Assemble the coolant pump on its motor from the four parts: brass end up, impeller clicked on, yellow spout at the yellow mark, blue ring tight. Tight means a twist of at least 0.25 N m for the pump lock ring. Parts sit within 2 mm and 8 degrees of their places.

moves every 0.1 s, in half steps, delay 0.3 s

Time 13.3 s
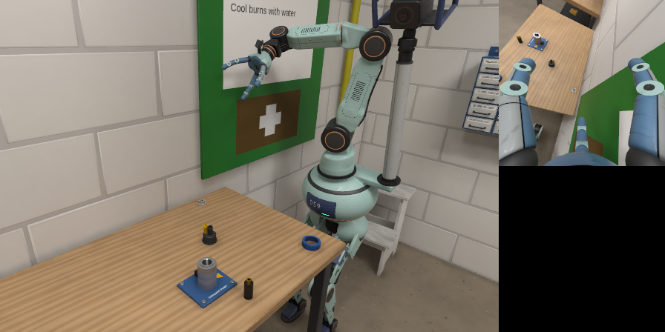C522 R491539551443559442434510574142t500418647i571541647m429541647e606503552

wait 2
B501500500
B502501500
B503501500
B504501500
B505501500
B506502500
B507502500
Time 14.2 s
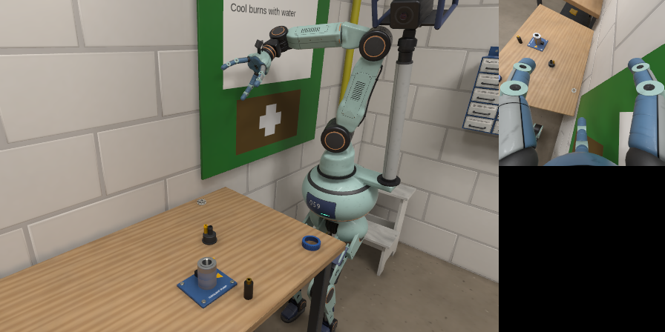C522 R490539550443559442434510574142t500418647i571541647m429541647e605503551

B508502500
B508502500
B509502500
B509502500
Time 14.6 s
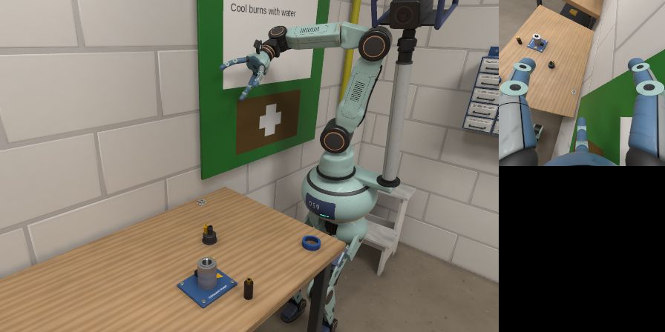C522 R489539548443559442434510574142t500418647i571541647m429541647e604503549

B510503500
B510503500
B510503500
B510503499
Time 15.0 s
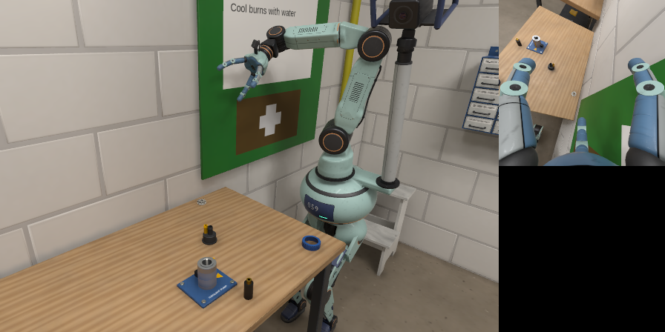C522 R487539545443559442434510574142t500418647i571541647m429541647e602503546

B510503499
B510502500
B510502500
B510503500
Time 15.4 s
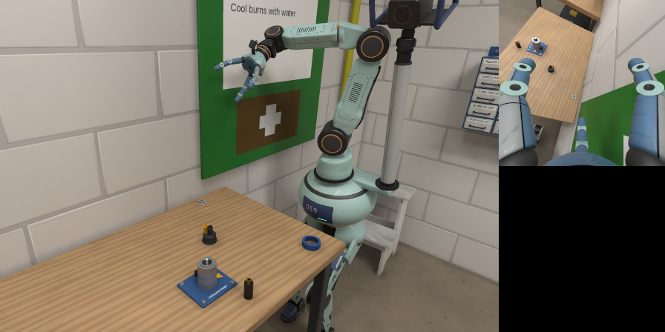C522 R485539541443559442434510574142t500418647i571541647m429541647e600503541

B509503500
B508502500
B508502500
B507502500
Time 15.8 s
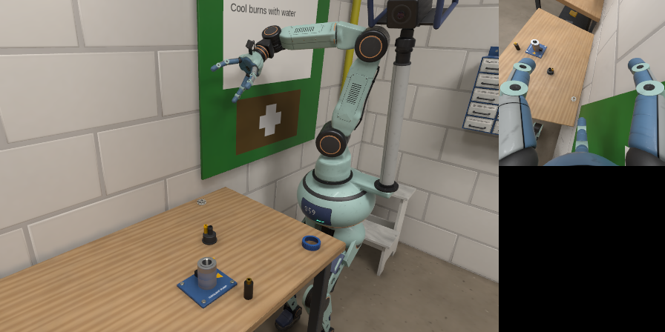C522 R482539536443559442434510574142t500418647i571541647m429541647e597503537

B506502500
B506501500
B505501500
B504501500
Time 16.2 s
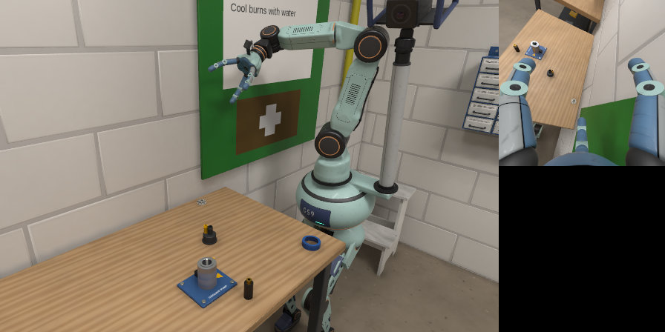C522 R481539533443559442434510574142t500418647i571541647m429541647e596503534

B503501500
hold
hold
hold
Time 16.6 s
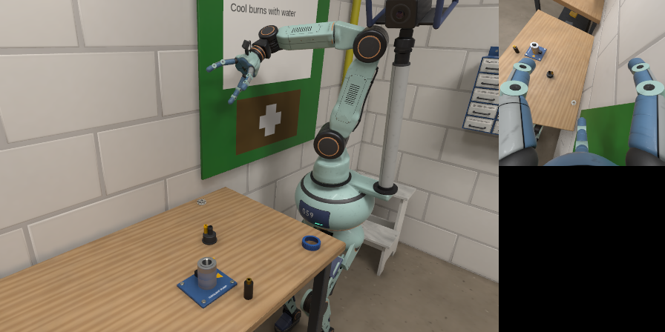C522 R480539532443559442434510574142t500418647i571541647m429541647e595503532

hold
hold
hold
hold
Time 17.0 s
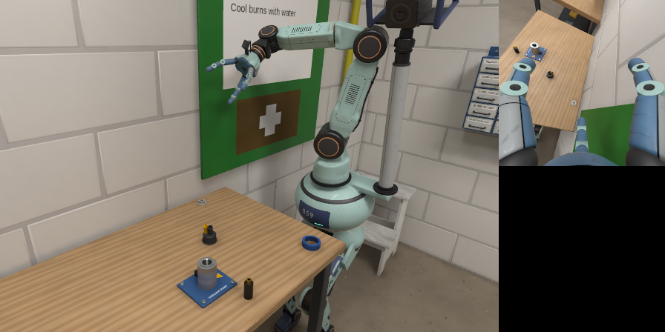C522 R480539531443559442434510574142t500418647i571541647m429541647e595503532

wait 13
R505504478502492499500t500504500i496498500m504498500
R508508451502484499500t500512500i490494500m510494500
R512516427510476499500i490494500m510494500
R514522409517468501500t500510499i491495499m509495499
R517528399526460506500t500507500i491495500m509495500
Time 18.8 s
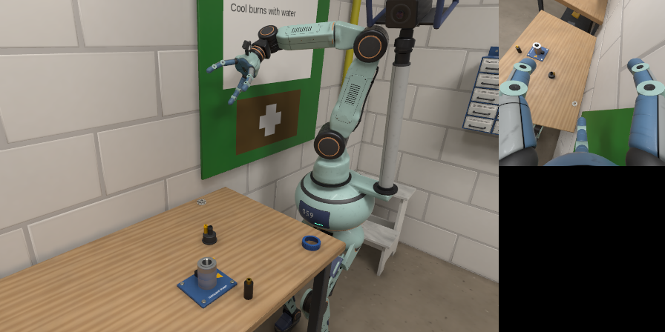C522 R481540526447559439430509570138t500423647i566538647m434538647e595503534

R518534398533458511500t500506500i490495500m510495500
R518538398537456519500t500505500i490494500m510494500
R518540398539454524500t500506500i490494500m510494500
R518544398539452530500t500507500i490494500m510494500
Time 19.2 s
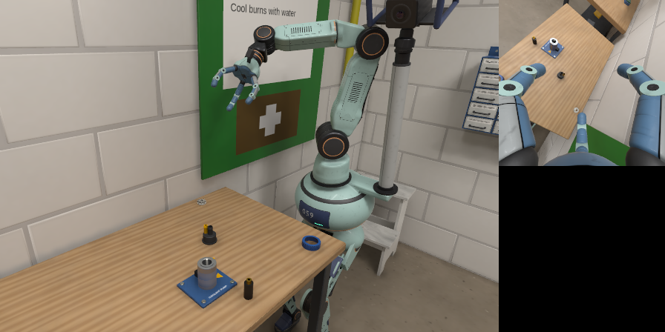C522 R484547505461569439413494549111t500435647i554531647m446532647e596501544

R518546401537452534500t500508500i490494500m510494500
R519548402531452537500t500508500i490494500m510494500
R519550402528452536500t500509500i490494500m510494500
R518554404525454536500t500509500i489494500m511494500
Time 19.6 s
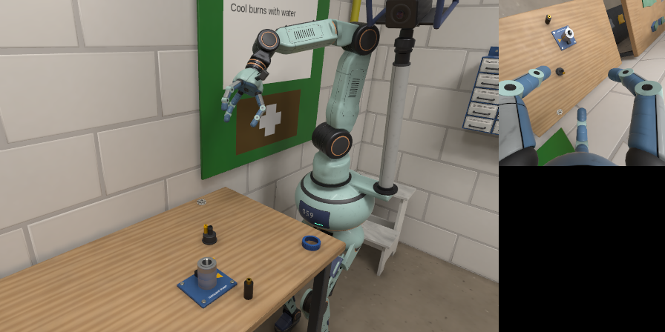C522 R488555486465578448406469516091t500441647i544525647m456525647e591499552

R518556404522454532500t500509500i489494500m511494500
R519558405519458526500t500512500i489494500m511494500
R517562406517464517500t500512500i490494500m510494500
R516564410516472507500t500512500i495497500m505497500
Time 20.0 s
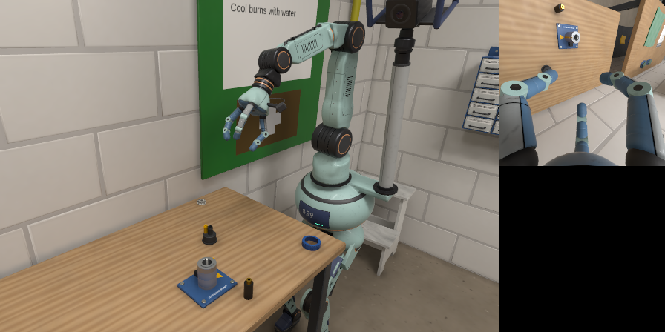C522 R491566464461578452420445476066t500452647i532519647m468519647e579499554

R513566413516478497500t500512500i496498500m504498500
R513570413521484487500t500506499i498499499m502499499
R512574416526488481500t500507497i488493495m512493495
R511578420532490478500t500505500i499499500m501499500
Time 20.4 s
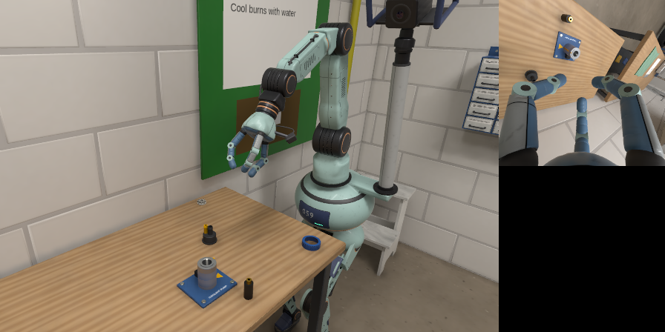C522 R495580444465581454434443450041t500466647i522513647m478513647e567500543

R510582426533492477500t500507498i491495496m509495496
R510588434533492477500t500516494i484490490m516490490
R508594441533494480500t500500501i504502502m496502502
R505596454530496483500
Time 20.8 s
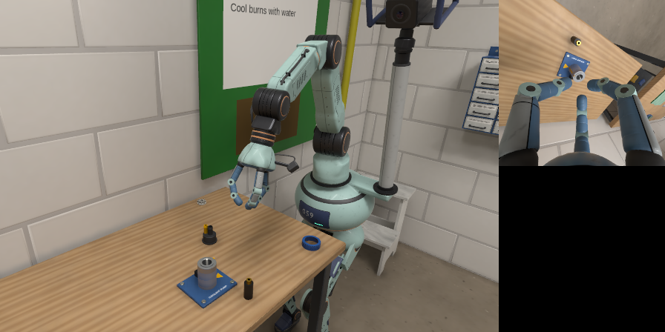C522 R498596427481594470433466434026t500475646i516510645m484509645e554510520

R504598468525498486500
R501578483516498491500
R499552493509500495500
R499528498503500497500i501501500m499501500
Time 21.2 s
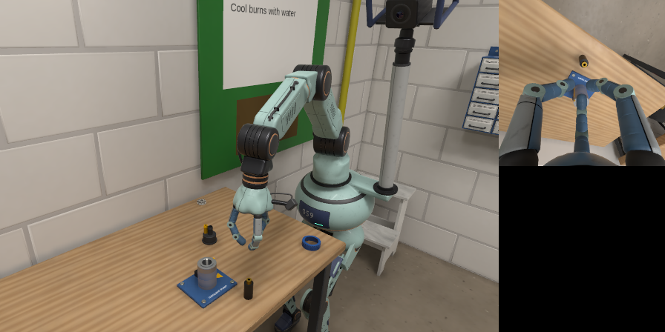C522 R500617416497600494432493427025t500478646i517509646m483509646e543530496

R500510500
hold
hold
hold
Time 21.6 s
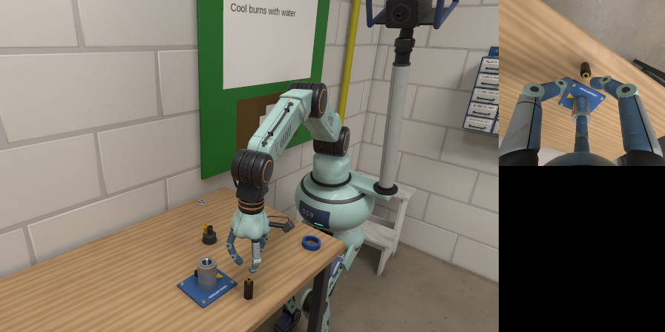C522 R500627414500600500432500426031t500476647i520511647m480511647e540541488

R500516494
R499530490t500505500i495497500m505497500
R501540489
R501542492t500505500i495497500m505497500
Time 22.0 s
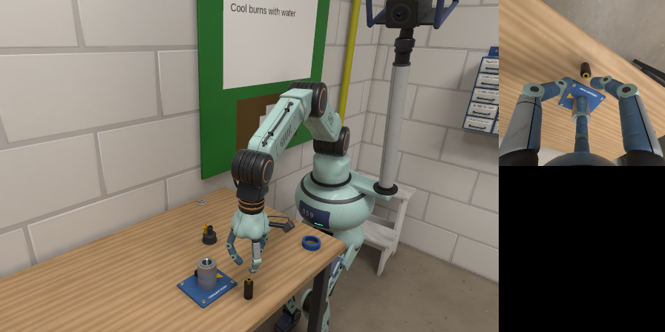C522 R500628414500600500432500426032t500476647i521512647m479512647e540541489

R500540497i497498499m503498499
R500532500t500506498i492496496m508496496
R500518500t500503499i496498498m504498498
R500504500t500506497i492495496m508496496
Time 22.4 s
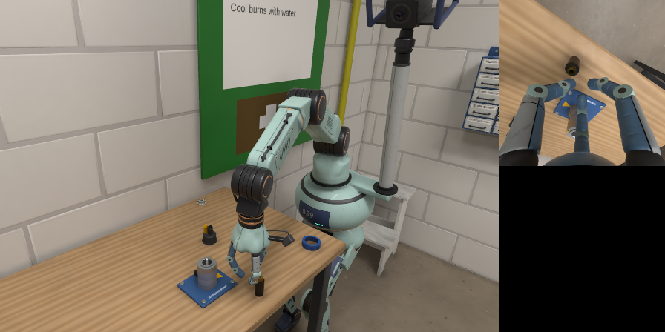C522 R501636412500600500432500426021t500481647i516509647m484509647e539546486

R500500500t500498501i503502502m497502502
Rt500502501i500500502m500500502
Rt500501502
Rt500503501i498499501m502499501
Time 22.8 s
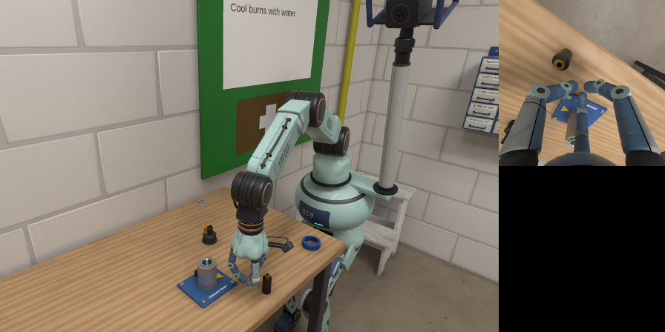C522 R501640412500600500432500426008t500486645i509505644m491506644e538547485

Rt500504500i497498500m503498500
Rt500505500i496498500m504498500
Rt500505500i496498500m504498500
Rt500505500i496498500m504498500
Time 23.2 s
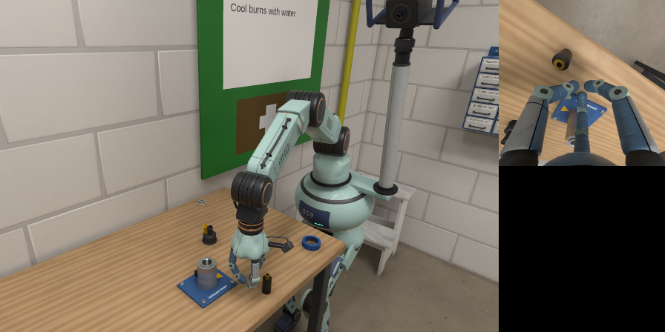C522 R501640412500600500432500426009t500487647i511506646m489506646e538547485

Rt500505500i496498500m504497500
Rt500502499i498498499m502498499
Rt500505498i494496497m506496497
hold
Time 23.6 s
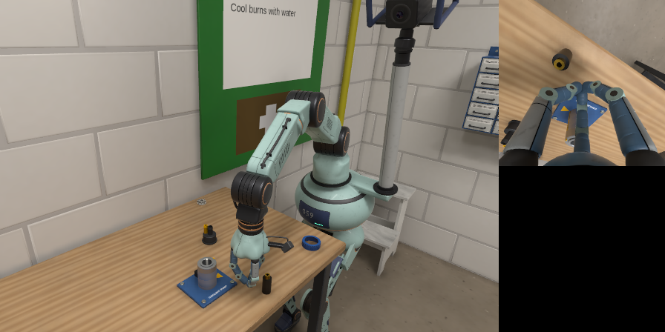C522 R501640412500600500432500426001t500492647i507505647m493505647e538547485

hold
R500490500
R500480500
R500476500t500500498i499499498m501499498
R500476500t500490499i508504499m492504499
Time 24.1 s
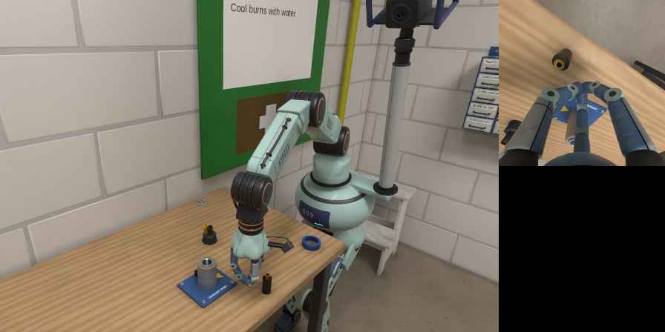C522 R501640412500600500432500426000t500493647i507504647m493504647e538547485

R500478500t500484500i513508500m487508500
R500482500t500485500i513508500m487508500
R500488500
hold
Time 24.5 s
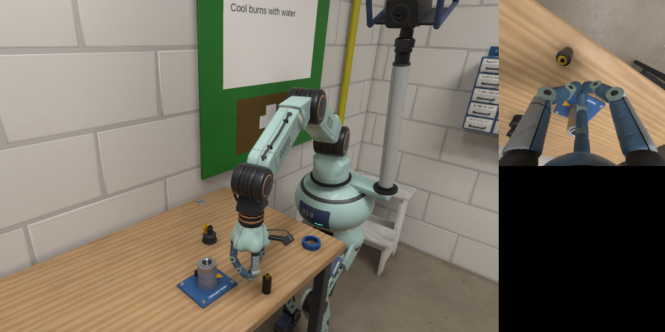C522 R501634412500600500432500426006t500488646i509505646m491505646e539545486

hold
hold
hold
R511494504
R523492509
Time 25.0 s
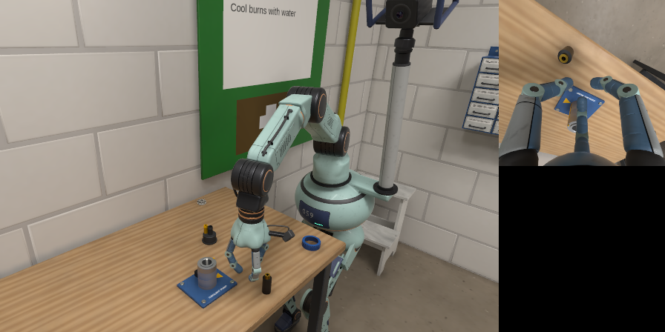C522 R501632412500600500432500426032t500476646i521512646m480512646e539544486

R537494516
R542500519
R537504519
R526506512
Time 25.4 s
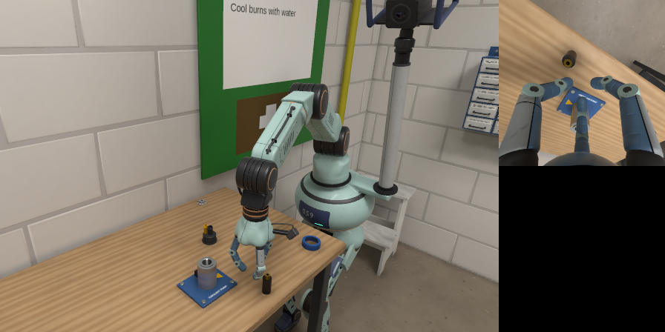C522 R504631414500600500432500426032t500476646i521512646m479512646e541542487

R512504505
R504502502
hold
hold
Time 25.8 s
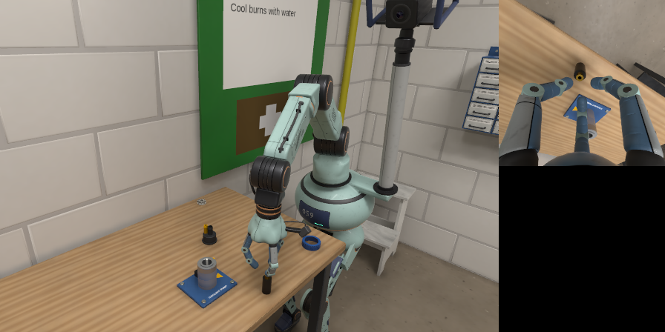C522 R511632417500600500432500426032t500476646i521512646m479512646e544536490

hold
R506518500t500504500i496498500m504498500
R510534502
R507538502t500504500i496498500m504498500
R501534502t500504500i496498500m504497500
R500520500t500503499i496497498m504497498
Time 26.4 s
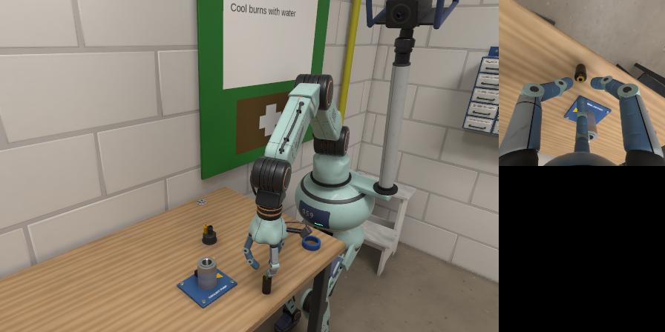C522 R512634417500600500432500426031t500477646i520512646m480512646e544536490

Rt500502500i498499500m502499500
Rt500504499i495497498m505497498
R500502500t500505498i494497498m506497498
R500502500i494496497m506496497
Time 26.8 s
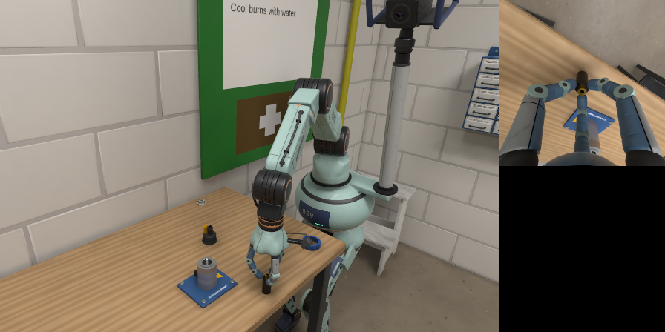C522 R512640417500600500432500426020t500482646i515509646m485509646e544538488

Rt500504498
hold
Rm504497498
Rt500503499i495497498m505497498
Rt500504499i494497498m506496498
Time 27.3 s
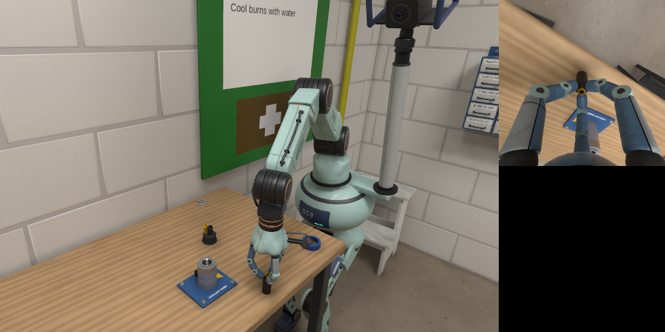C522 R512640417500600500432500426012t500486645i512507644m488507645e544538488

R501500502t500505498i493496497m507496497
R500482500t500505498i492496496m508495496
R496460501t500506497i491495495m509495495
R483430501i490494494m510494494
R467412502t500507496m511494493
R446416504501500502500t500508496i488493493m512493493
R427428504m513493492
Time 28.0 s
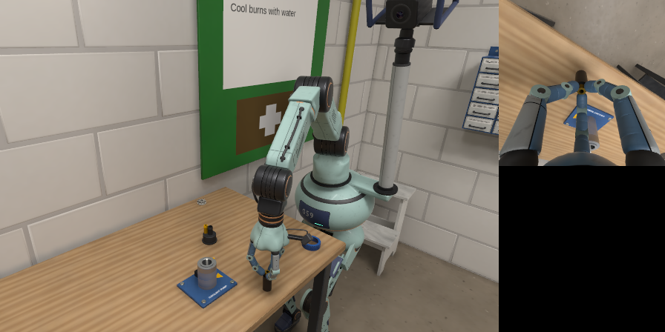C522 R512634417500600500432500426011t500487645i511507645m488507645e544535491

R410444506
R403462506
R399480507
R404496508500500503500
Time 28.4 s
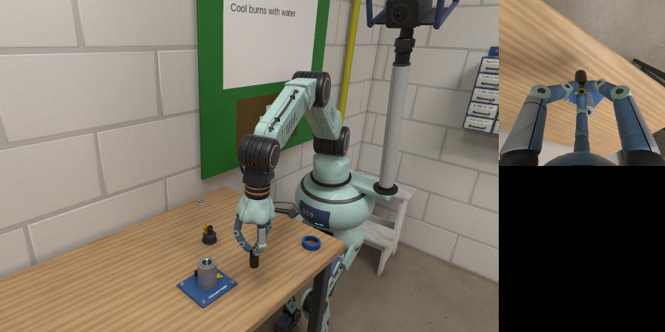C522 R499617418499600500432500426010t500487644i511506645m488507645e539537492

R430510504
R456518504
R480514501
R494504500
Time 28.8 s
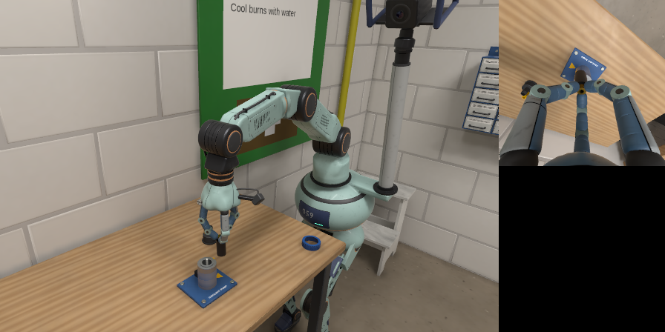C522 R480613420499600500432500426010t500487644i511506645m488507645e531546490

R500500500
hold
hold
R500500500
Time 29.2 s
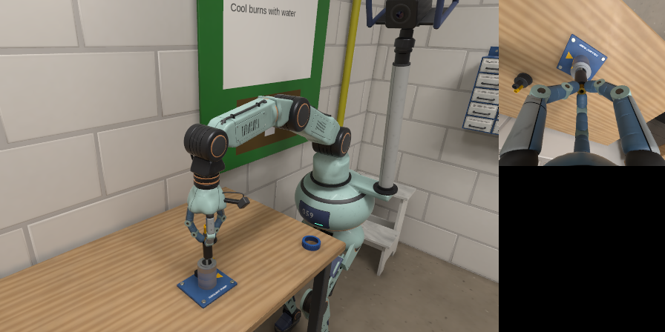C522 R474615420499600500432499426010t500487644i511506645m488507645e528552489

R498502501497500503500
R497506505494500505500
R498508507494500505500
R500510506
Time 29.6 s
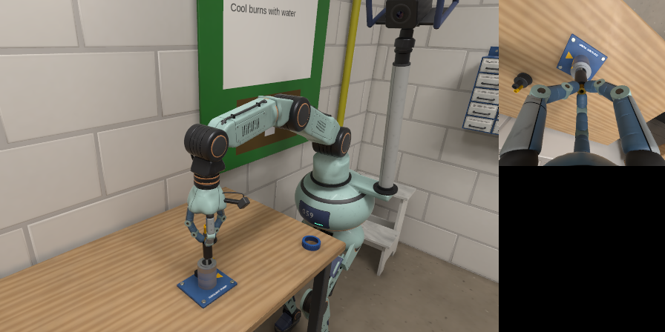C522 R474616420498600500432499426010t500487644i511506645m488507645e528551490

R498510501498500501500
R499510498
R500510500
R501512502
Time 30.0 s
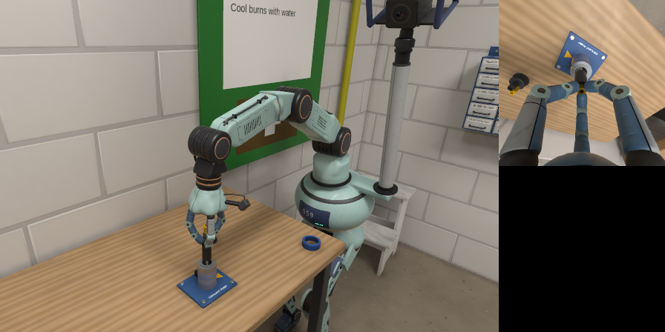C522 R473618422495600497433494426010t500487644i511506645m488507645e529546492

R501512502
hold
R500502500
hold
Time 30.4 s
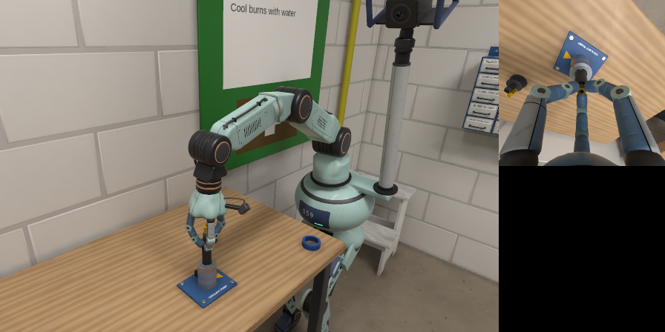C522 R473620421495600496433494426010t500487644i511506645m488507645e529546492

hold
R500510500
R500520500
R500526500
R498526501
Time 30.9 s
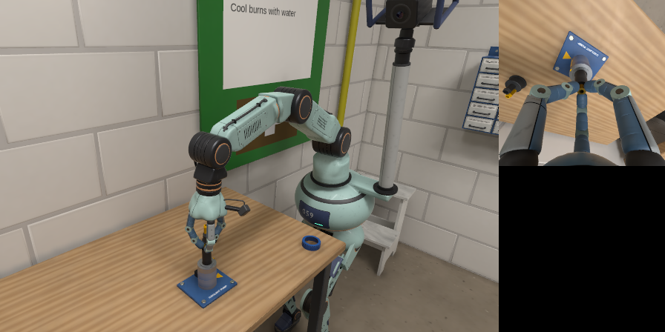C522 R473621421495600496433494426010t500487644i511506645m488507645e529546492

R498526501
R501526502
R501522502
R501514502
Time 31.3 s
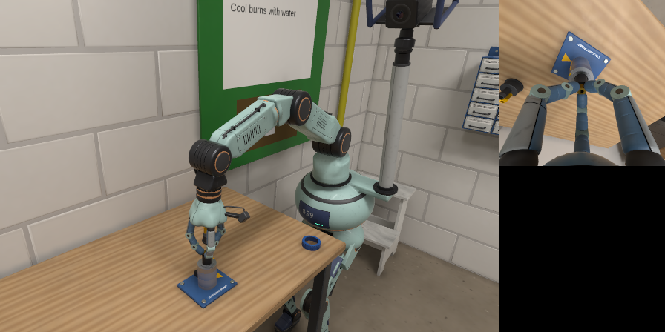C522 R473626421495600496433494426010t500487644i511506645m488507645e529548491

R498508501
hold
hold
R500500500
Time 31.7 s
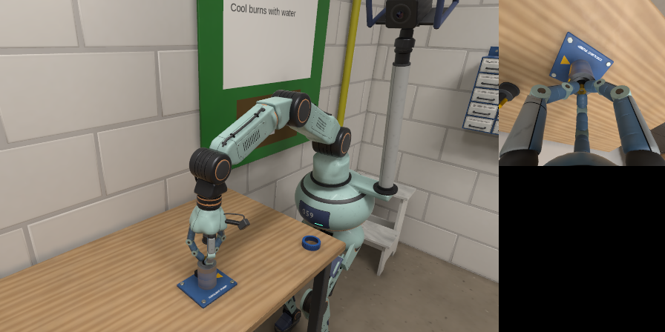C522 R473631421495600496433494426010t500487644i511506645m488507645e528549491

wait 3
Rt500507497i489494493m512493493
Rt500502499i494497496m506496496
Rt500496501i502501500m498501500
Rt500493502i506503501m494503501
Rt500492503i506504502m494503502
Rt500493503i505503502
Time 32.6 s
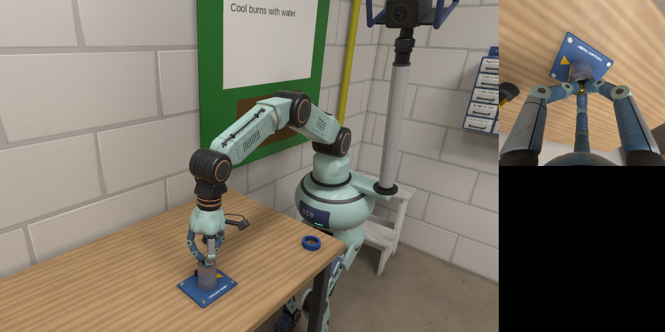C522 R473631421495600496433494426011t500487644i512507645m488507645e528549491

Rt500494503
Rt500497501
hold
hold
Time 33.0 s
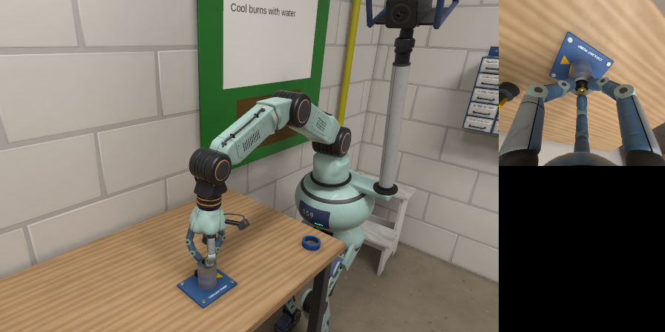C522 R473631421495600496433494426024t500481646i518510647m483510647e528549491

R501484504498500501500t500487501i508504500m492505500
R499466514497500503500t500477500i514508500m486508500
R492460546495502504500
R486468580494504508500t500493499i508505500
R486478598488500513500t500502500
R486486604484496519500
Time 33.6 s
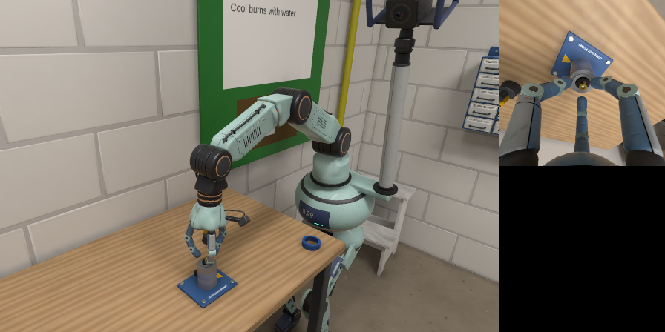C522 R473627422494600495433492426040t500469647i523513647m477513647e529545493

R487494605482494526500
R487500605479492531500t500501500
R489502607483490536500
R489504604489488536500
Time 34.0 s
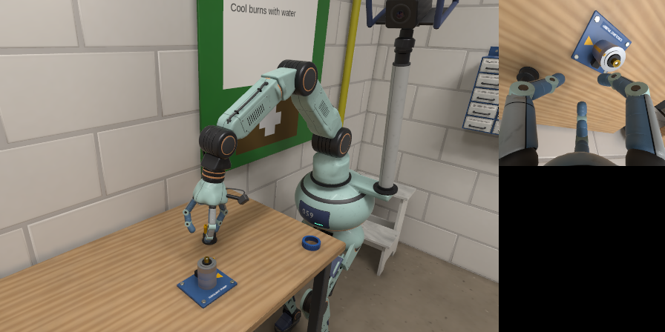C522 R470622442484598486434479428057t500463647i531518647m469518647e534526508

R487508603496488532500
R485508602503490529500
R483510604511490519500
R482512602519492507500
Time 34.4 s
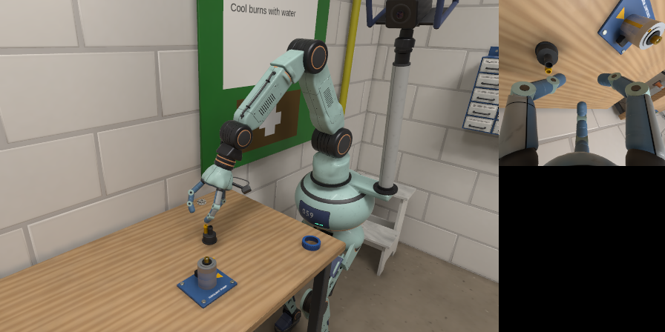C522 R466622464462588472449454427056t500464647i531518647m469518647e543512524

R479514605526494496500
R480514603528494487500
R479516602527496477500
R478520600527500470500
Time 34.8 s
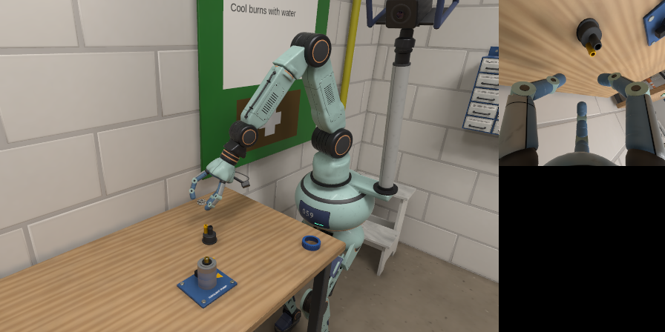C522 R463624486451584475461453421056t500464647i531518647m469518647e546509531

R478526600524502464500
R479532596521504463500
R480540588516506466500
R484546577512508468500
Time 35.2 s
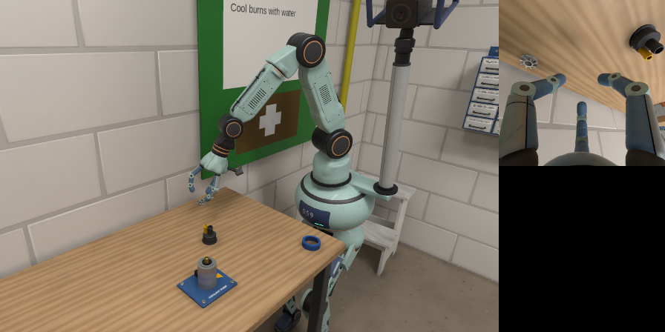C522 R458629511469595492458479412056t500464647i531518647m469518647e538511534

R489546552509508479500
R494540526505504488500
R499522508503502495500
hold
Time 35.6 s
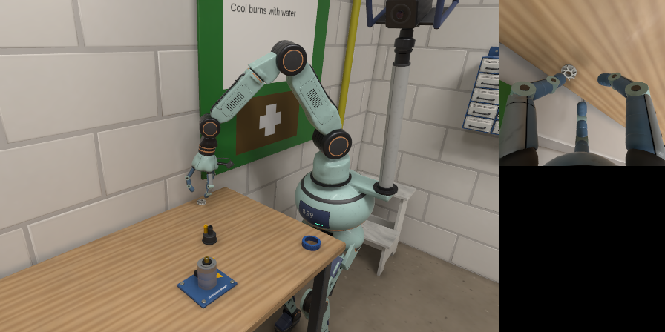C522 R456637528490599502452497412056t500464647i531518647m469518647e527517536

R500500500
hold
hold
hold
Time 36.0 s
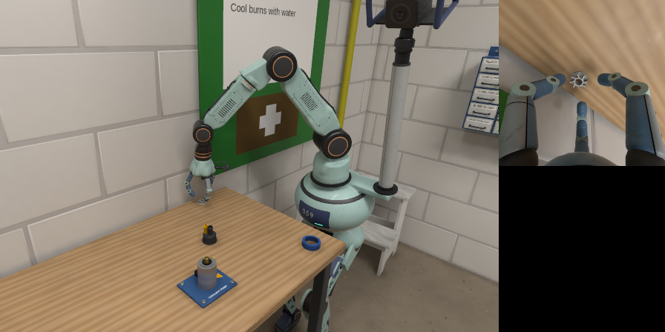C522 R455642532496600505450502413056t500464647i531518647m469518647e522521536

R497514505500490500500t500505500i495497500m505497500
R493528511500482500500
R493536511500484497500t500505500
R497534505502490499500t500504499i495497498m505497498
R498524501500496500500t500501500i499500500m501500500
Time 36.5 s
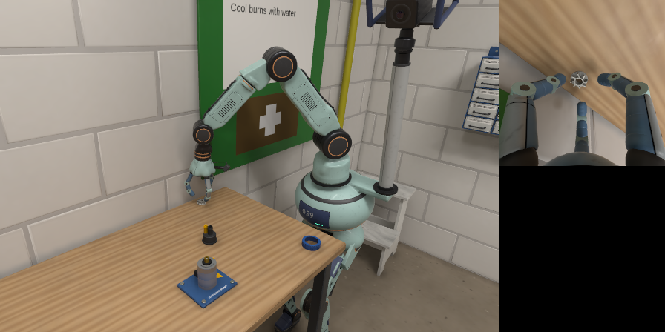C522 R455643532496600505453502412055t500465647i531518647m469518647e521522536

hold
hold
Rt500505500i497498500m504498500
Rt500505500m504497500
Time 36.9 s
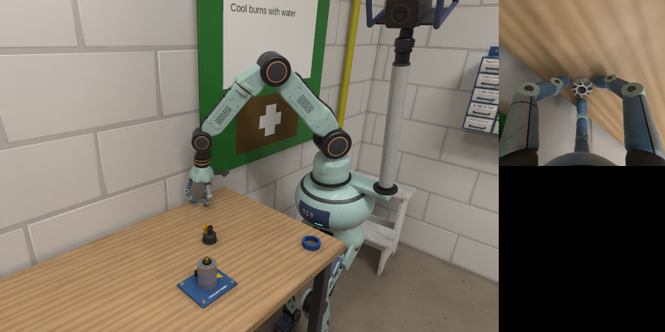C522 R454650534496600505461503408042t500470646i525514646m475514646e517525536

Rt500505500i496497500m504497500
Rt500505500i496498500m504497500
Rt500505500i496498500m504497500
Rt500505500i496498500m505498500
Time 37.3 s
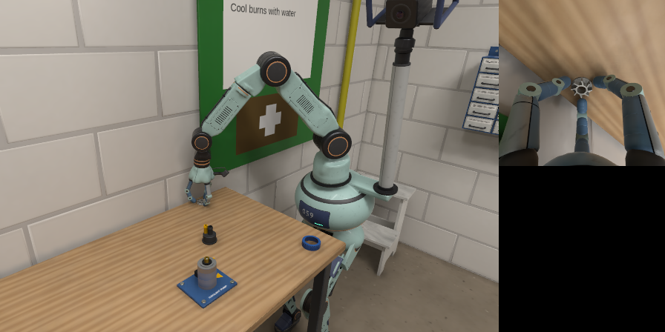C522 R454650534496600505460503408038t500473646i523514646m477514647e517525536

Rt500505500i496498500m505498500
Rt500499500i501500500m502499500
Rt500505498i494496497m506496497
Rt500510495i488493494m512492493
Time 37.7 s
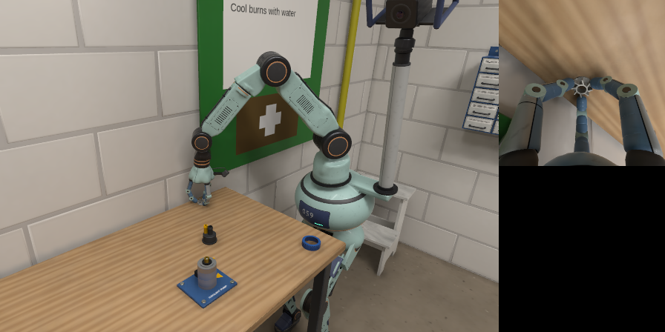C522 R454650534496600505460503408029t500478647i520512647m481511647e517525536

Rt500514494i483490492m516490491
Ri485491492
Rt500508497i490494496m509494496
Ri490494495m509494495
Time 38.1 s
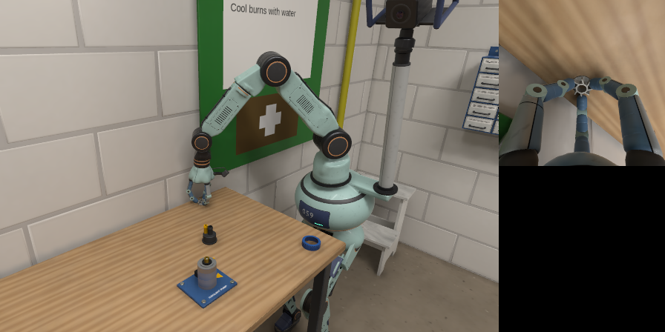C522 R454650534496600505460503408025t500480646i518511646m483510646e517525536

hold
R500498500m509493495
R500480497
R502458490
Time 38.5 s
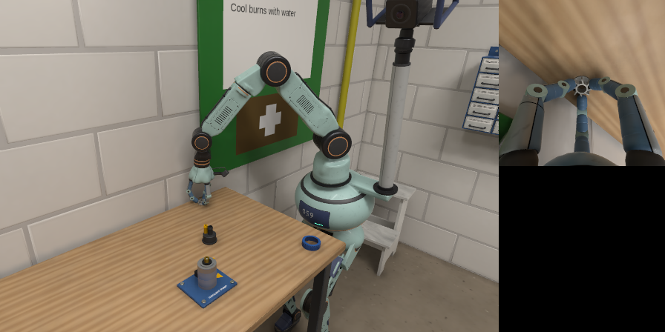C522 R454650534496600505460503408024t500480646i518510646m483510646e517525536

R504440468
R509434443
R512442422
R514454412499500498500t500510496i489493495m511493495
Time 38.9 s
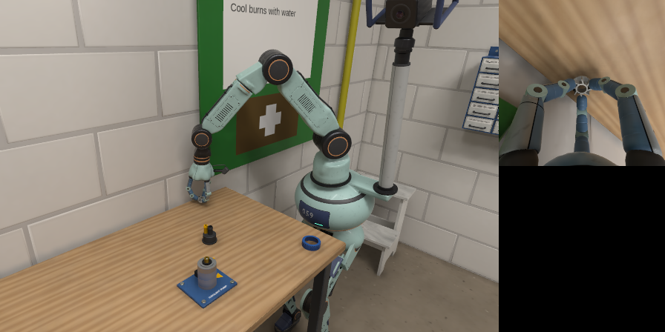C522 R454645533496600504460503408024t500480646i518510646m483510646e520523536

R515462403t500511495i487492493m512492494
R516470402t500509496i489493494m511493495
R517476399497500497500t500508496i490494495m509493495
R517480399t500509496i488493494m510492495
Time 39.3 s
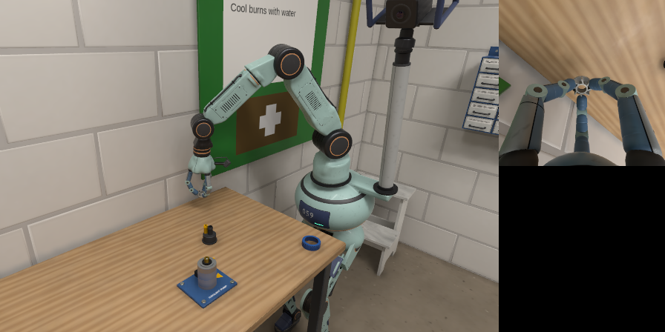C522 R456632517496600504460503408024t500480646i518510646m483510646e527519532

R517484396t500511495i487492493m512491493
R517486396497500500500t500512495i485491492m514491493
R517488396496500498500
R517490396
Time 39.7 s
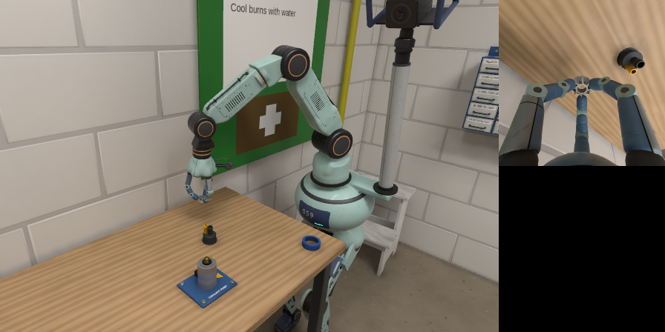C522 R460627495497600504460502408024t500480646i518510646m483510646e529520525

R515492398496500498500
R517494396
R516496395t500510496i488492494m511492494
R517498396499498498500t500508496i489493494m509493495
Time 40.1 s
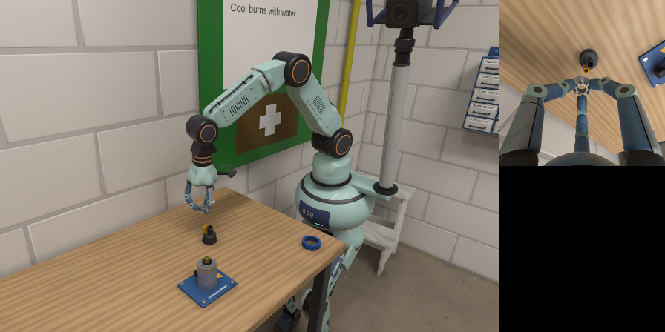C522 R464624472498600503460502408023t500481646i518510646m483510646e529524516

R517500396496498498500t500510496i488492494m511492494
R515502398t500511495i486491492m513491493
R515506400t500512495i485491492
R515510406m513490493
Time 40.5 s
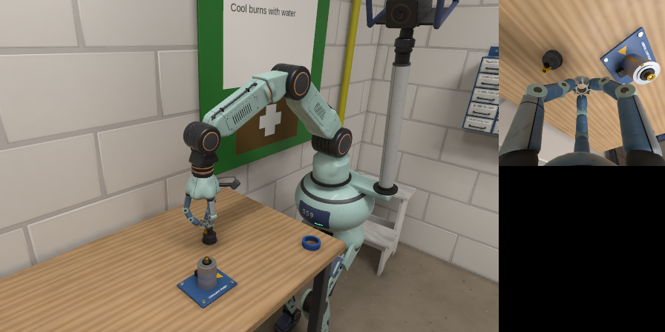C522 R468623446500600501461501408024t500480646i518510646m483510646e528536503

R511514430
R506516455
R503510479t500510496i488492494m511492495
R501504492t500508497i490494495m509494496
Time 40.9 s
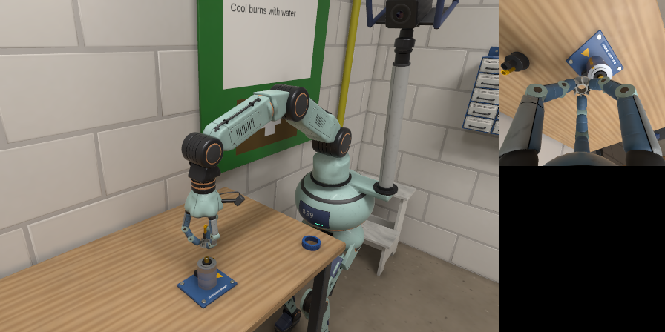C522 R472624428500600501461500408023t500481646i518510646m483509646e527547493

hold
hold
R500500500
hold
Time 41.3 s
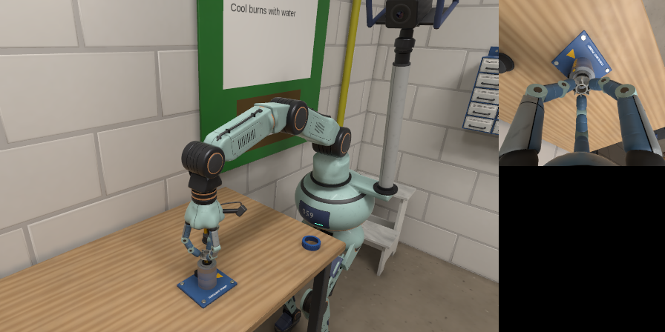C522 R473626421500600500461500408024t500480646i518510646m483509646e526554489

hold
R500502500
R499504498
R499506498
R500510500
R500512500
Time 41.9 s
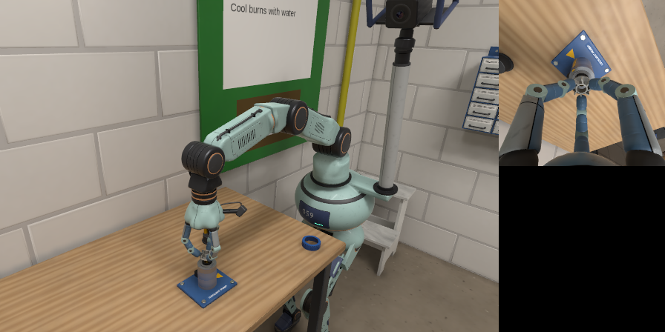C522 R473626421500600500461500408024t500480646i518510646m483509646e526554489

R500510500
R500512500t500509496i490493495m510493495
R500512500i491493495m509493495
R500512500
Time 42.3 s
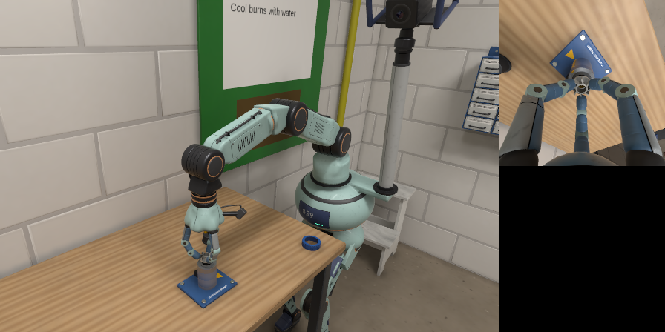C522 R472628421500600500461500408024t500480646i518510646m483509646e526555489

R500512500t500508496
R500516500t500509496i489493494m510493495
R500520500t500511496i487492494m512492494
R500524500t500512496i486491493m513491493
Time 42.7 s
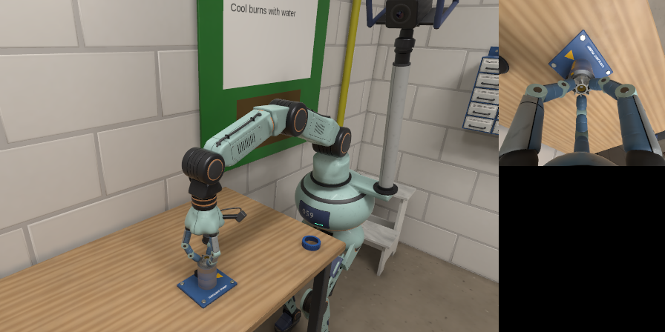C522 R472630421500600500461499408024t500480646i518510646m483509646e526555489

R499528498t500512495i486492493m515492492
R499532498
R499502498
hold
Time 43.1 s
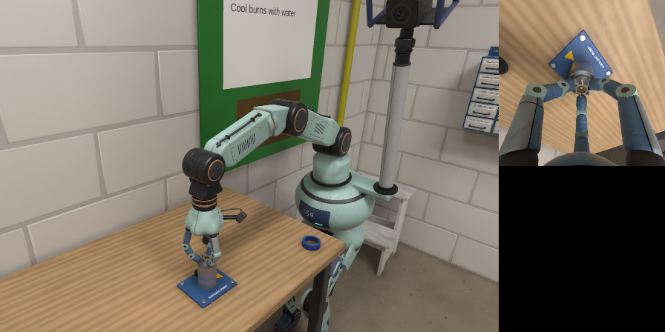C522 R473630421499600499461499408023t500481645i518510645m483509646e526555489

hold
hold
Ri485492492
hold
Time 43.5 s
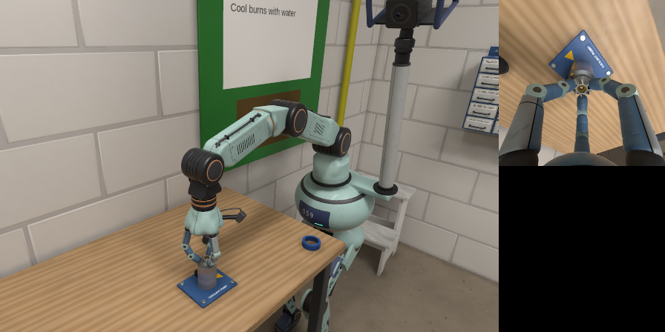C522 R472630421500600500461500408023t500481645i518510645m484510646e526555489

R500500500
hold
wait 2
Rt500508497i489495495m510493495
Rt500502499i497498499m503498499
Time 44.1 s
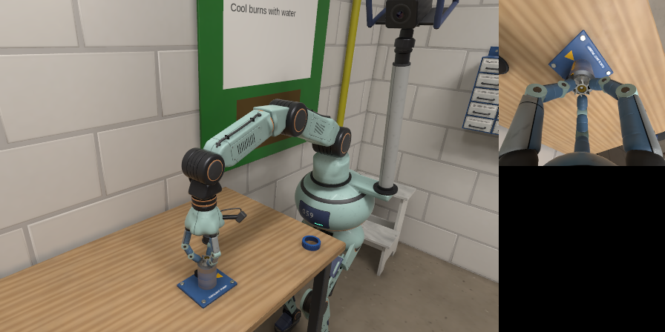C522 R473630421500600500461500408024t500481646i518510646m484510646e526555489

Rt500499500i501501500m499501500
Rt500497500i503502500m497502500
Rt500495500i505503500m494503500
Rt500493500i506504500m493504500
Rt500492501i504503501m495503501
Rt500496501i502501501
hold
Rm499500500
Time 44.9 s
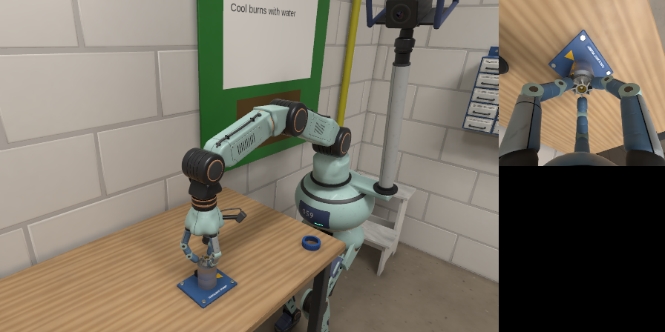C522 R473630421500600500461500408034t500475646i522513646m479513646e526555489

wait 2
R500482500498500501500t500493500i506504500m494503500
R500464506495500504500t500486500i513508500m487507500
R499466530488504510500i512507500
R497474558482506516500
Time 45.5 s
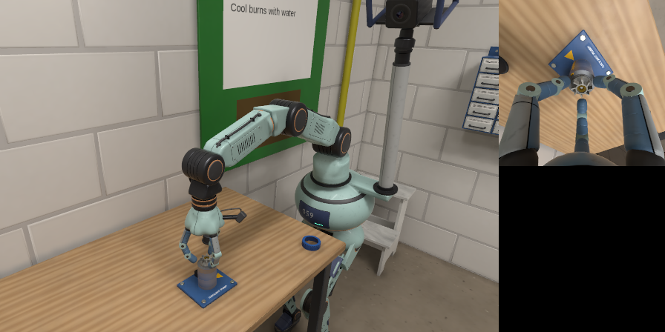C522 R472629421499600499461499408043t500470647i525514647m474515647e526554489

R500482571476508521500
R500492568470508526500
R500500571465510530500
R500504577463512531500
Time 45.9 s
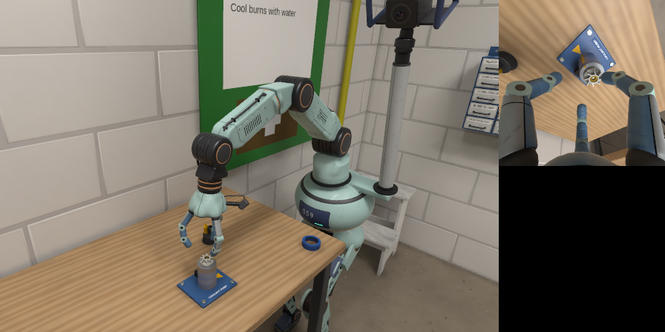C522 R472623429490599489459486410069t500458647i536521647m463521647e530539497

R499506585475514524500
R495510593497516503500
R493516587516516481500
R490518572527514470500
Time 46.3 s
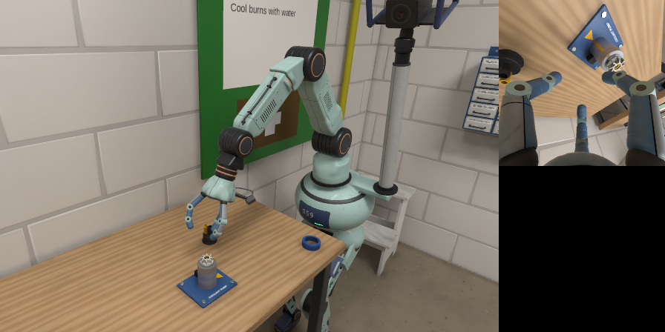C522 R471623444467588467458455421070t500457647i537521647m462522647e540519514

R491520557533510464500
R492526552533510462500
R494532545528510465500
R495536531520506475500
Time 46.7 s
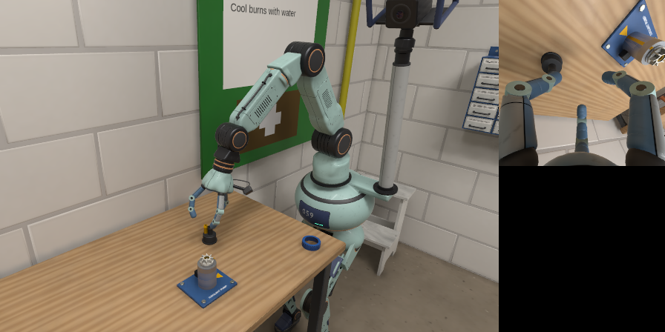C522 R469626462477595480445471422070t500457647i537521647m462522647e540516520

R496530517513502484500
R500516506
hold
hold
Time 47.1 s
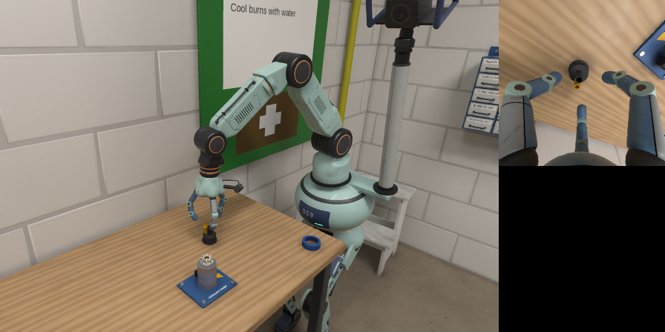C522 R469633471498600498437498423070t500457647i537521647m462522647e530523516

hold
hold
R500518500
R500536503t500505500i496497500m505497500
R500548503
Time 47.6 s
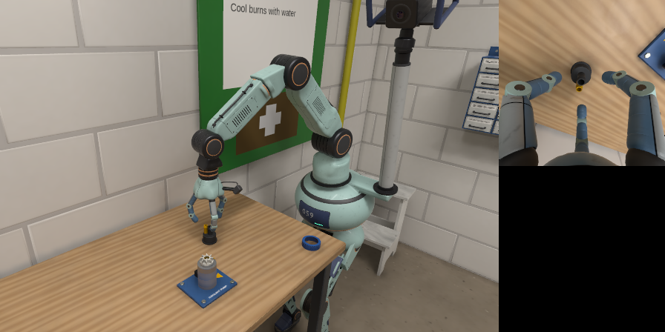C522 R469634472500600500437500422070t500457647i537521647m462522647e529525515

R501550502t500505500i495498500
R500546500t500501500i498499500
R500536500t500506499i493496498m507496498
R501522502t500501500i499499500m501499500
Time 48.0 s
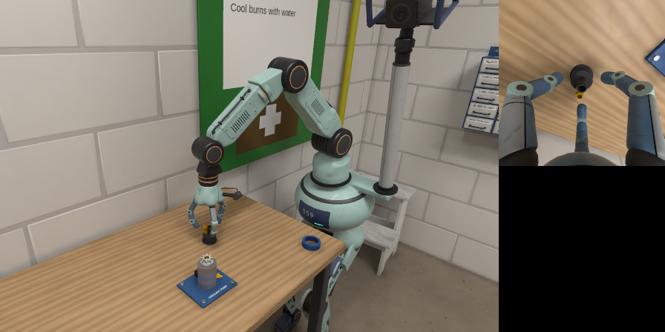C522 R469641472500600500437500422064t500461647i535520647m465520647e526528514

Rt500507499i491495498m509495498
Rt500499501i501501501m499501501
Rt500504500i497498500m504498500
Rt500504500i497499501m503499501
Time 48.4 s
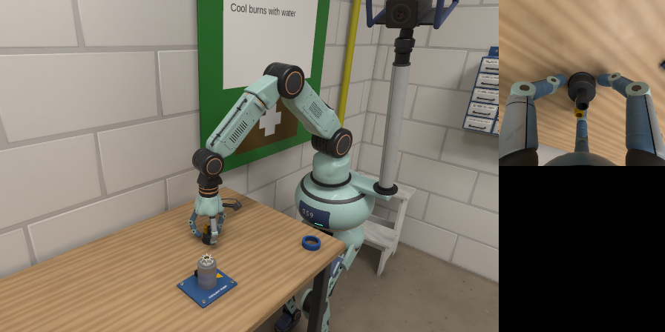C522 R469649472500600500437500422054t500465646i530517646m470517646e524531512

Rt500505500m504498500
Rt500505500i496498500m504498500
Rt500504500i496497500m504497500
Rt500505500i496497500m504497500
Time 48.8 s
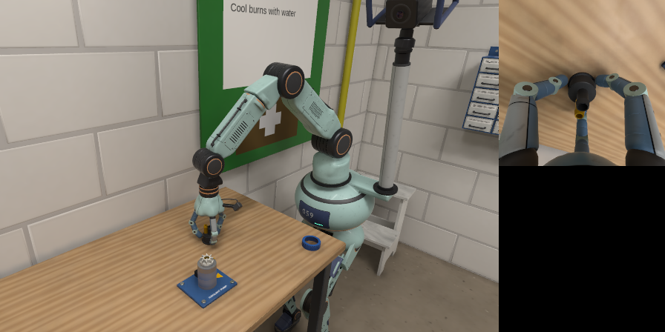C522 R469649472500600500437500422047t500468647i527516646m473516646e524531512

Rt500503499i496498499m504498499
Rt500509497i488493495m511493495
Rt500515493i481489490m519489490
Rt500516493i480488489m520488489
Ri481489490
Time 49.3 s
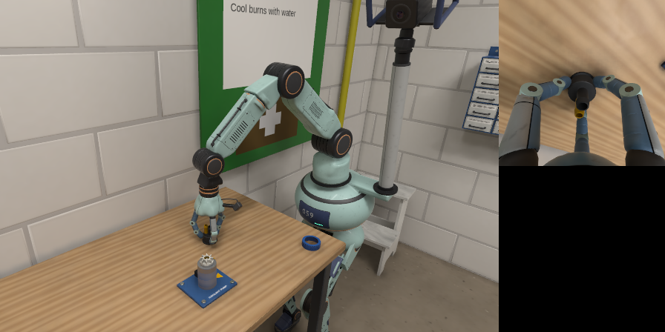C522 R469649472500600500437500422038t500473647i523514647m477514647e524531512

hold
Rm519489491
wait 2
R499478498500504500500
R500454494500510500500
R500432479500530500500
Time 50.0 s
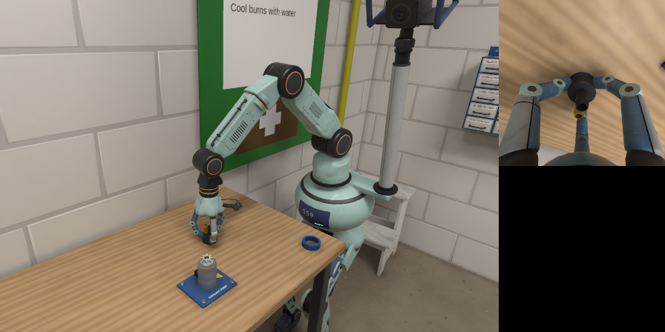C522 R469649472500600500437500422036t500474646i522513646m478513646e524531512

R503420461502554499500
R504428446502572499500
R505444438502584499500
R504458434502588499500
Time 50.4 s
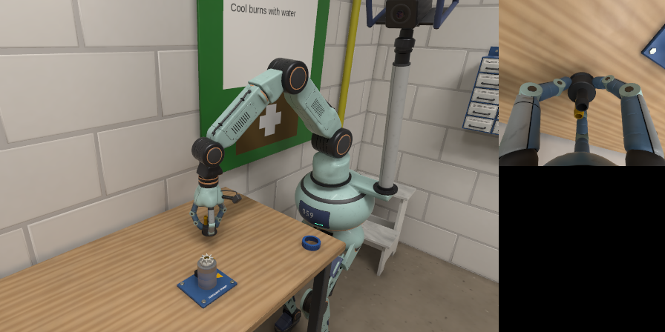C522 R469637469500600500425500434036t500474646i522513646m478513646e527528513

R505468435500588500500
R504476434500590500500
R504482431500590500500
R505486425500588500500
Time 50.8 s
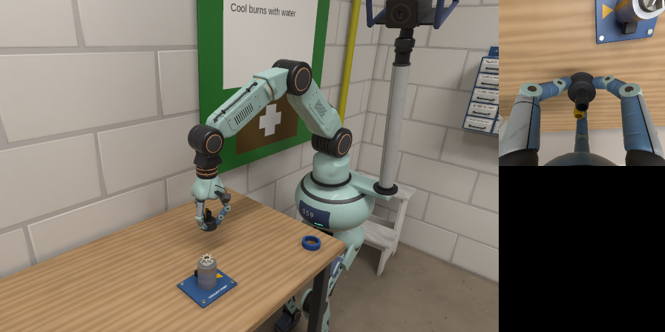C522 R470626455501600501400501491036t500474646i522513646m478513646e529528510

R507490418500588500500
R509498411500580500500
R509504408500566500500
R506512430500542500500
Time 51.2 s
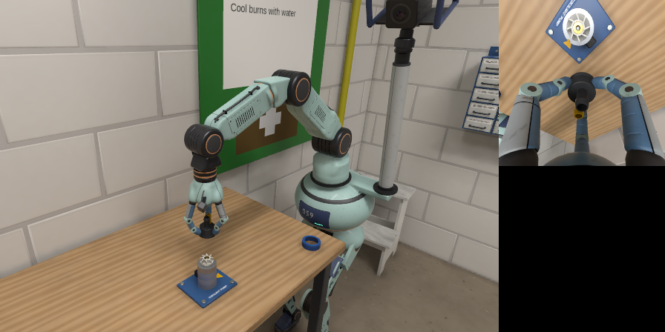C522 R471621440501600500417501555036t500474646i522513646m478513646e528535502

R502518456498518501500i481490491m518488490
R500512479497506500500
R501506492
hold
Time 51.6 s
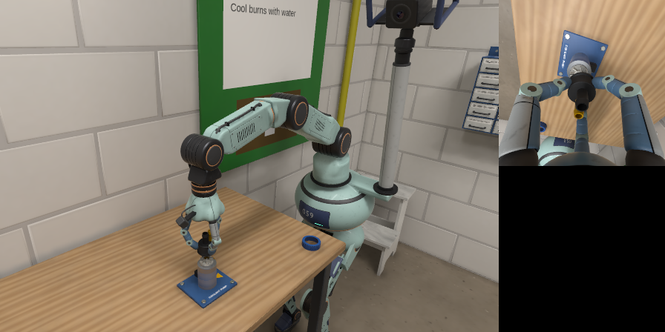C522 R473623423502600500446500584036t500474646i522513646m478513646e526551491

hold
hold
hold
hold
R501502502498500501500
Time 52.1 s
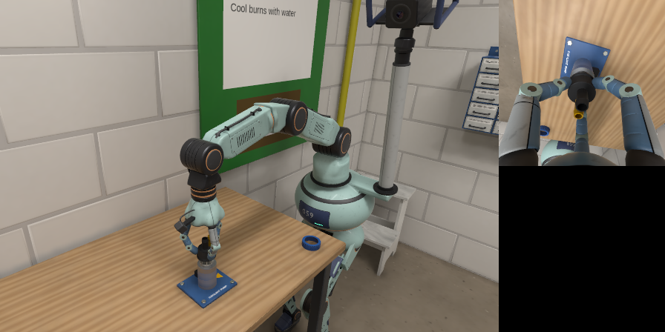C522 R473624421502600499447501585036t500474646i522513646m477513646e526554489

R501506502497498503500
R501510502
R501510502
R500512500
R500512500
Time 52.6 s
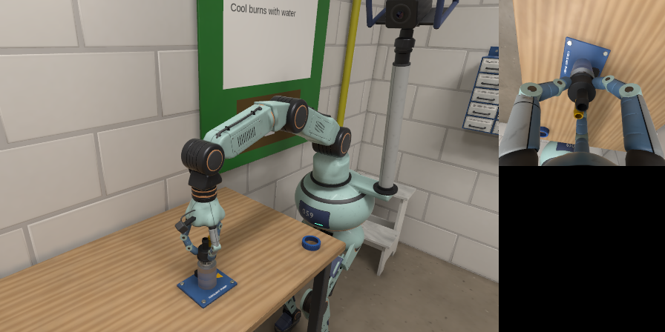C522 R473625421501600498446502584036t500474646i522513646m477513646e527552490

R500512500
R500510500
R500510500
R500510500
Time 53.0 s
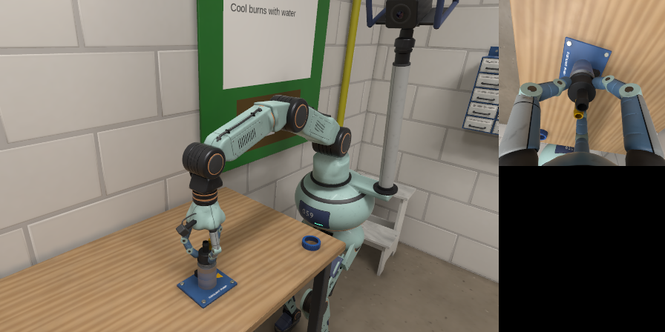C522 R473627421501600498446502584036t500474646i522513646m477513646e526552490

R500510500
R500512500
R500512500
R500514500i482489492m519489491
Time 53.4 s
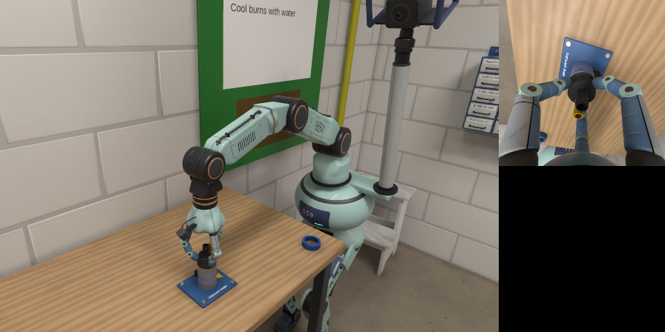C522 R473630421501600498446502584036t500474646i522513646m477513646e526553490

R500500500
hold
hold
R500502500
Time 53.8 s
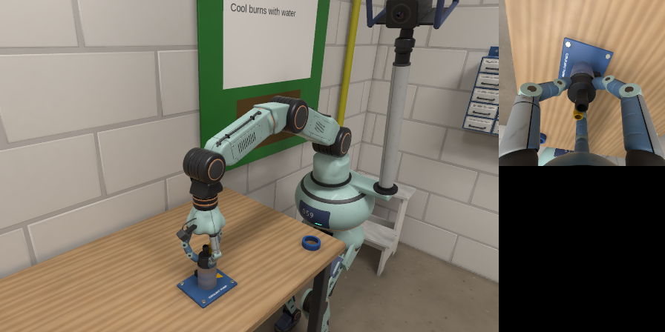C522 R473630421500600498446502584036t500474646i522513646m477513645e526553490

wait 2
Rt500509496i489493495m512493495
Rt500502499i498499499m502499499
Rt500498500i501501500m499501500
Rt500497500i503502500m497502500
Rt500495500i505503500m496503500
Rt500494500i506503500m495503500
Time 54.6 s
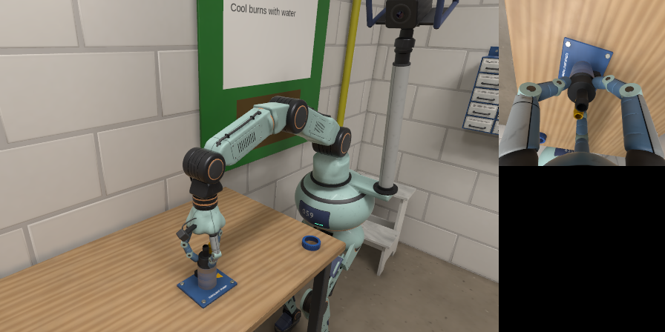C522 R473630421500600498446502584038t500473646i523514646m476514646e526553490

Rt500496501m496502501
Ri502501501
hold
hold
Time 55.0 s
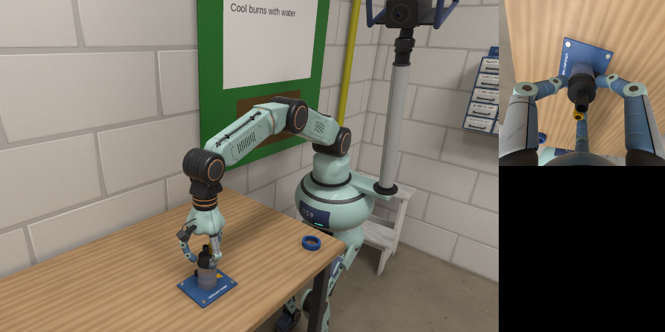C522 R473630421501600498446502584049t500467646i528517646m472517646e526553490

hold
R500476500t500497500i503501500m498501500
R501452502498500501500t500486500i512507500m488507500
R505432503494498505500
R515426511491494508500
R543436529489478509500
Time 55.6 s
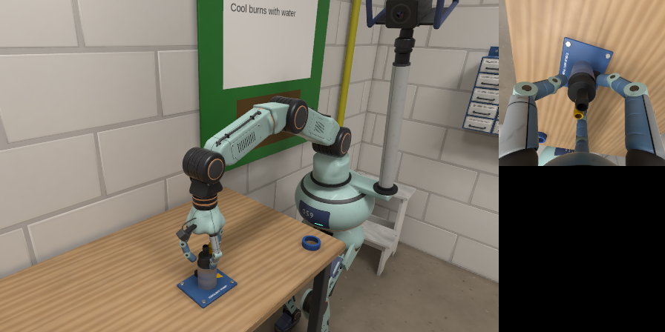C522 R473629421501600498446502584053t500466647i530517647m470517647e526553490

R574456547491460511500
R585476554489446518500
R582490553485436526500
R574500550486430530500
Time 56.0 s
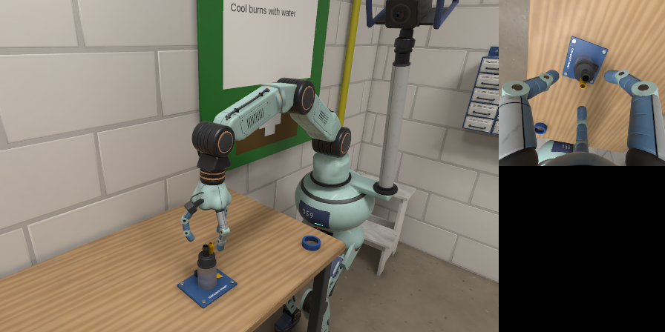C522 R478614424496600492440504580079t500453647i541524647m459524647e533537497

R567504545488430532500
R562508542490430532500
R561508540493430535500
R561510540497426537500
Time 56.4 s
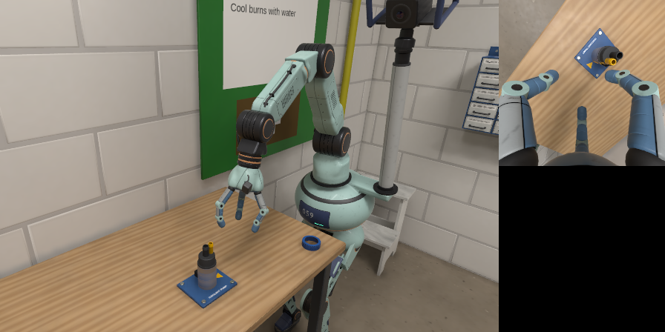C522 R495611435484596477410496544079t500452647i541524647m459524647e548514515

R559512539503424537500
R559514539508424538500
R559516539513422536500
R559516539519422534500
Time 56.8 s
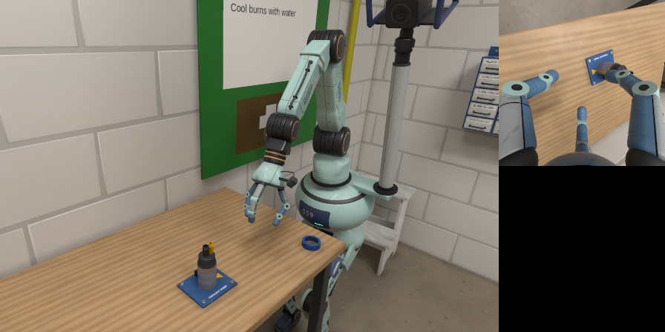C522 R509613444476588459406468486080t500452647i541524647m459524647e560504531

R560518536523420530500
R560522536528420526500
R558524534531424524500
R557526533533428517500
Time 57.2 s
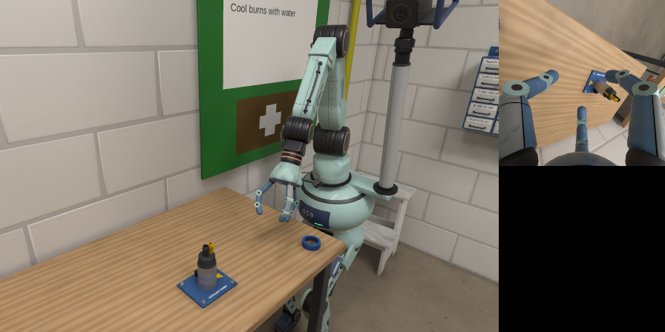C522 R523616452478586455443451434080t500452647i541524647m459524647e565502538

R556528531534430513500
R557536533536430509500
R556542531537434503500
R550554528537444497500
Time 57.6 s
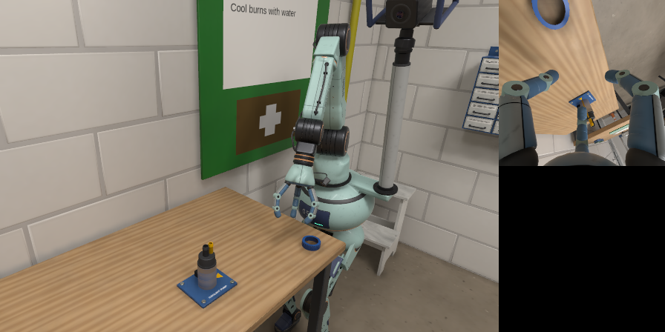C522 R534621459485592463490461408080t500452647i541524647m459524647e566501539

R544564523537452494500
R529560515530470493500
R511544507519488494500
R503524503
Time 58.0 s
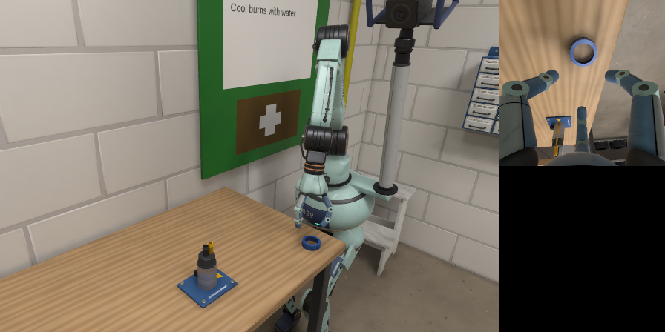C522 R546630467495599484537487408080t500452647i541524647m459524647e564503532

R501510502
R500502500500500500500
hold
hold
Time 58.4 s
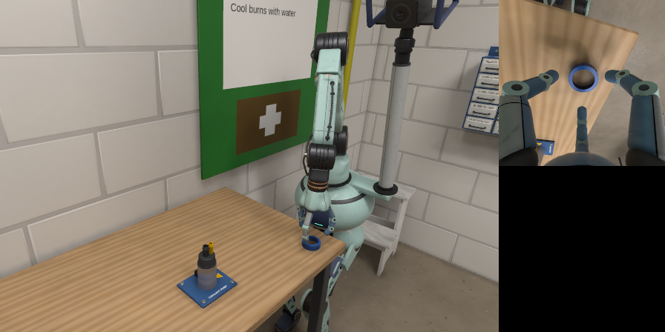C522 R550641469500600500550500413080t500452647i541524647m459524647e561508520

hold
R502518499t500505500i496497500m504497500
R502536499
R503542497t500505500i496497500m504497500
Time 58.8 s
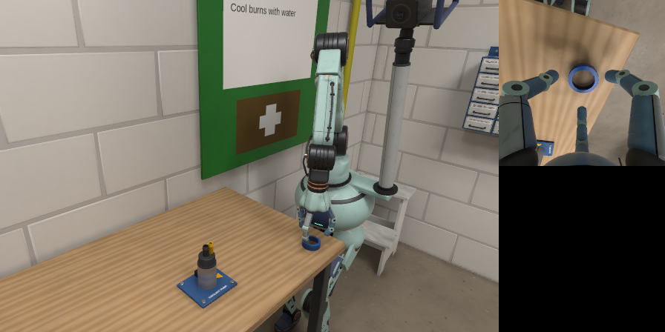C522 R550641469500600500550500414080t500452647i541524647m459524647e561508520

R502536499
R502522499t500507498i491495498m509495498
Rt500504499i496498499m504498499
Rt500499500i500501500m500500501
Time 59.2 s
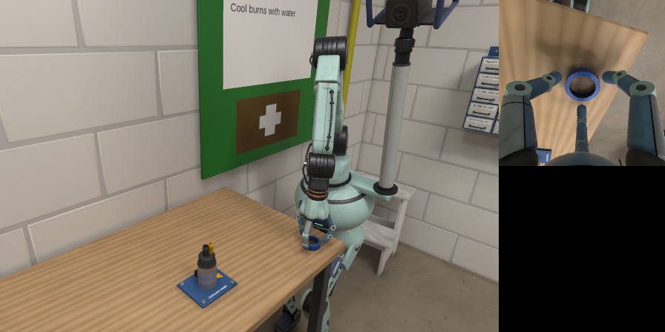C522 R550648469500600500550500414070t500457647i537521647m462522647e559511515

Rt500503501i497498501m503499501
hold
Ri496497500
Rt500505500i495497500m504497500
Rt500501500i499500500m500499500
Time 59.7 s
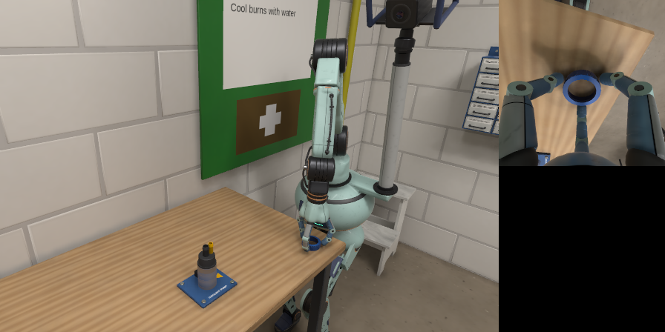C522 R551650469500600500550500413060t500461647i533519647m467519647e559512513

Rt500506499i492496498m507496498
Rt500511497i485492495m514492495
Rt500515495i481488492m519489493
hold
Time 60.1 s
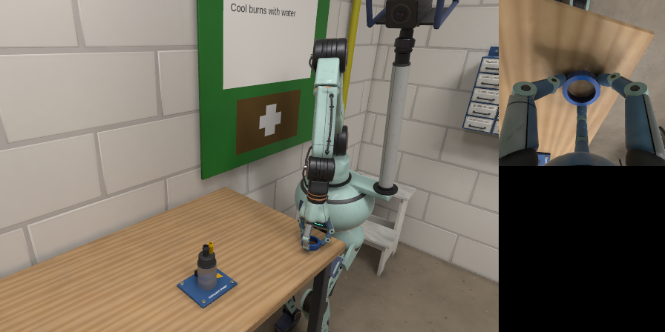C522 R551650469500600500550500414055t500464647i530518647m469518647e559512513

hold
R498478501
R495452497500496500500
R482428489500488500500m518490493
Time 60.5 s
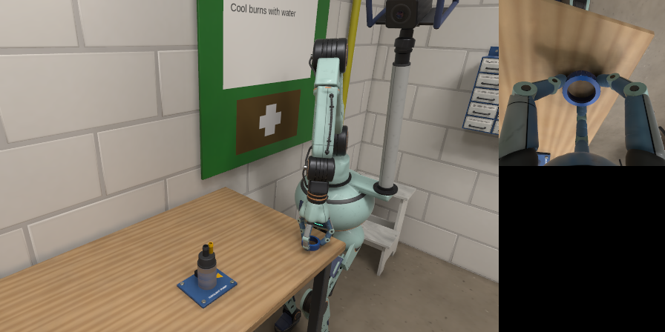C522 R551650469500600500550500414052t500466646i529517646m470517646e559512513

R466416479502478499500
R447416469502466499500
R434428459500456500500
R424440451501446502500
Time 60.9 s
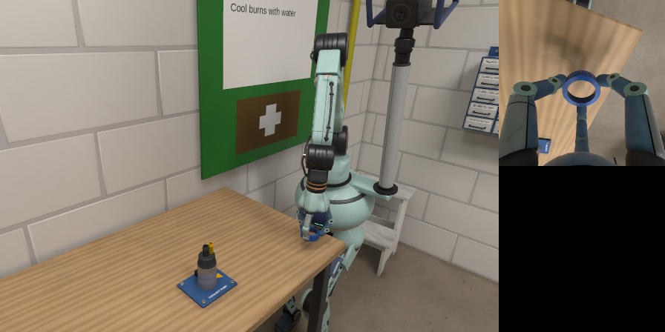C522 R548638467500600500556500417052t500466646i529517646m470517646e560508519

R419450448501440502500
R415462446500434500500
R409466446498428501500
R408472444498428501500
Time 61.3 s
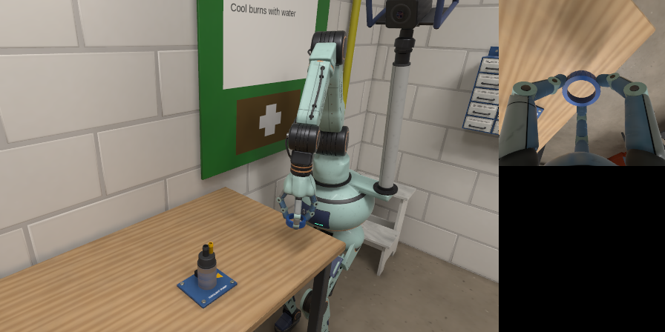C522 R531621457500600500585500447052t500466646i529516646m470517646e558508522

R410478443498428501500
R407482443498428501500i482490493m518491493
R407486443497434503500
R407490443497440503500
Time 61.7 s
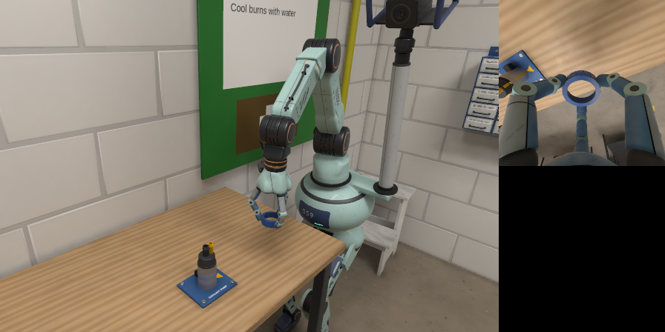C522 R513615446500600500600500491052t500466646i529516646m470517646e552512516

R405496441498446501500
R407500440498456501500
R411506442498468501500
R427518454498480501500
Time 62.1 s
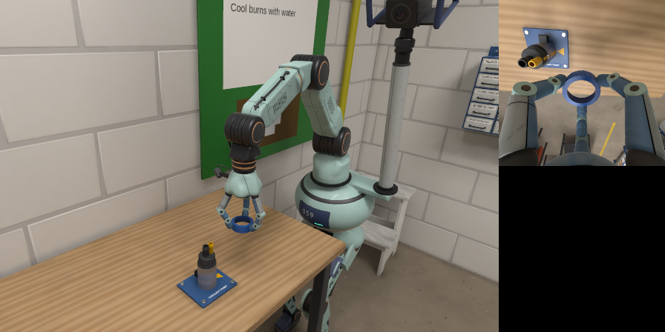C522 R493612434500600499592500539052t500466646i529517646m471517646e542524505

R447530469498490501500
R473536484
R492534494
R500522500
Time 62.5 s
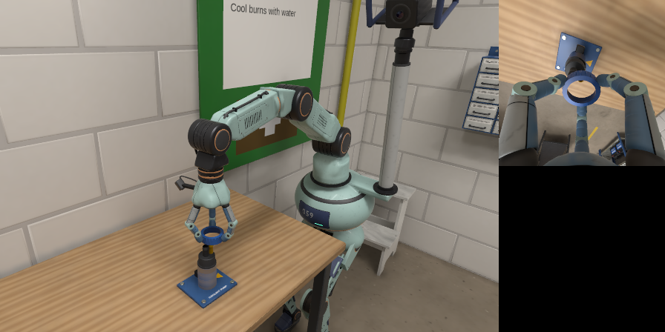C522 R474615422501600499581500558052t500466646i529517646m471517646e528549491

R500508500
hold
hold
hold
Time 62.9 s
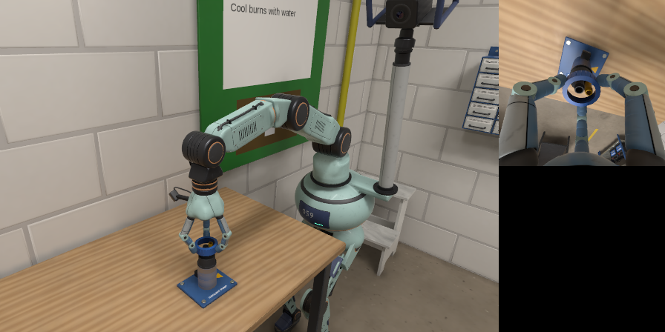C522 R473620422500600499581501558052t500466646i529517646m471517646e527551490

R502502499500500503500
R500504497501500504500
R500506497
R500510500
R500512500
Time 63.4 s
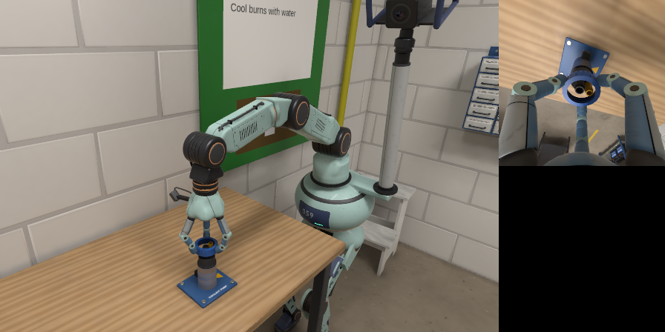C522 R473621421499600499581502558052t500466646i529517646m471517646e527550491

R500510500
R500512500
R500512500
R500512500
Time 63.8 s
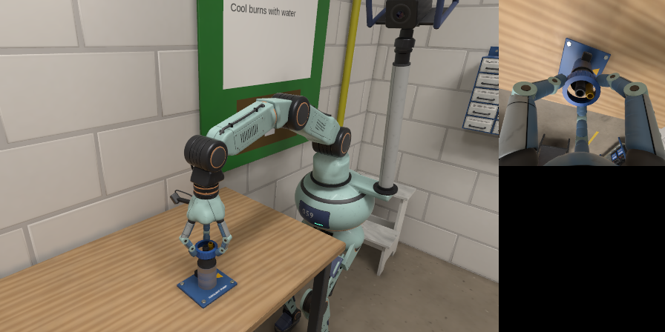C522 R473623421498600499581502558052t500466646i529517646m471517646e527551490

R500510500
R500510500
R500512500
R500512500m518492494
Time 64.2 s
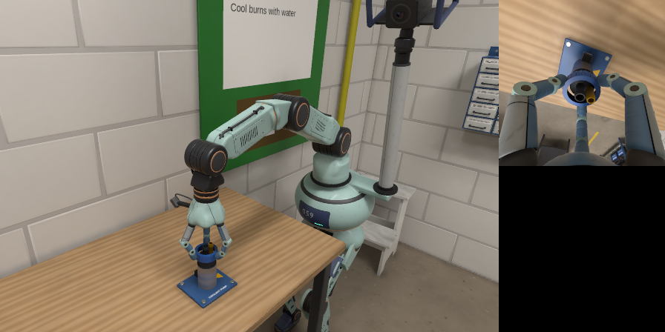C522 R473625421498600499581502558052t500466646i529517646m471517646e527551490

R500512500
R500512500
R500510500
R500510500
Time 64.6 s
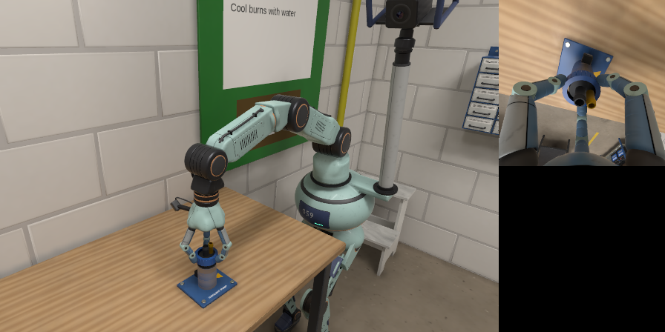C522 R473628421498600499581502558052t500466646i529517646m471517646e527552490

R500514500
R500518500
R499500498
hold
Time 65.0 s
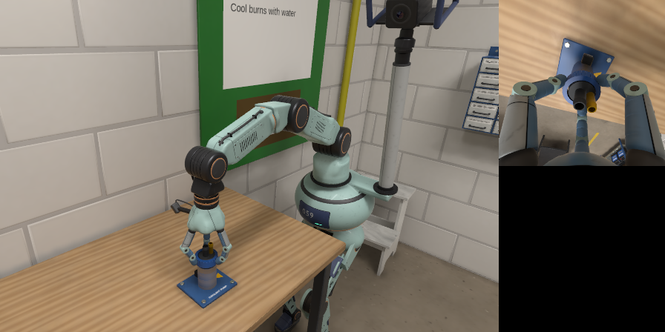C522 R473629421498600499581502558052t500466646i529516646m471517646e527552490

R500504500
hold
hold
hold
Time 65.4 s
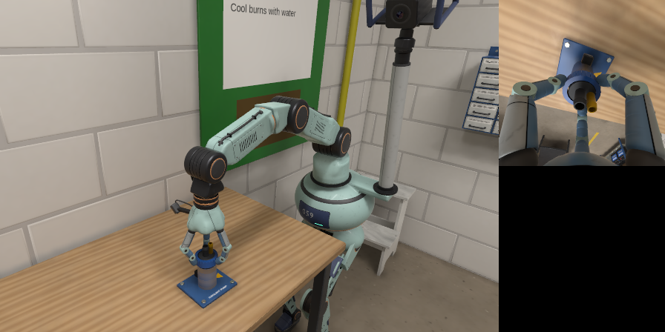C522 R473629421498600499581502558052t500466646i529516646m471518646e527553489

hold
hold
Ri481491494m517491494
R500506500
R500510500
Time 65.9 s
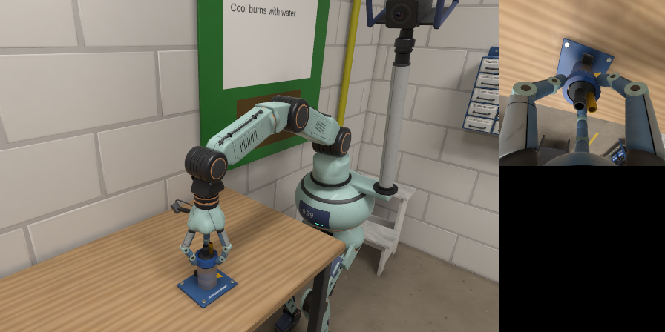C522 R473629421498600499581502558052t500466646i529516646m471518646e527552490

R500514500
R500518500
R500522500
R499500498
hold
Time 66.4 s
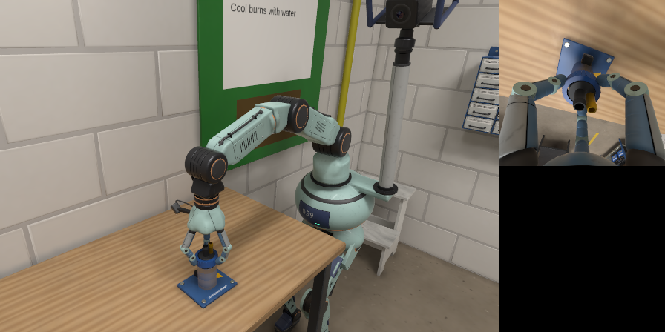C522 R473630421498600499581502558052t500466646i529516646m471517646e527553489

hold
Ri480490492m518489493
hold
hold
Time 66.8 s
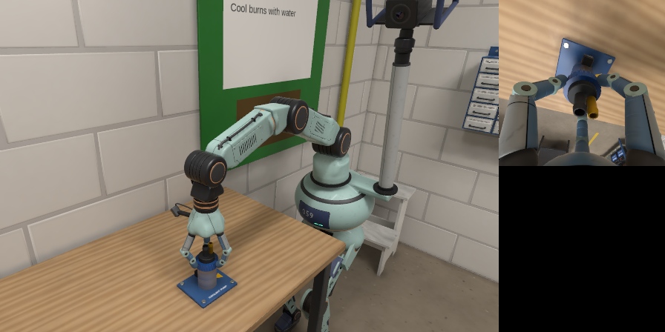C522 R473632421499600500581501558052t500467646i529518647m471518646e527553489

R500508500
R501512502
R501514502
R500510500
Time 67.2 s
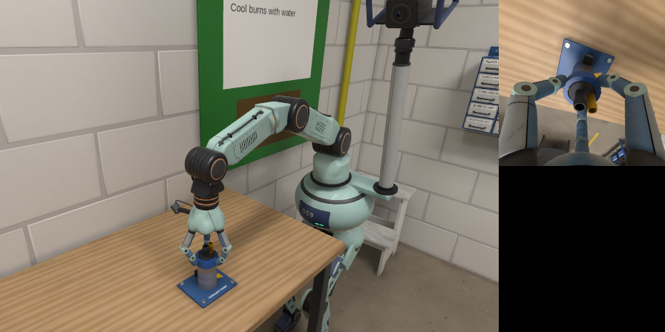C522 R473630421498600499581502558052t500467646i529518647m470518646e527553489

R500506500
hold
Ri482489493m519491494
hold
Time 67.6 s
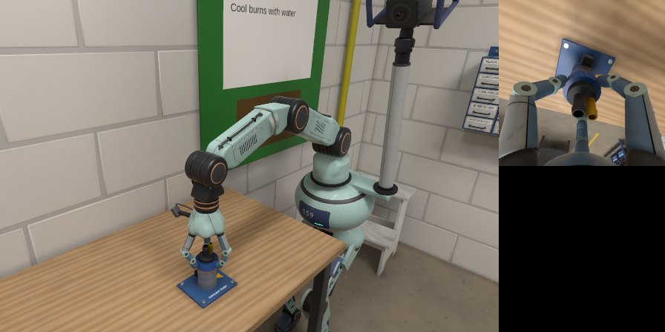C522 R473632421498600499581502558052t500467646i529518646m470518646e527553489

R500502500502504499500
R500504500500524500500
R500504500500548500500
R500504500500574500500
R499504498500598500500
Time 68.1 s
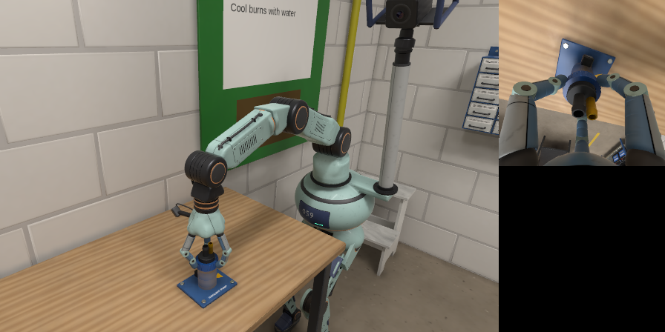C522 R473632421499600499583502555052t500467646i529517646m471518646e527553489

R500504500499608498500
R500504500497610500500
R499504498500610500500i480491493
R499504498499610498500
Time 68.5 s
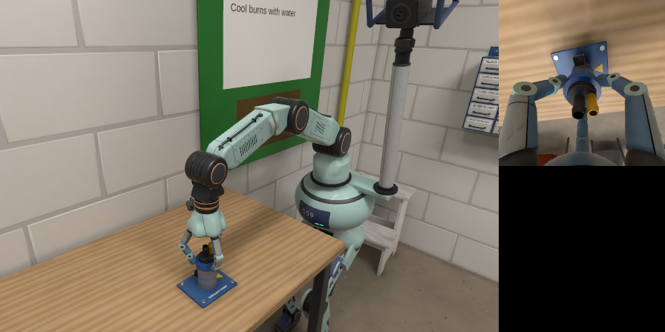C522 R473632421498600500600502498052t500467646i530517646m471519646e527554489

R499504498497610500500
R500504500498608501500
R499504498499608498500
R499504498499608498500
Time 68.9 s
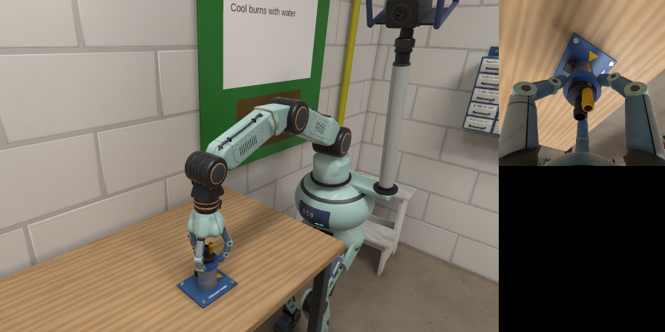C522 R473632421498600499567501425052t500467646i530517646m471519646e527554489

R497504500497610500500
R497504500498612501500i480492492m517489493
R497504500498610501500
R497504500497610500500
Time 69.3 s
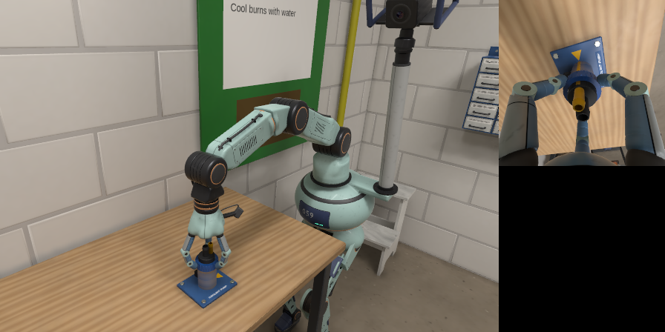C522 R473632421498600500491500400052t500467646i530517646m471518646e527554489

R497504500497610500500
R497504500497610500500
R497504500498610501500
R497504500498610501500
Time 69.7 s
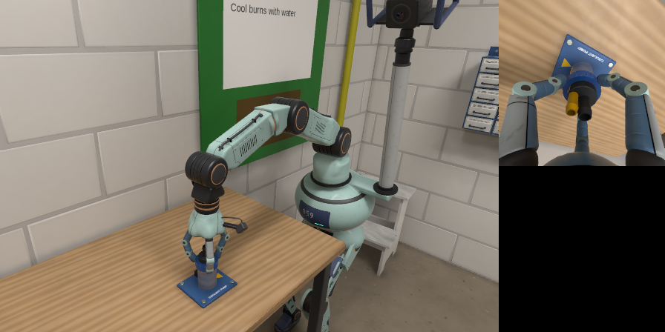C522 R473632421499600500421499438052t500467646i530517646m471518646e527554489

R497504500497610500500
R498504501497610500500
R498504501498608501500
R498504501498612501500
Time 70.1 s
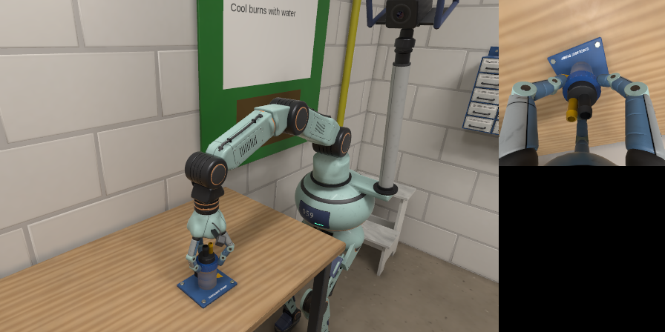C522 R473632421499600500401499516052t500466646i529517646m471517646e527554489

R498504501498610501500
R498504501500608500500
R498504501500608500500i480492493m518491494
R498504501500604500500
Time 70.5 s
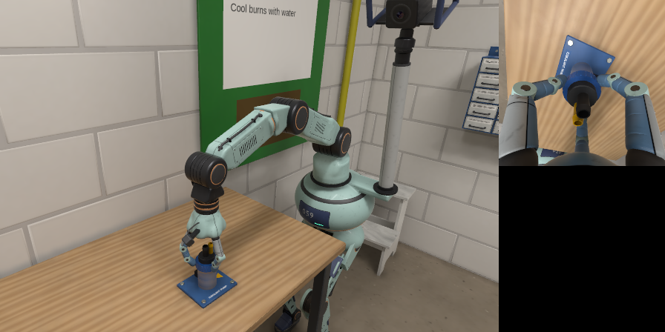C522 R473633421499600499445500583052t500466646i529517646m471517646e527554489

R498504501500586500500
R498504501500562500500
R498504501501532502500
hold
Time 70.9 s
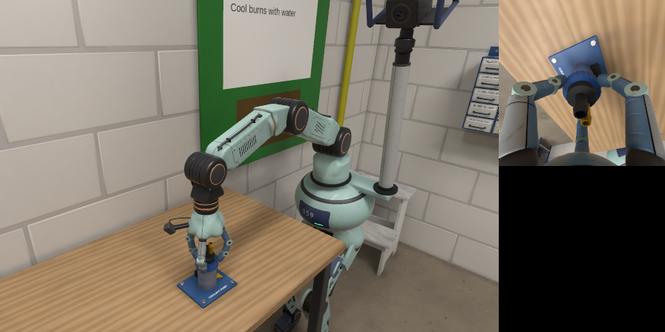C522 R473633421499600499519501598052t500467646i529517646m471518646e526554489

hold
Rt500509497i485494495m514493495
Rt500503499i495498499m505497499
Rt500499500i501500500m499500500
Rt500497500i503502500m498501500
R500504500t500496500i504502500m497502500
Ri503502500
hold
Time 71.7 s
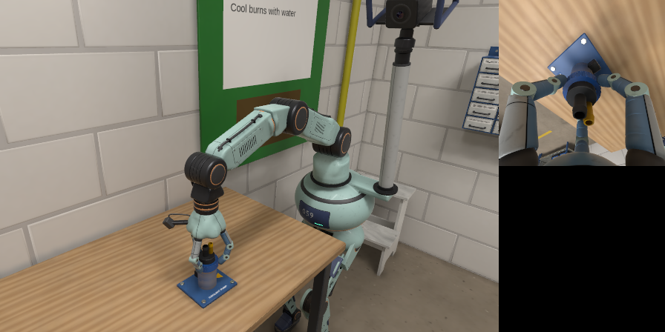C522 R473633421499600499538501593055t500465646i530518646m469518646e526554489

Rt500499500
R500500500500494500500i501500500m499500500
R500500500500456500500t500499500i501500500
R500500500500418500500
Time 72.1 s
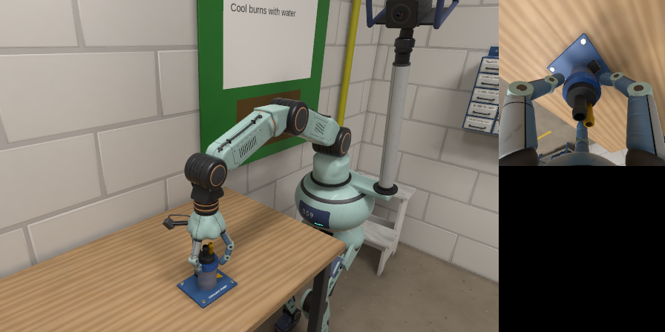C522 R473633421498600500538501592061t500462646i533520646m467520646e527554489

R500498500502400499500t500499501
R500498500502398499500
R500500500502396499500
R498500501502396499500
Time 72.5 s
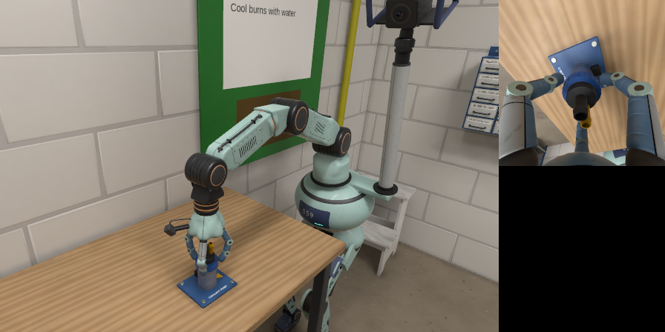C522 R473633421499600499497500600062t500461646i534520646m466520646e527554489

R500500500500396497500
R500500500499398498500
R500500500500396500500
R500498500500394500500
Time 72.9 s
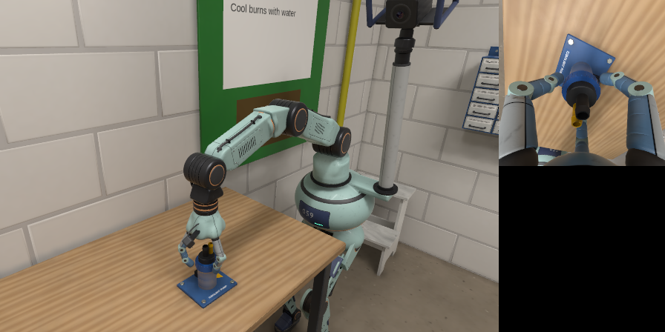C522 R473633421499600500427499568063t500460647i534520646m466520646e526555489

R500500500500396500500
R498500501500398500500
R500500500500398500500
R500500500502398499500
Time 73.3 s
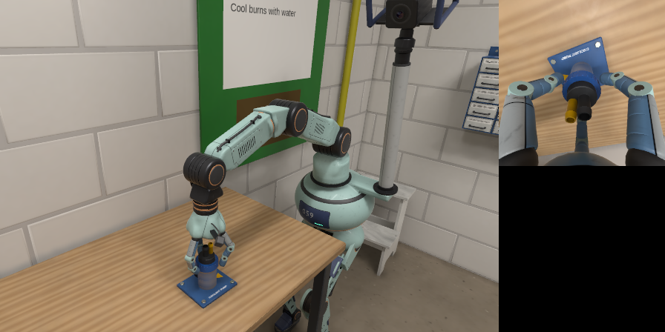C522 R473633421500600500401500486063t500460647i534520646m466520646e526555489

R500500500502398499500
R500500500499396498500
R500500500499396498500
R500500500500396500500
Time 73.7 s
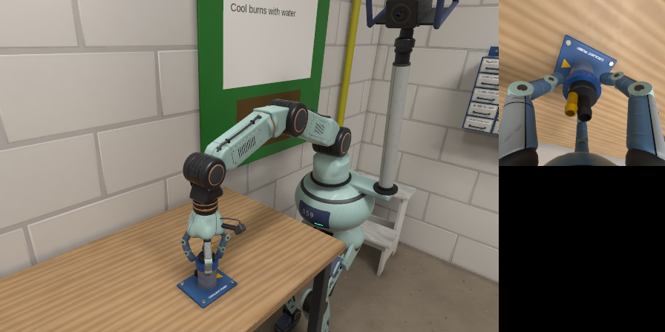C522 R473633421500600500432500427063t500460647i534520646m466520646e526555489

R500500500500396500500
R500500500500398500500
R500500500500396500500
R500500500500396500500
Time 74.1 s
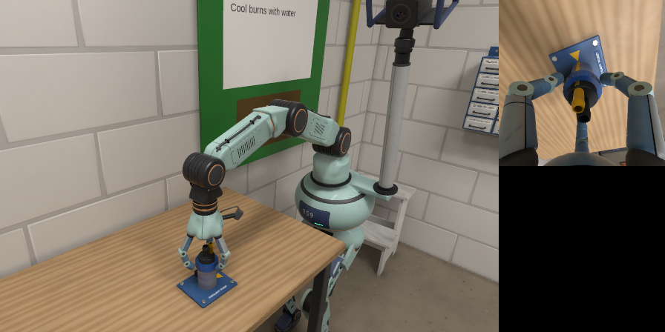C522 R473633421500600500504500400063t500460647i534520646m466520646e526555489

R500500500500394500500
R500500500500396500500
R500500500500396500500
R500500500499398498500
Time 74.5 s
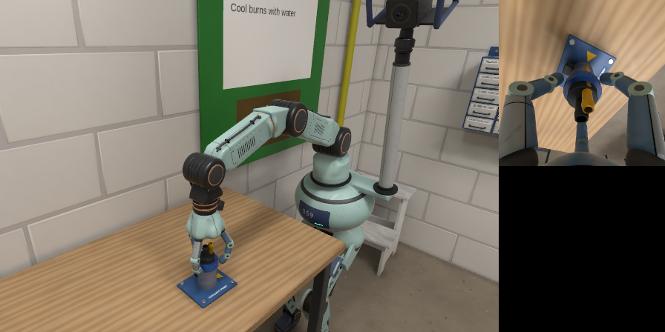C522 R473633421500600500580500440063t500460647i534520646m466520646e526555489

R500500500499396498500
R500500500500398500500t500505500i496498500m504498500
R500500500500416500500
R500500500500440500500t500505500i496498500
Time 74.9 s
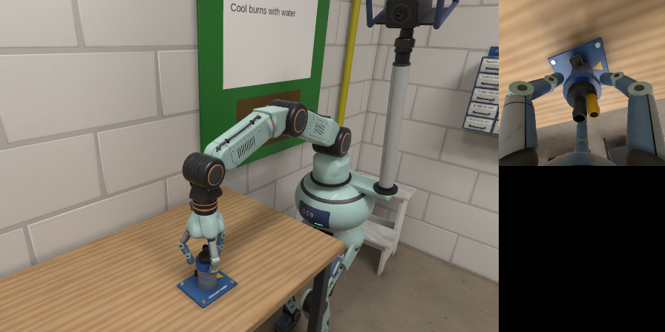C522 R473633421500600500600500504063t500460647i534520646m466520646e526555489

R500500500498468501500t500505500i496498500m500500501
R500500500498490501500t500501500i496497500m499500500
R500500500500498500500t500503499i497497499m504498499
Rt500509497i491494497m511494497
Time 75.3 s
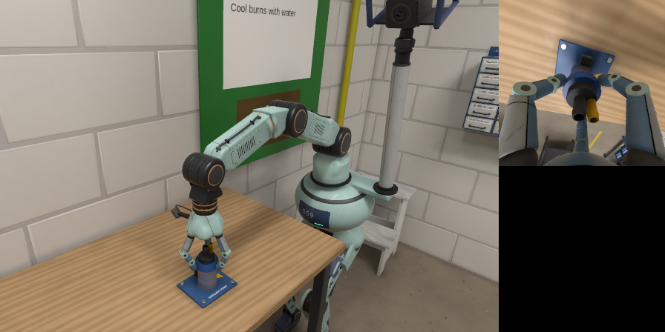C522 R473633421500600500582500557056t500465647i530518646m468518646e526556489

Rt500515495i485490494m518490494
Rt500516495i483489493m518489494
R500500500500504500500t500515495
R500500500500524500500
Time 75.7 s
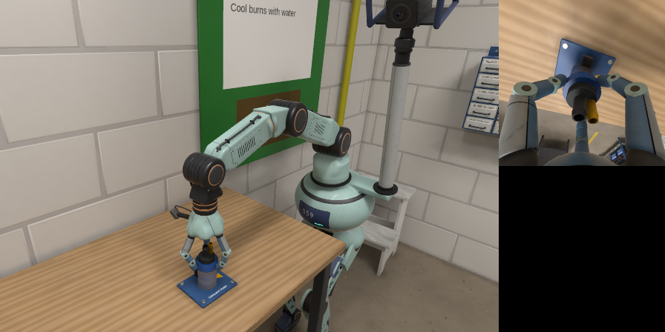C522 R473633421500600500581500558053t500466647i529518646m469518646e526555489

R500500500500548500500
R500500500500576500500m516489494
R500500500500598500500
R500500500500606500500
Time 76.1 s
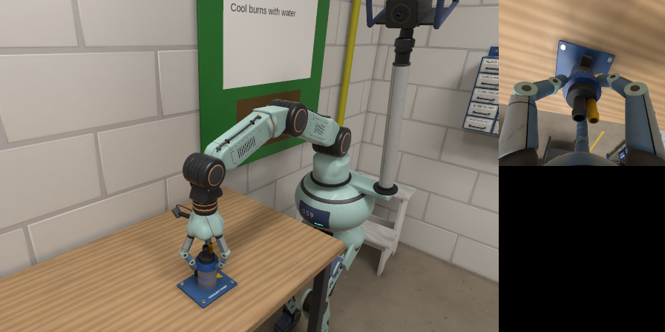C522 R473633421500600500588500548052t500467646i529517646m470518646e526555489

R499500498500608500500
R499500498501610502500
R499500498501608502500
R499500498500608500500i482490493m515487494
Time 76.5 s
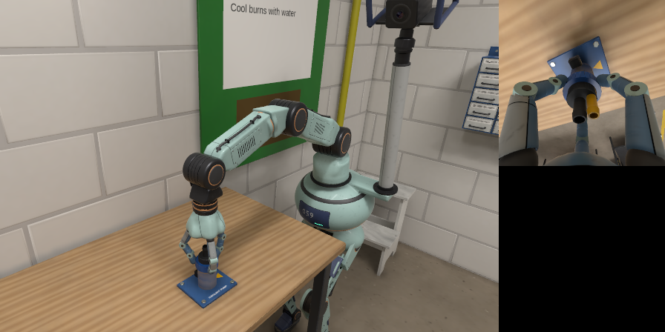C522 R473633421500600500594500467052t500467646i529517646m471518646e526555489

R499500498500608500500
R499500498500608500500
R499500498500608500500
R497500500500608500500
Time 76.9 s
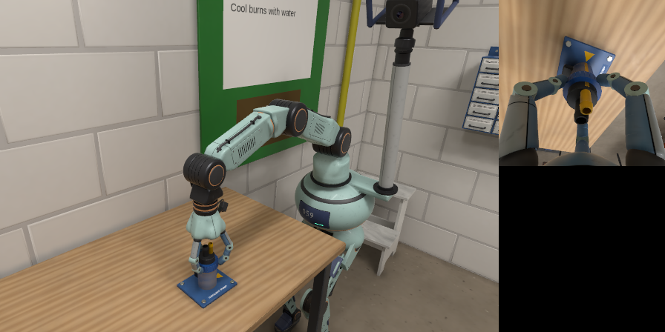C522 R473633421500600500550500413052t500467646i530516646m471518646e526555489

R497500500500606500500i482492493m514488494
R497500500500610500500
R497500500501610502500
R497500500501608502500
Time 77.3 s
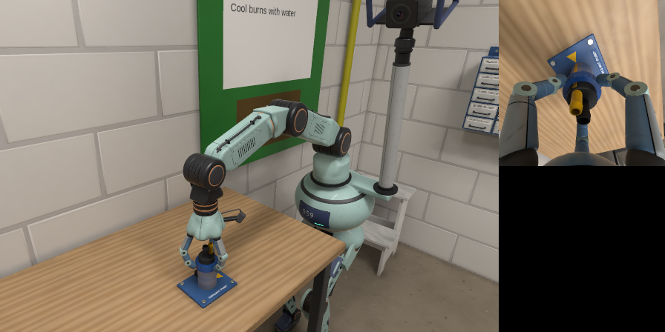C522 R473633421500600500470500404052t500466646i530516646m471518646e526555489

R497500500500608500500
R498500501500608500500
R497500503500608500500
R497500503500608500500
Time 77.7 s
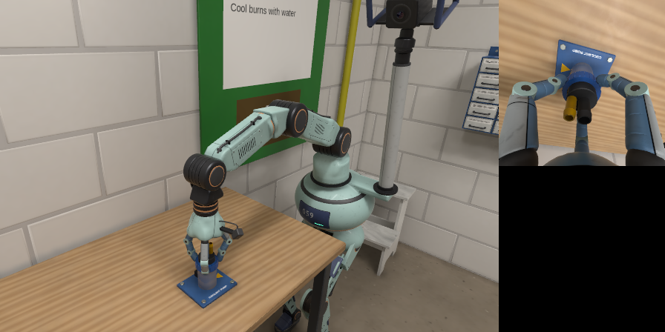C522 R473633421500600500410500457052t500466646i529516646m470517646e526556488

R498500501501606502500
R498500501501610502500
R498500501500608500500
R498500501500608500500
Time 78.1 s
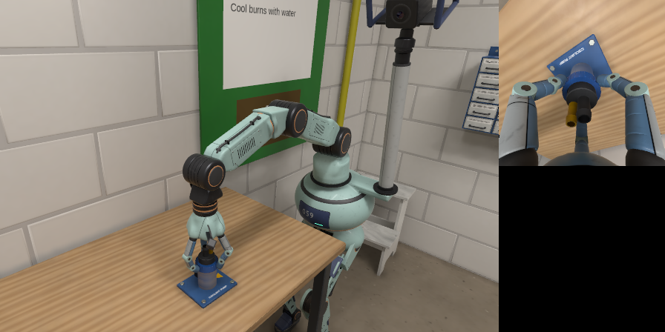C522 R473634421500600500407500536052t500466646i529516646m470517646e526556489

R500500503500610500500
R501500502501610502500i484491494m515488494
R500500500501604502500
R500500500500582500500
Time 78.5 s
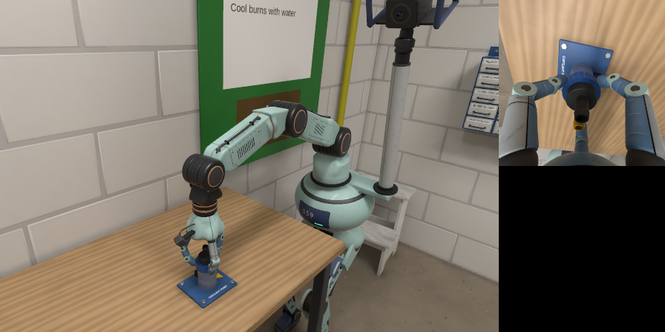C522 R473634421500600500463500593052t500466646i528517645m469517646e526556488

R500500500500558500500
R500500500500532500500
hold
hold
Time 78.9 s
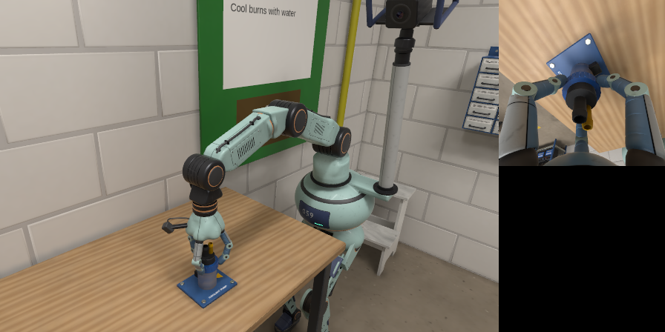C522 R473634421500600500531500595052t500466646i528517645m469517646e526556489

Rt500511497i488492496m512491496
Rt500504499i496497499m504497499
Rt500499500i501500500m499500500
Rt500497500i503502500m497501500
Rt500496500i503502500m497502500
hold
Ri502501500m499501500
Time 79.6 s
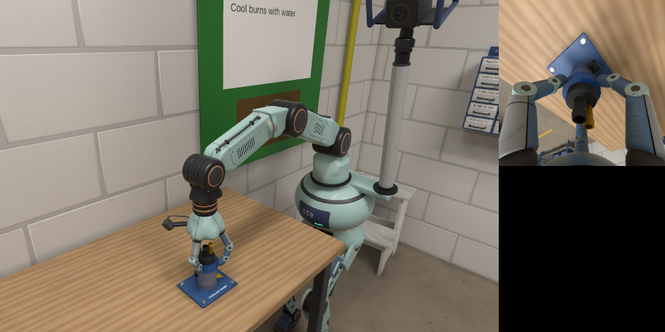C522 R473634421500600500539500592054t500465646i529517646m468517646e526555489

Rt500498500i502501500
R500500500500494500500m500501500
R500500500500460500500i502501501
R500500500500422500500
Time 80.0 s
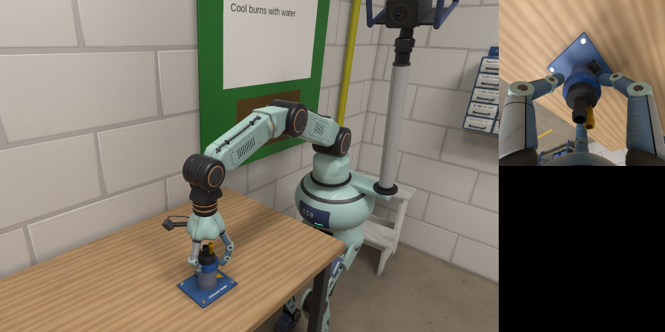C522 R473634421500600500539500592061t500462646i532519646m466519646e526555489

R500500500500406500500
R500498500500404500500
R500498500500402500500
R500500500500404500500
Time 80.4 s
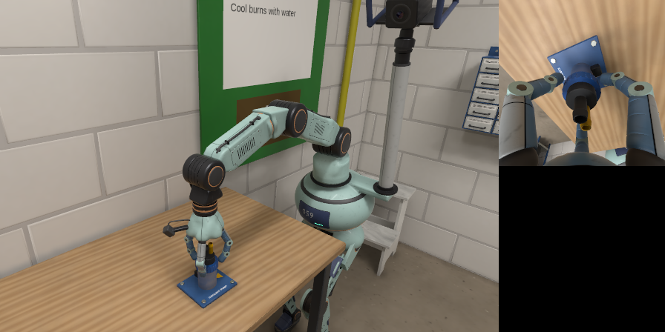C522 R473634421500600500501500600063t500460646i534520647m466520646e526556489

R500500500500404500500
R500500500499404498500
R500500500499402498500
R500500500500404500500
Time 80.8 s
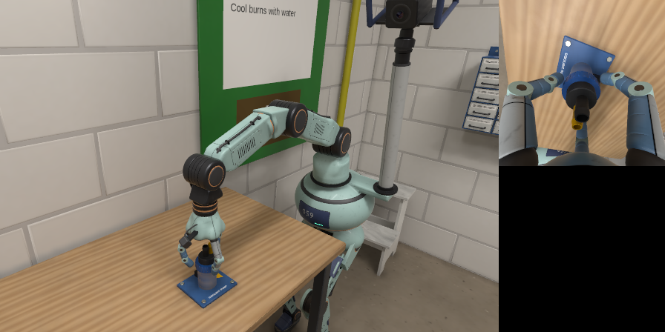C522 R473634421500600500433500575064t500460646i534520647m466520646e526556489

R500500500500404500500
R500500500500406500500t500505500i496497500m504498500
R498500501500420500500
R500500500500438500500i496497500
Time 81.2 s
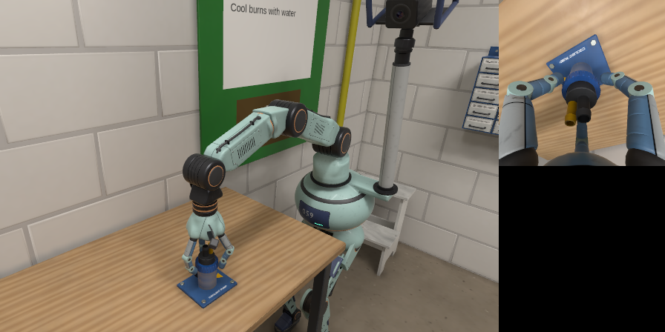C522 R473634421500600500401500510064t500460646i534520647m466520646e526556489

R500500500500466500500t500499500i496497500m504498500
Ri495497500m504498500
Ri500499500m504498500
Rt500506499i493496498m505497499
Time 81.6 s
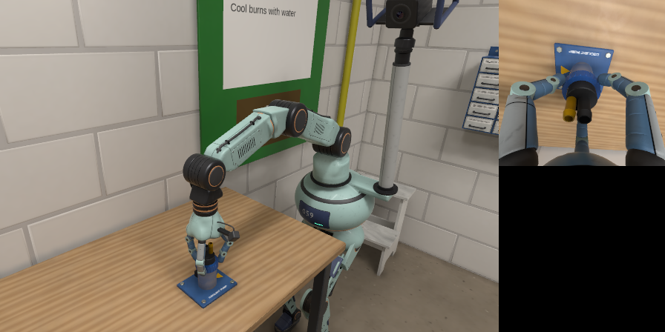C522 R473634421500600500409500458056t500464647i531518647m469518646e526555489

Rt500512497i486492495m512493496
Rt500516495i480489492m517490493
R500500500500504500500t500515496m517490493
R500500500500524500500
R500500500500548500500i482489493
R500500500500576500500
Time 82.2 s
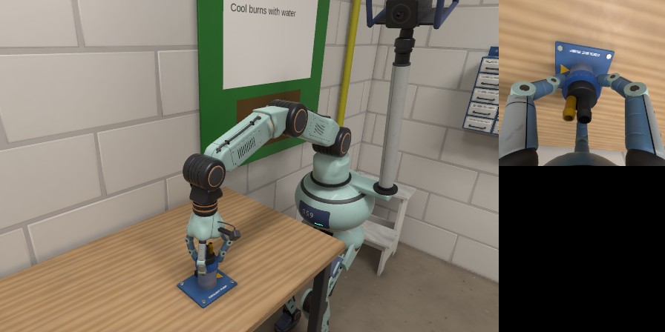C522 R473634421500600500410500456052t500465646i529517647m472517646e526556489

R500500500500594500500
R500500500500584500500
R500500500500566500500
R500500500500558500500
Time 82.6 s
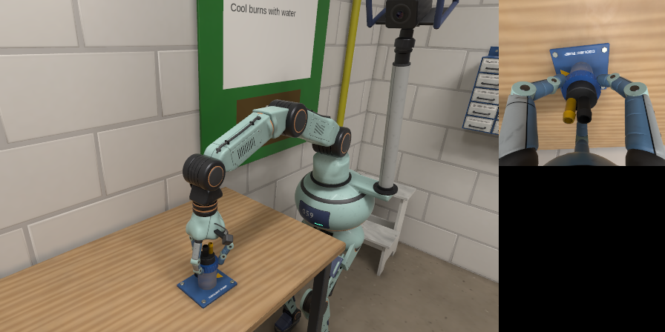C522 R473634421500600500401500490052t500465646i529517646m472516646e526556489

R499500498501554502500
R499500498501554502500
R499500498500556500500
R499500498500556500500
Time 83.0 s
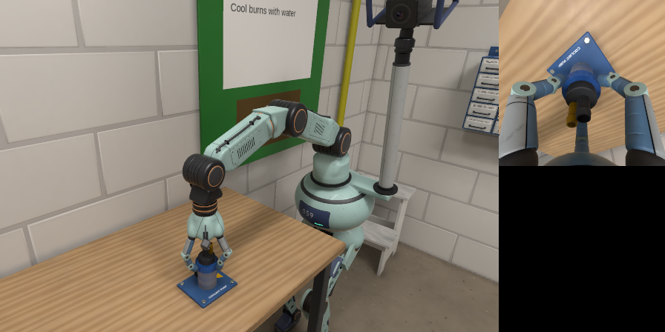C522 R473634421500600500410500544052t500465646i529517646m472516646e526555489

R499500498500554500500
R499500498500556500500
R499500498501556502500
R499500498501554502500
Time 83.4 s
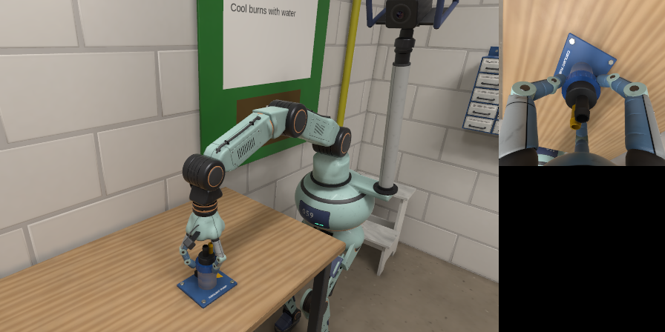C522 R473634421500600500435500576052t500465646i529517646m471516646e526556489

R499500498500554500500i480494493
R500500500500542500500i479498494m513483494
R500500500500526500500i478501494m511480494
R500500500500496500500i477502494m509478494
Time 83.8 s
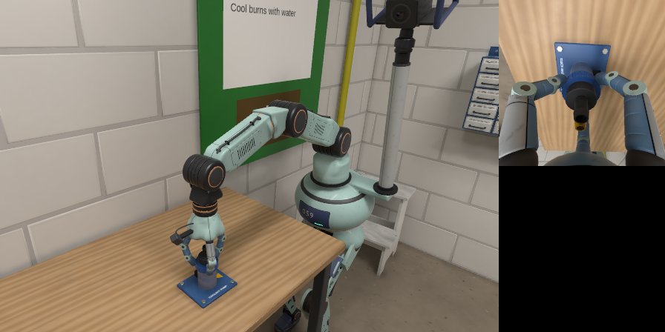C522 R473634421500600500471500596051t500466646i531512646m474522646e526556488

Ri477503494m509476494
hold
Ri478503494m510477493
hold
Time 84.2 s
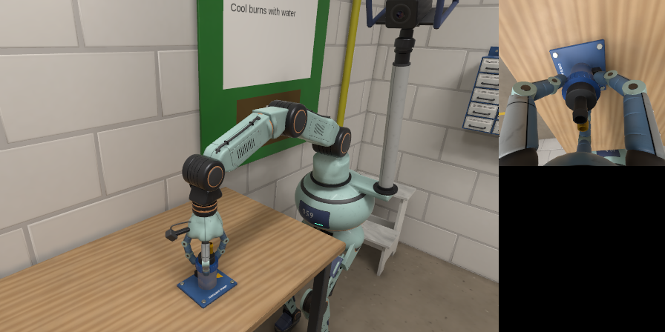C522 R473634421500600500486500599051t500466646i530511646m475523646e526556489

Rt500510497i486498496m511485495
Rt500504499i495500499m503494499
Rt500499500i501499500m499501500
Rt500497500i503501500m497501500
Rt500495500i504502500m495502500
hold
Rt500499500
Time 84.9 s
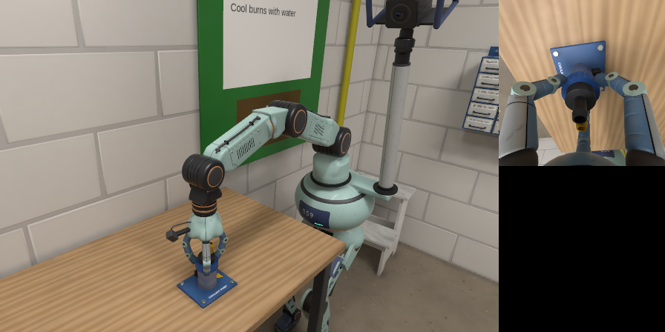C522 R473634421500600500484500599053t500464647i530514646m473523646e526556489

Ri502503500m498499500
Rt500501500i501503500m498497500
Rt500499500i501503500m498496500
Rt500499500i500502500m498497500
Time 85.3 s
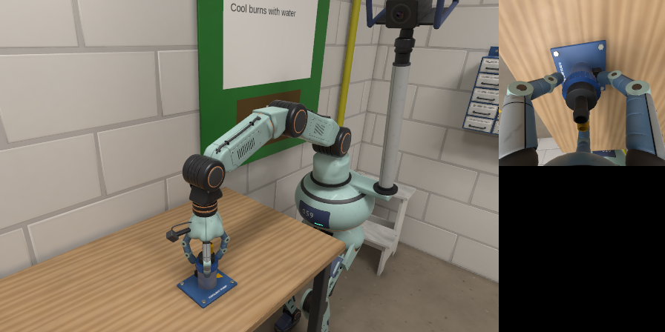C522 R473634421500600500485500599062t500460646i533516646m468525646e526556489

Ri500502500
Rm499499500
R500498500t500494500i506504500m494502500
R500482500t500492500i508504500m493504500
R500462500i507504500
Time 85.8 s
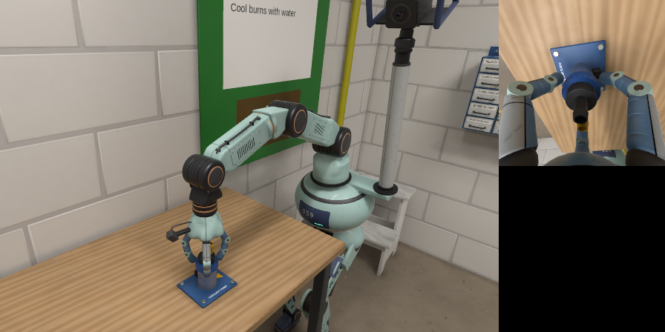C522 R473634421500600500485500599063t500460646i534519646m466521646e526556489

R500440500498500501500
R500426500495500504500
R504424505485500510500m499500500
R510434512476500518500
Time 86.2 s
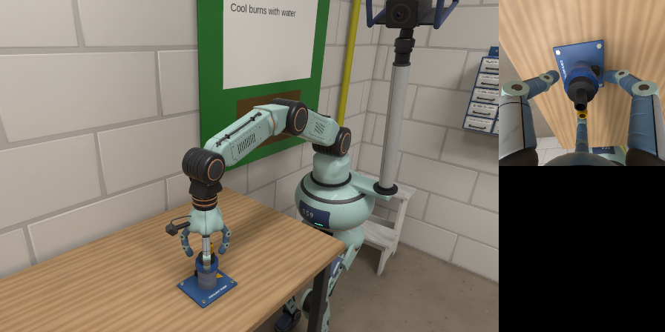C522 R473628421500600500485500599078t500453646i541523647m460524646e526555489

R515444521470500523500
R521454527468500524500
R524458532468500524500
R528460536470500523500
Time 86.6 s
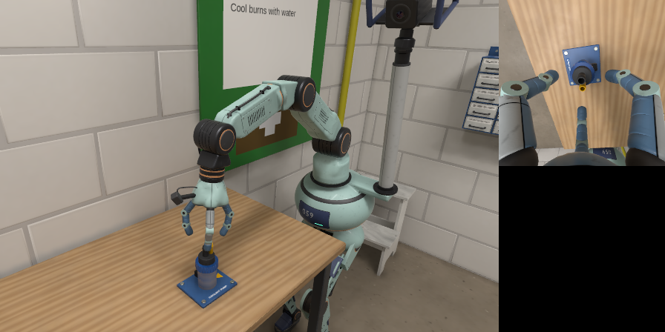C522 R474613422490599486484512598080t500452646i542524646m459524646e532538496

R535458544473500521500
R538460551476500518500
R533470542485500513500
R523478530494500505500
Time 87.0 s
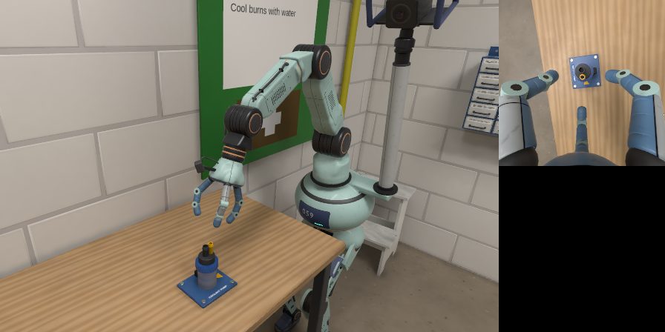C522 R479603429473589464480532593080t500452646i542524646m459524646e544517513

R510490512
R503498503
hold
hold
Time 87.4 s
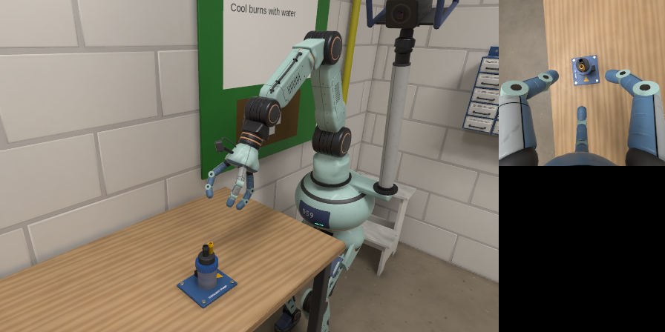C522 R485596437466582455477539589080t500452646i542524646m459524646e554507527

hold
hold
hold
hold
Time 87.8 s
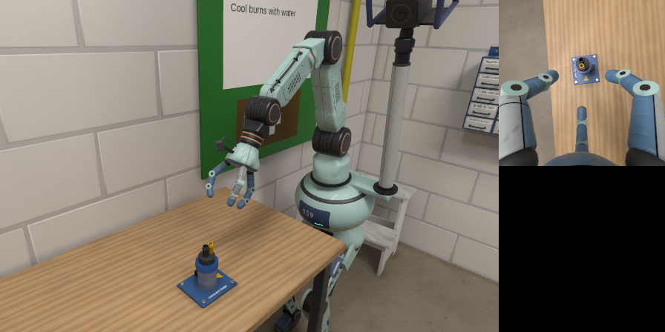C522 R485596437466583455478539589080t500452646i542524646m459524646e555507527

hold
hold
hold
hold
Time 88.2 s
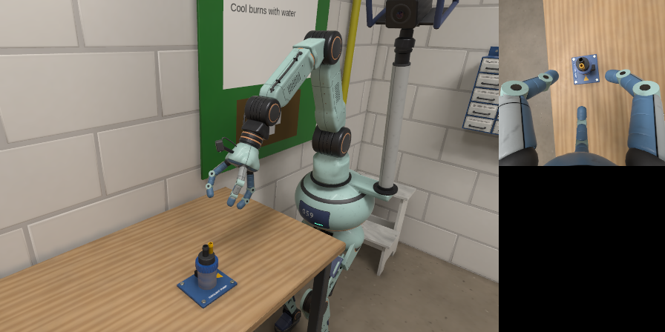C522 R485596437466583455478539589080t500452646i542524646m459524646e555507527

done
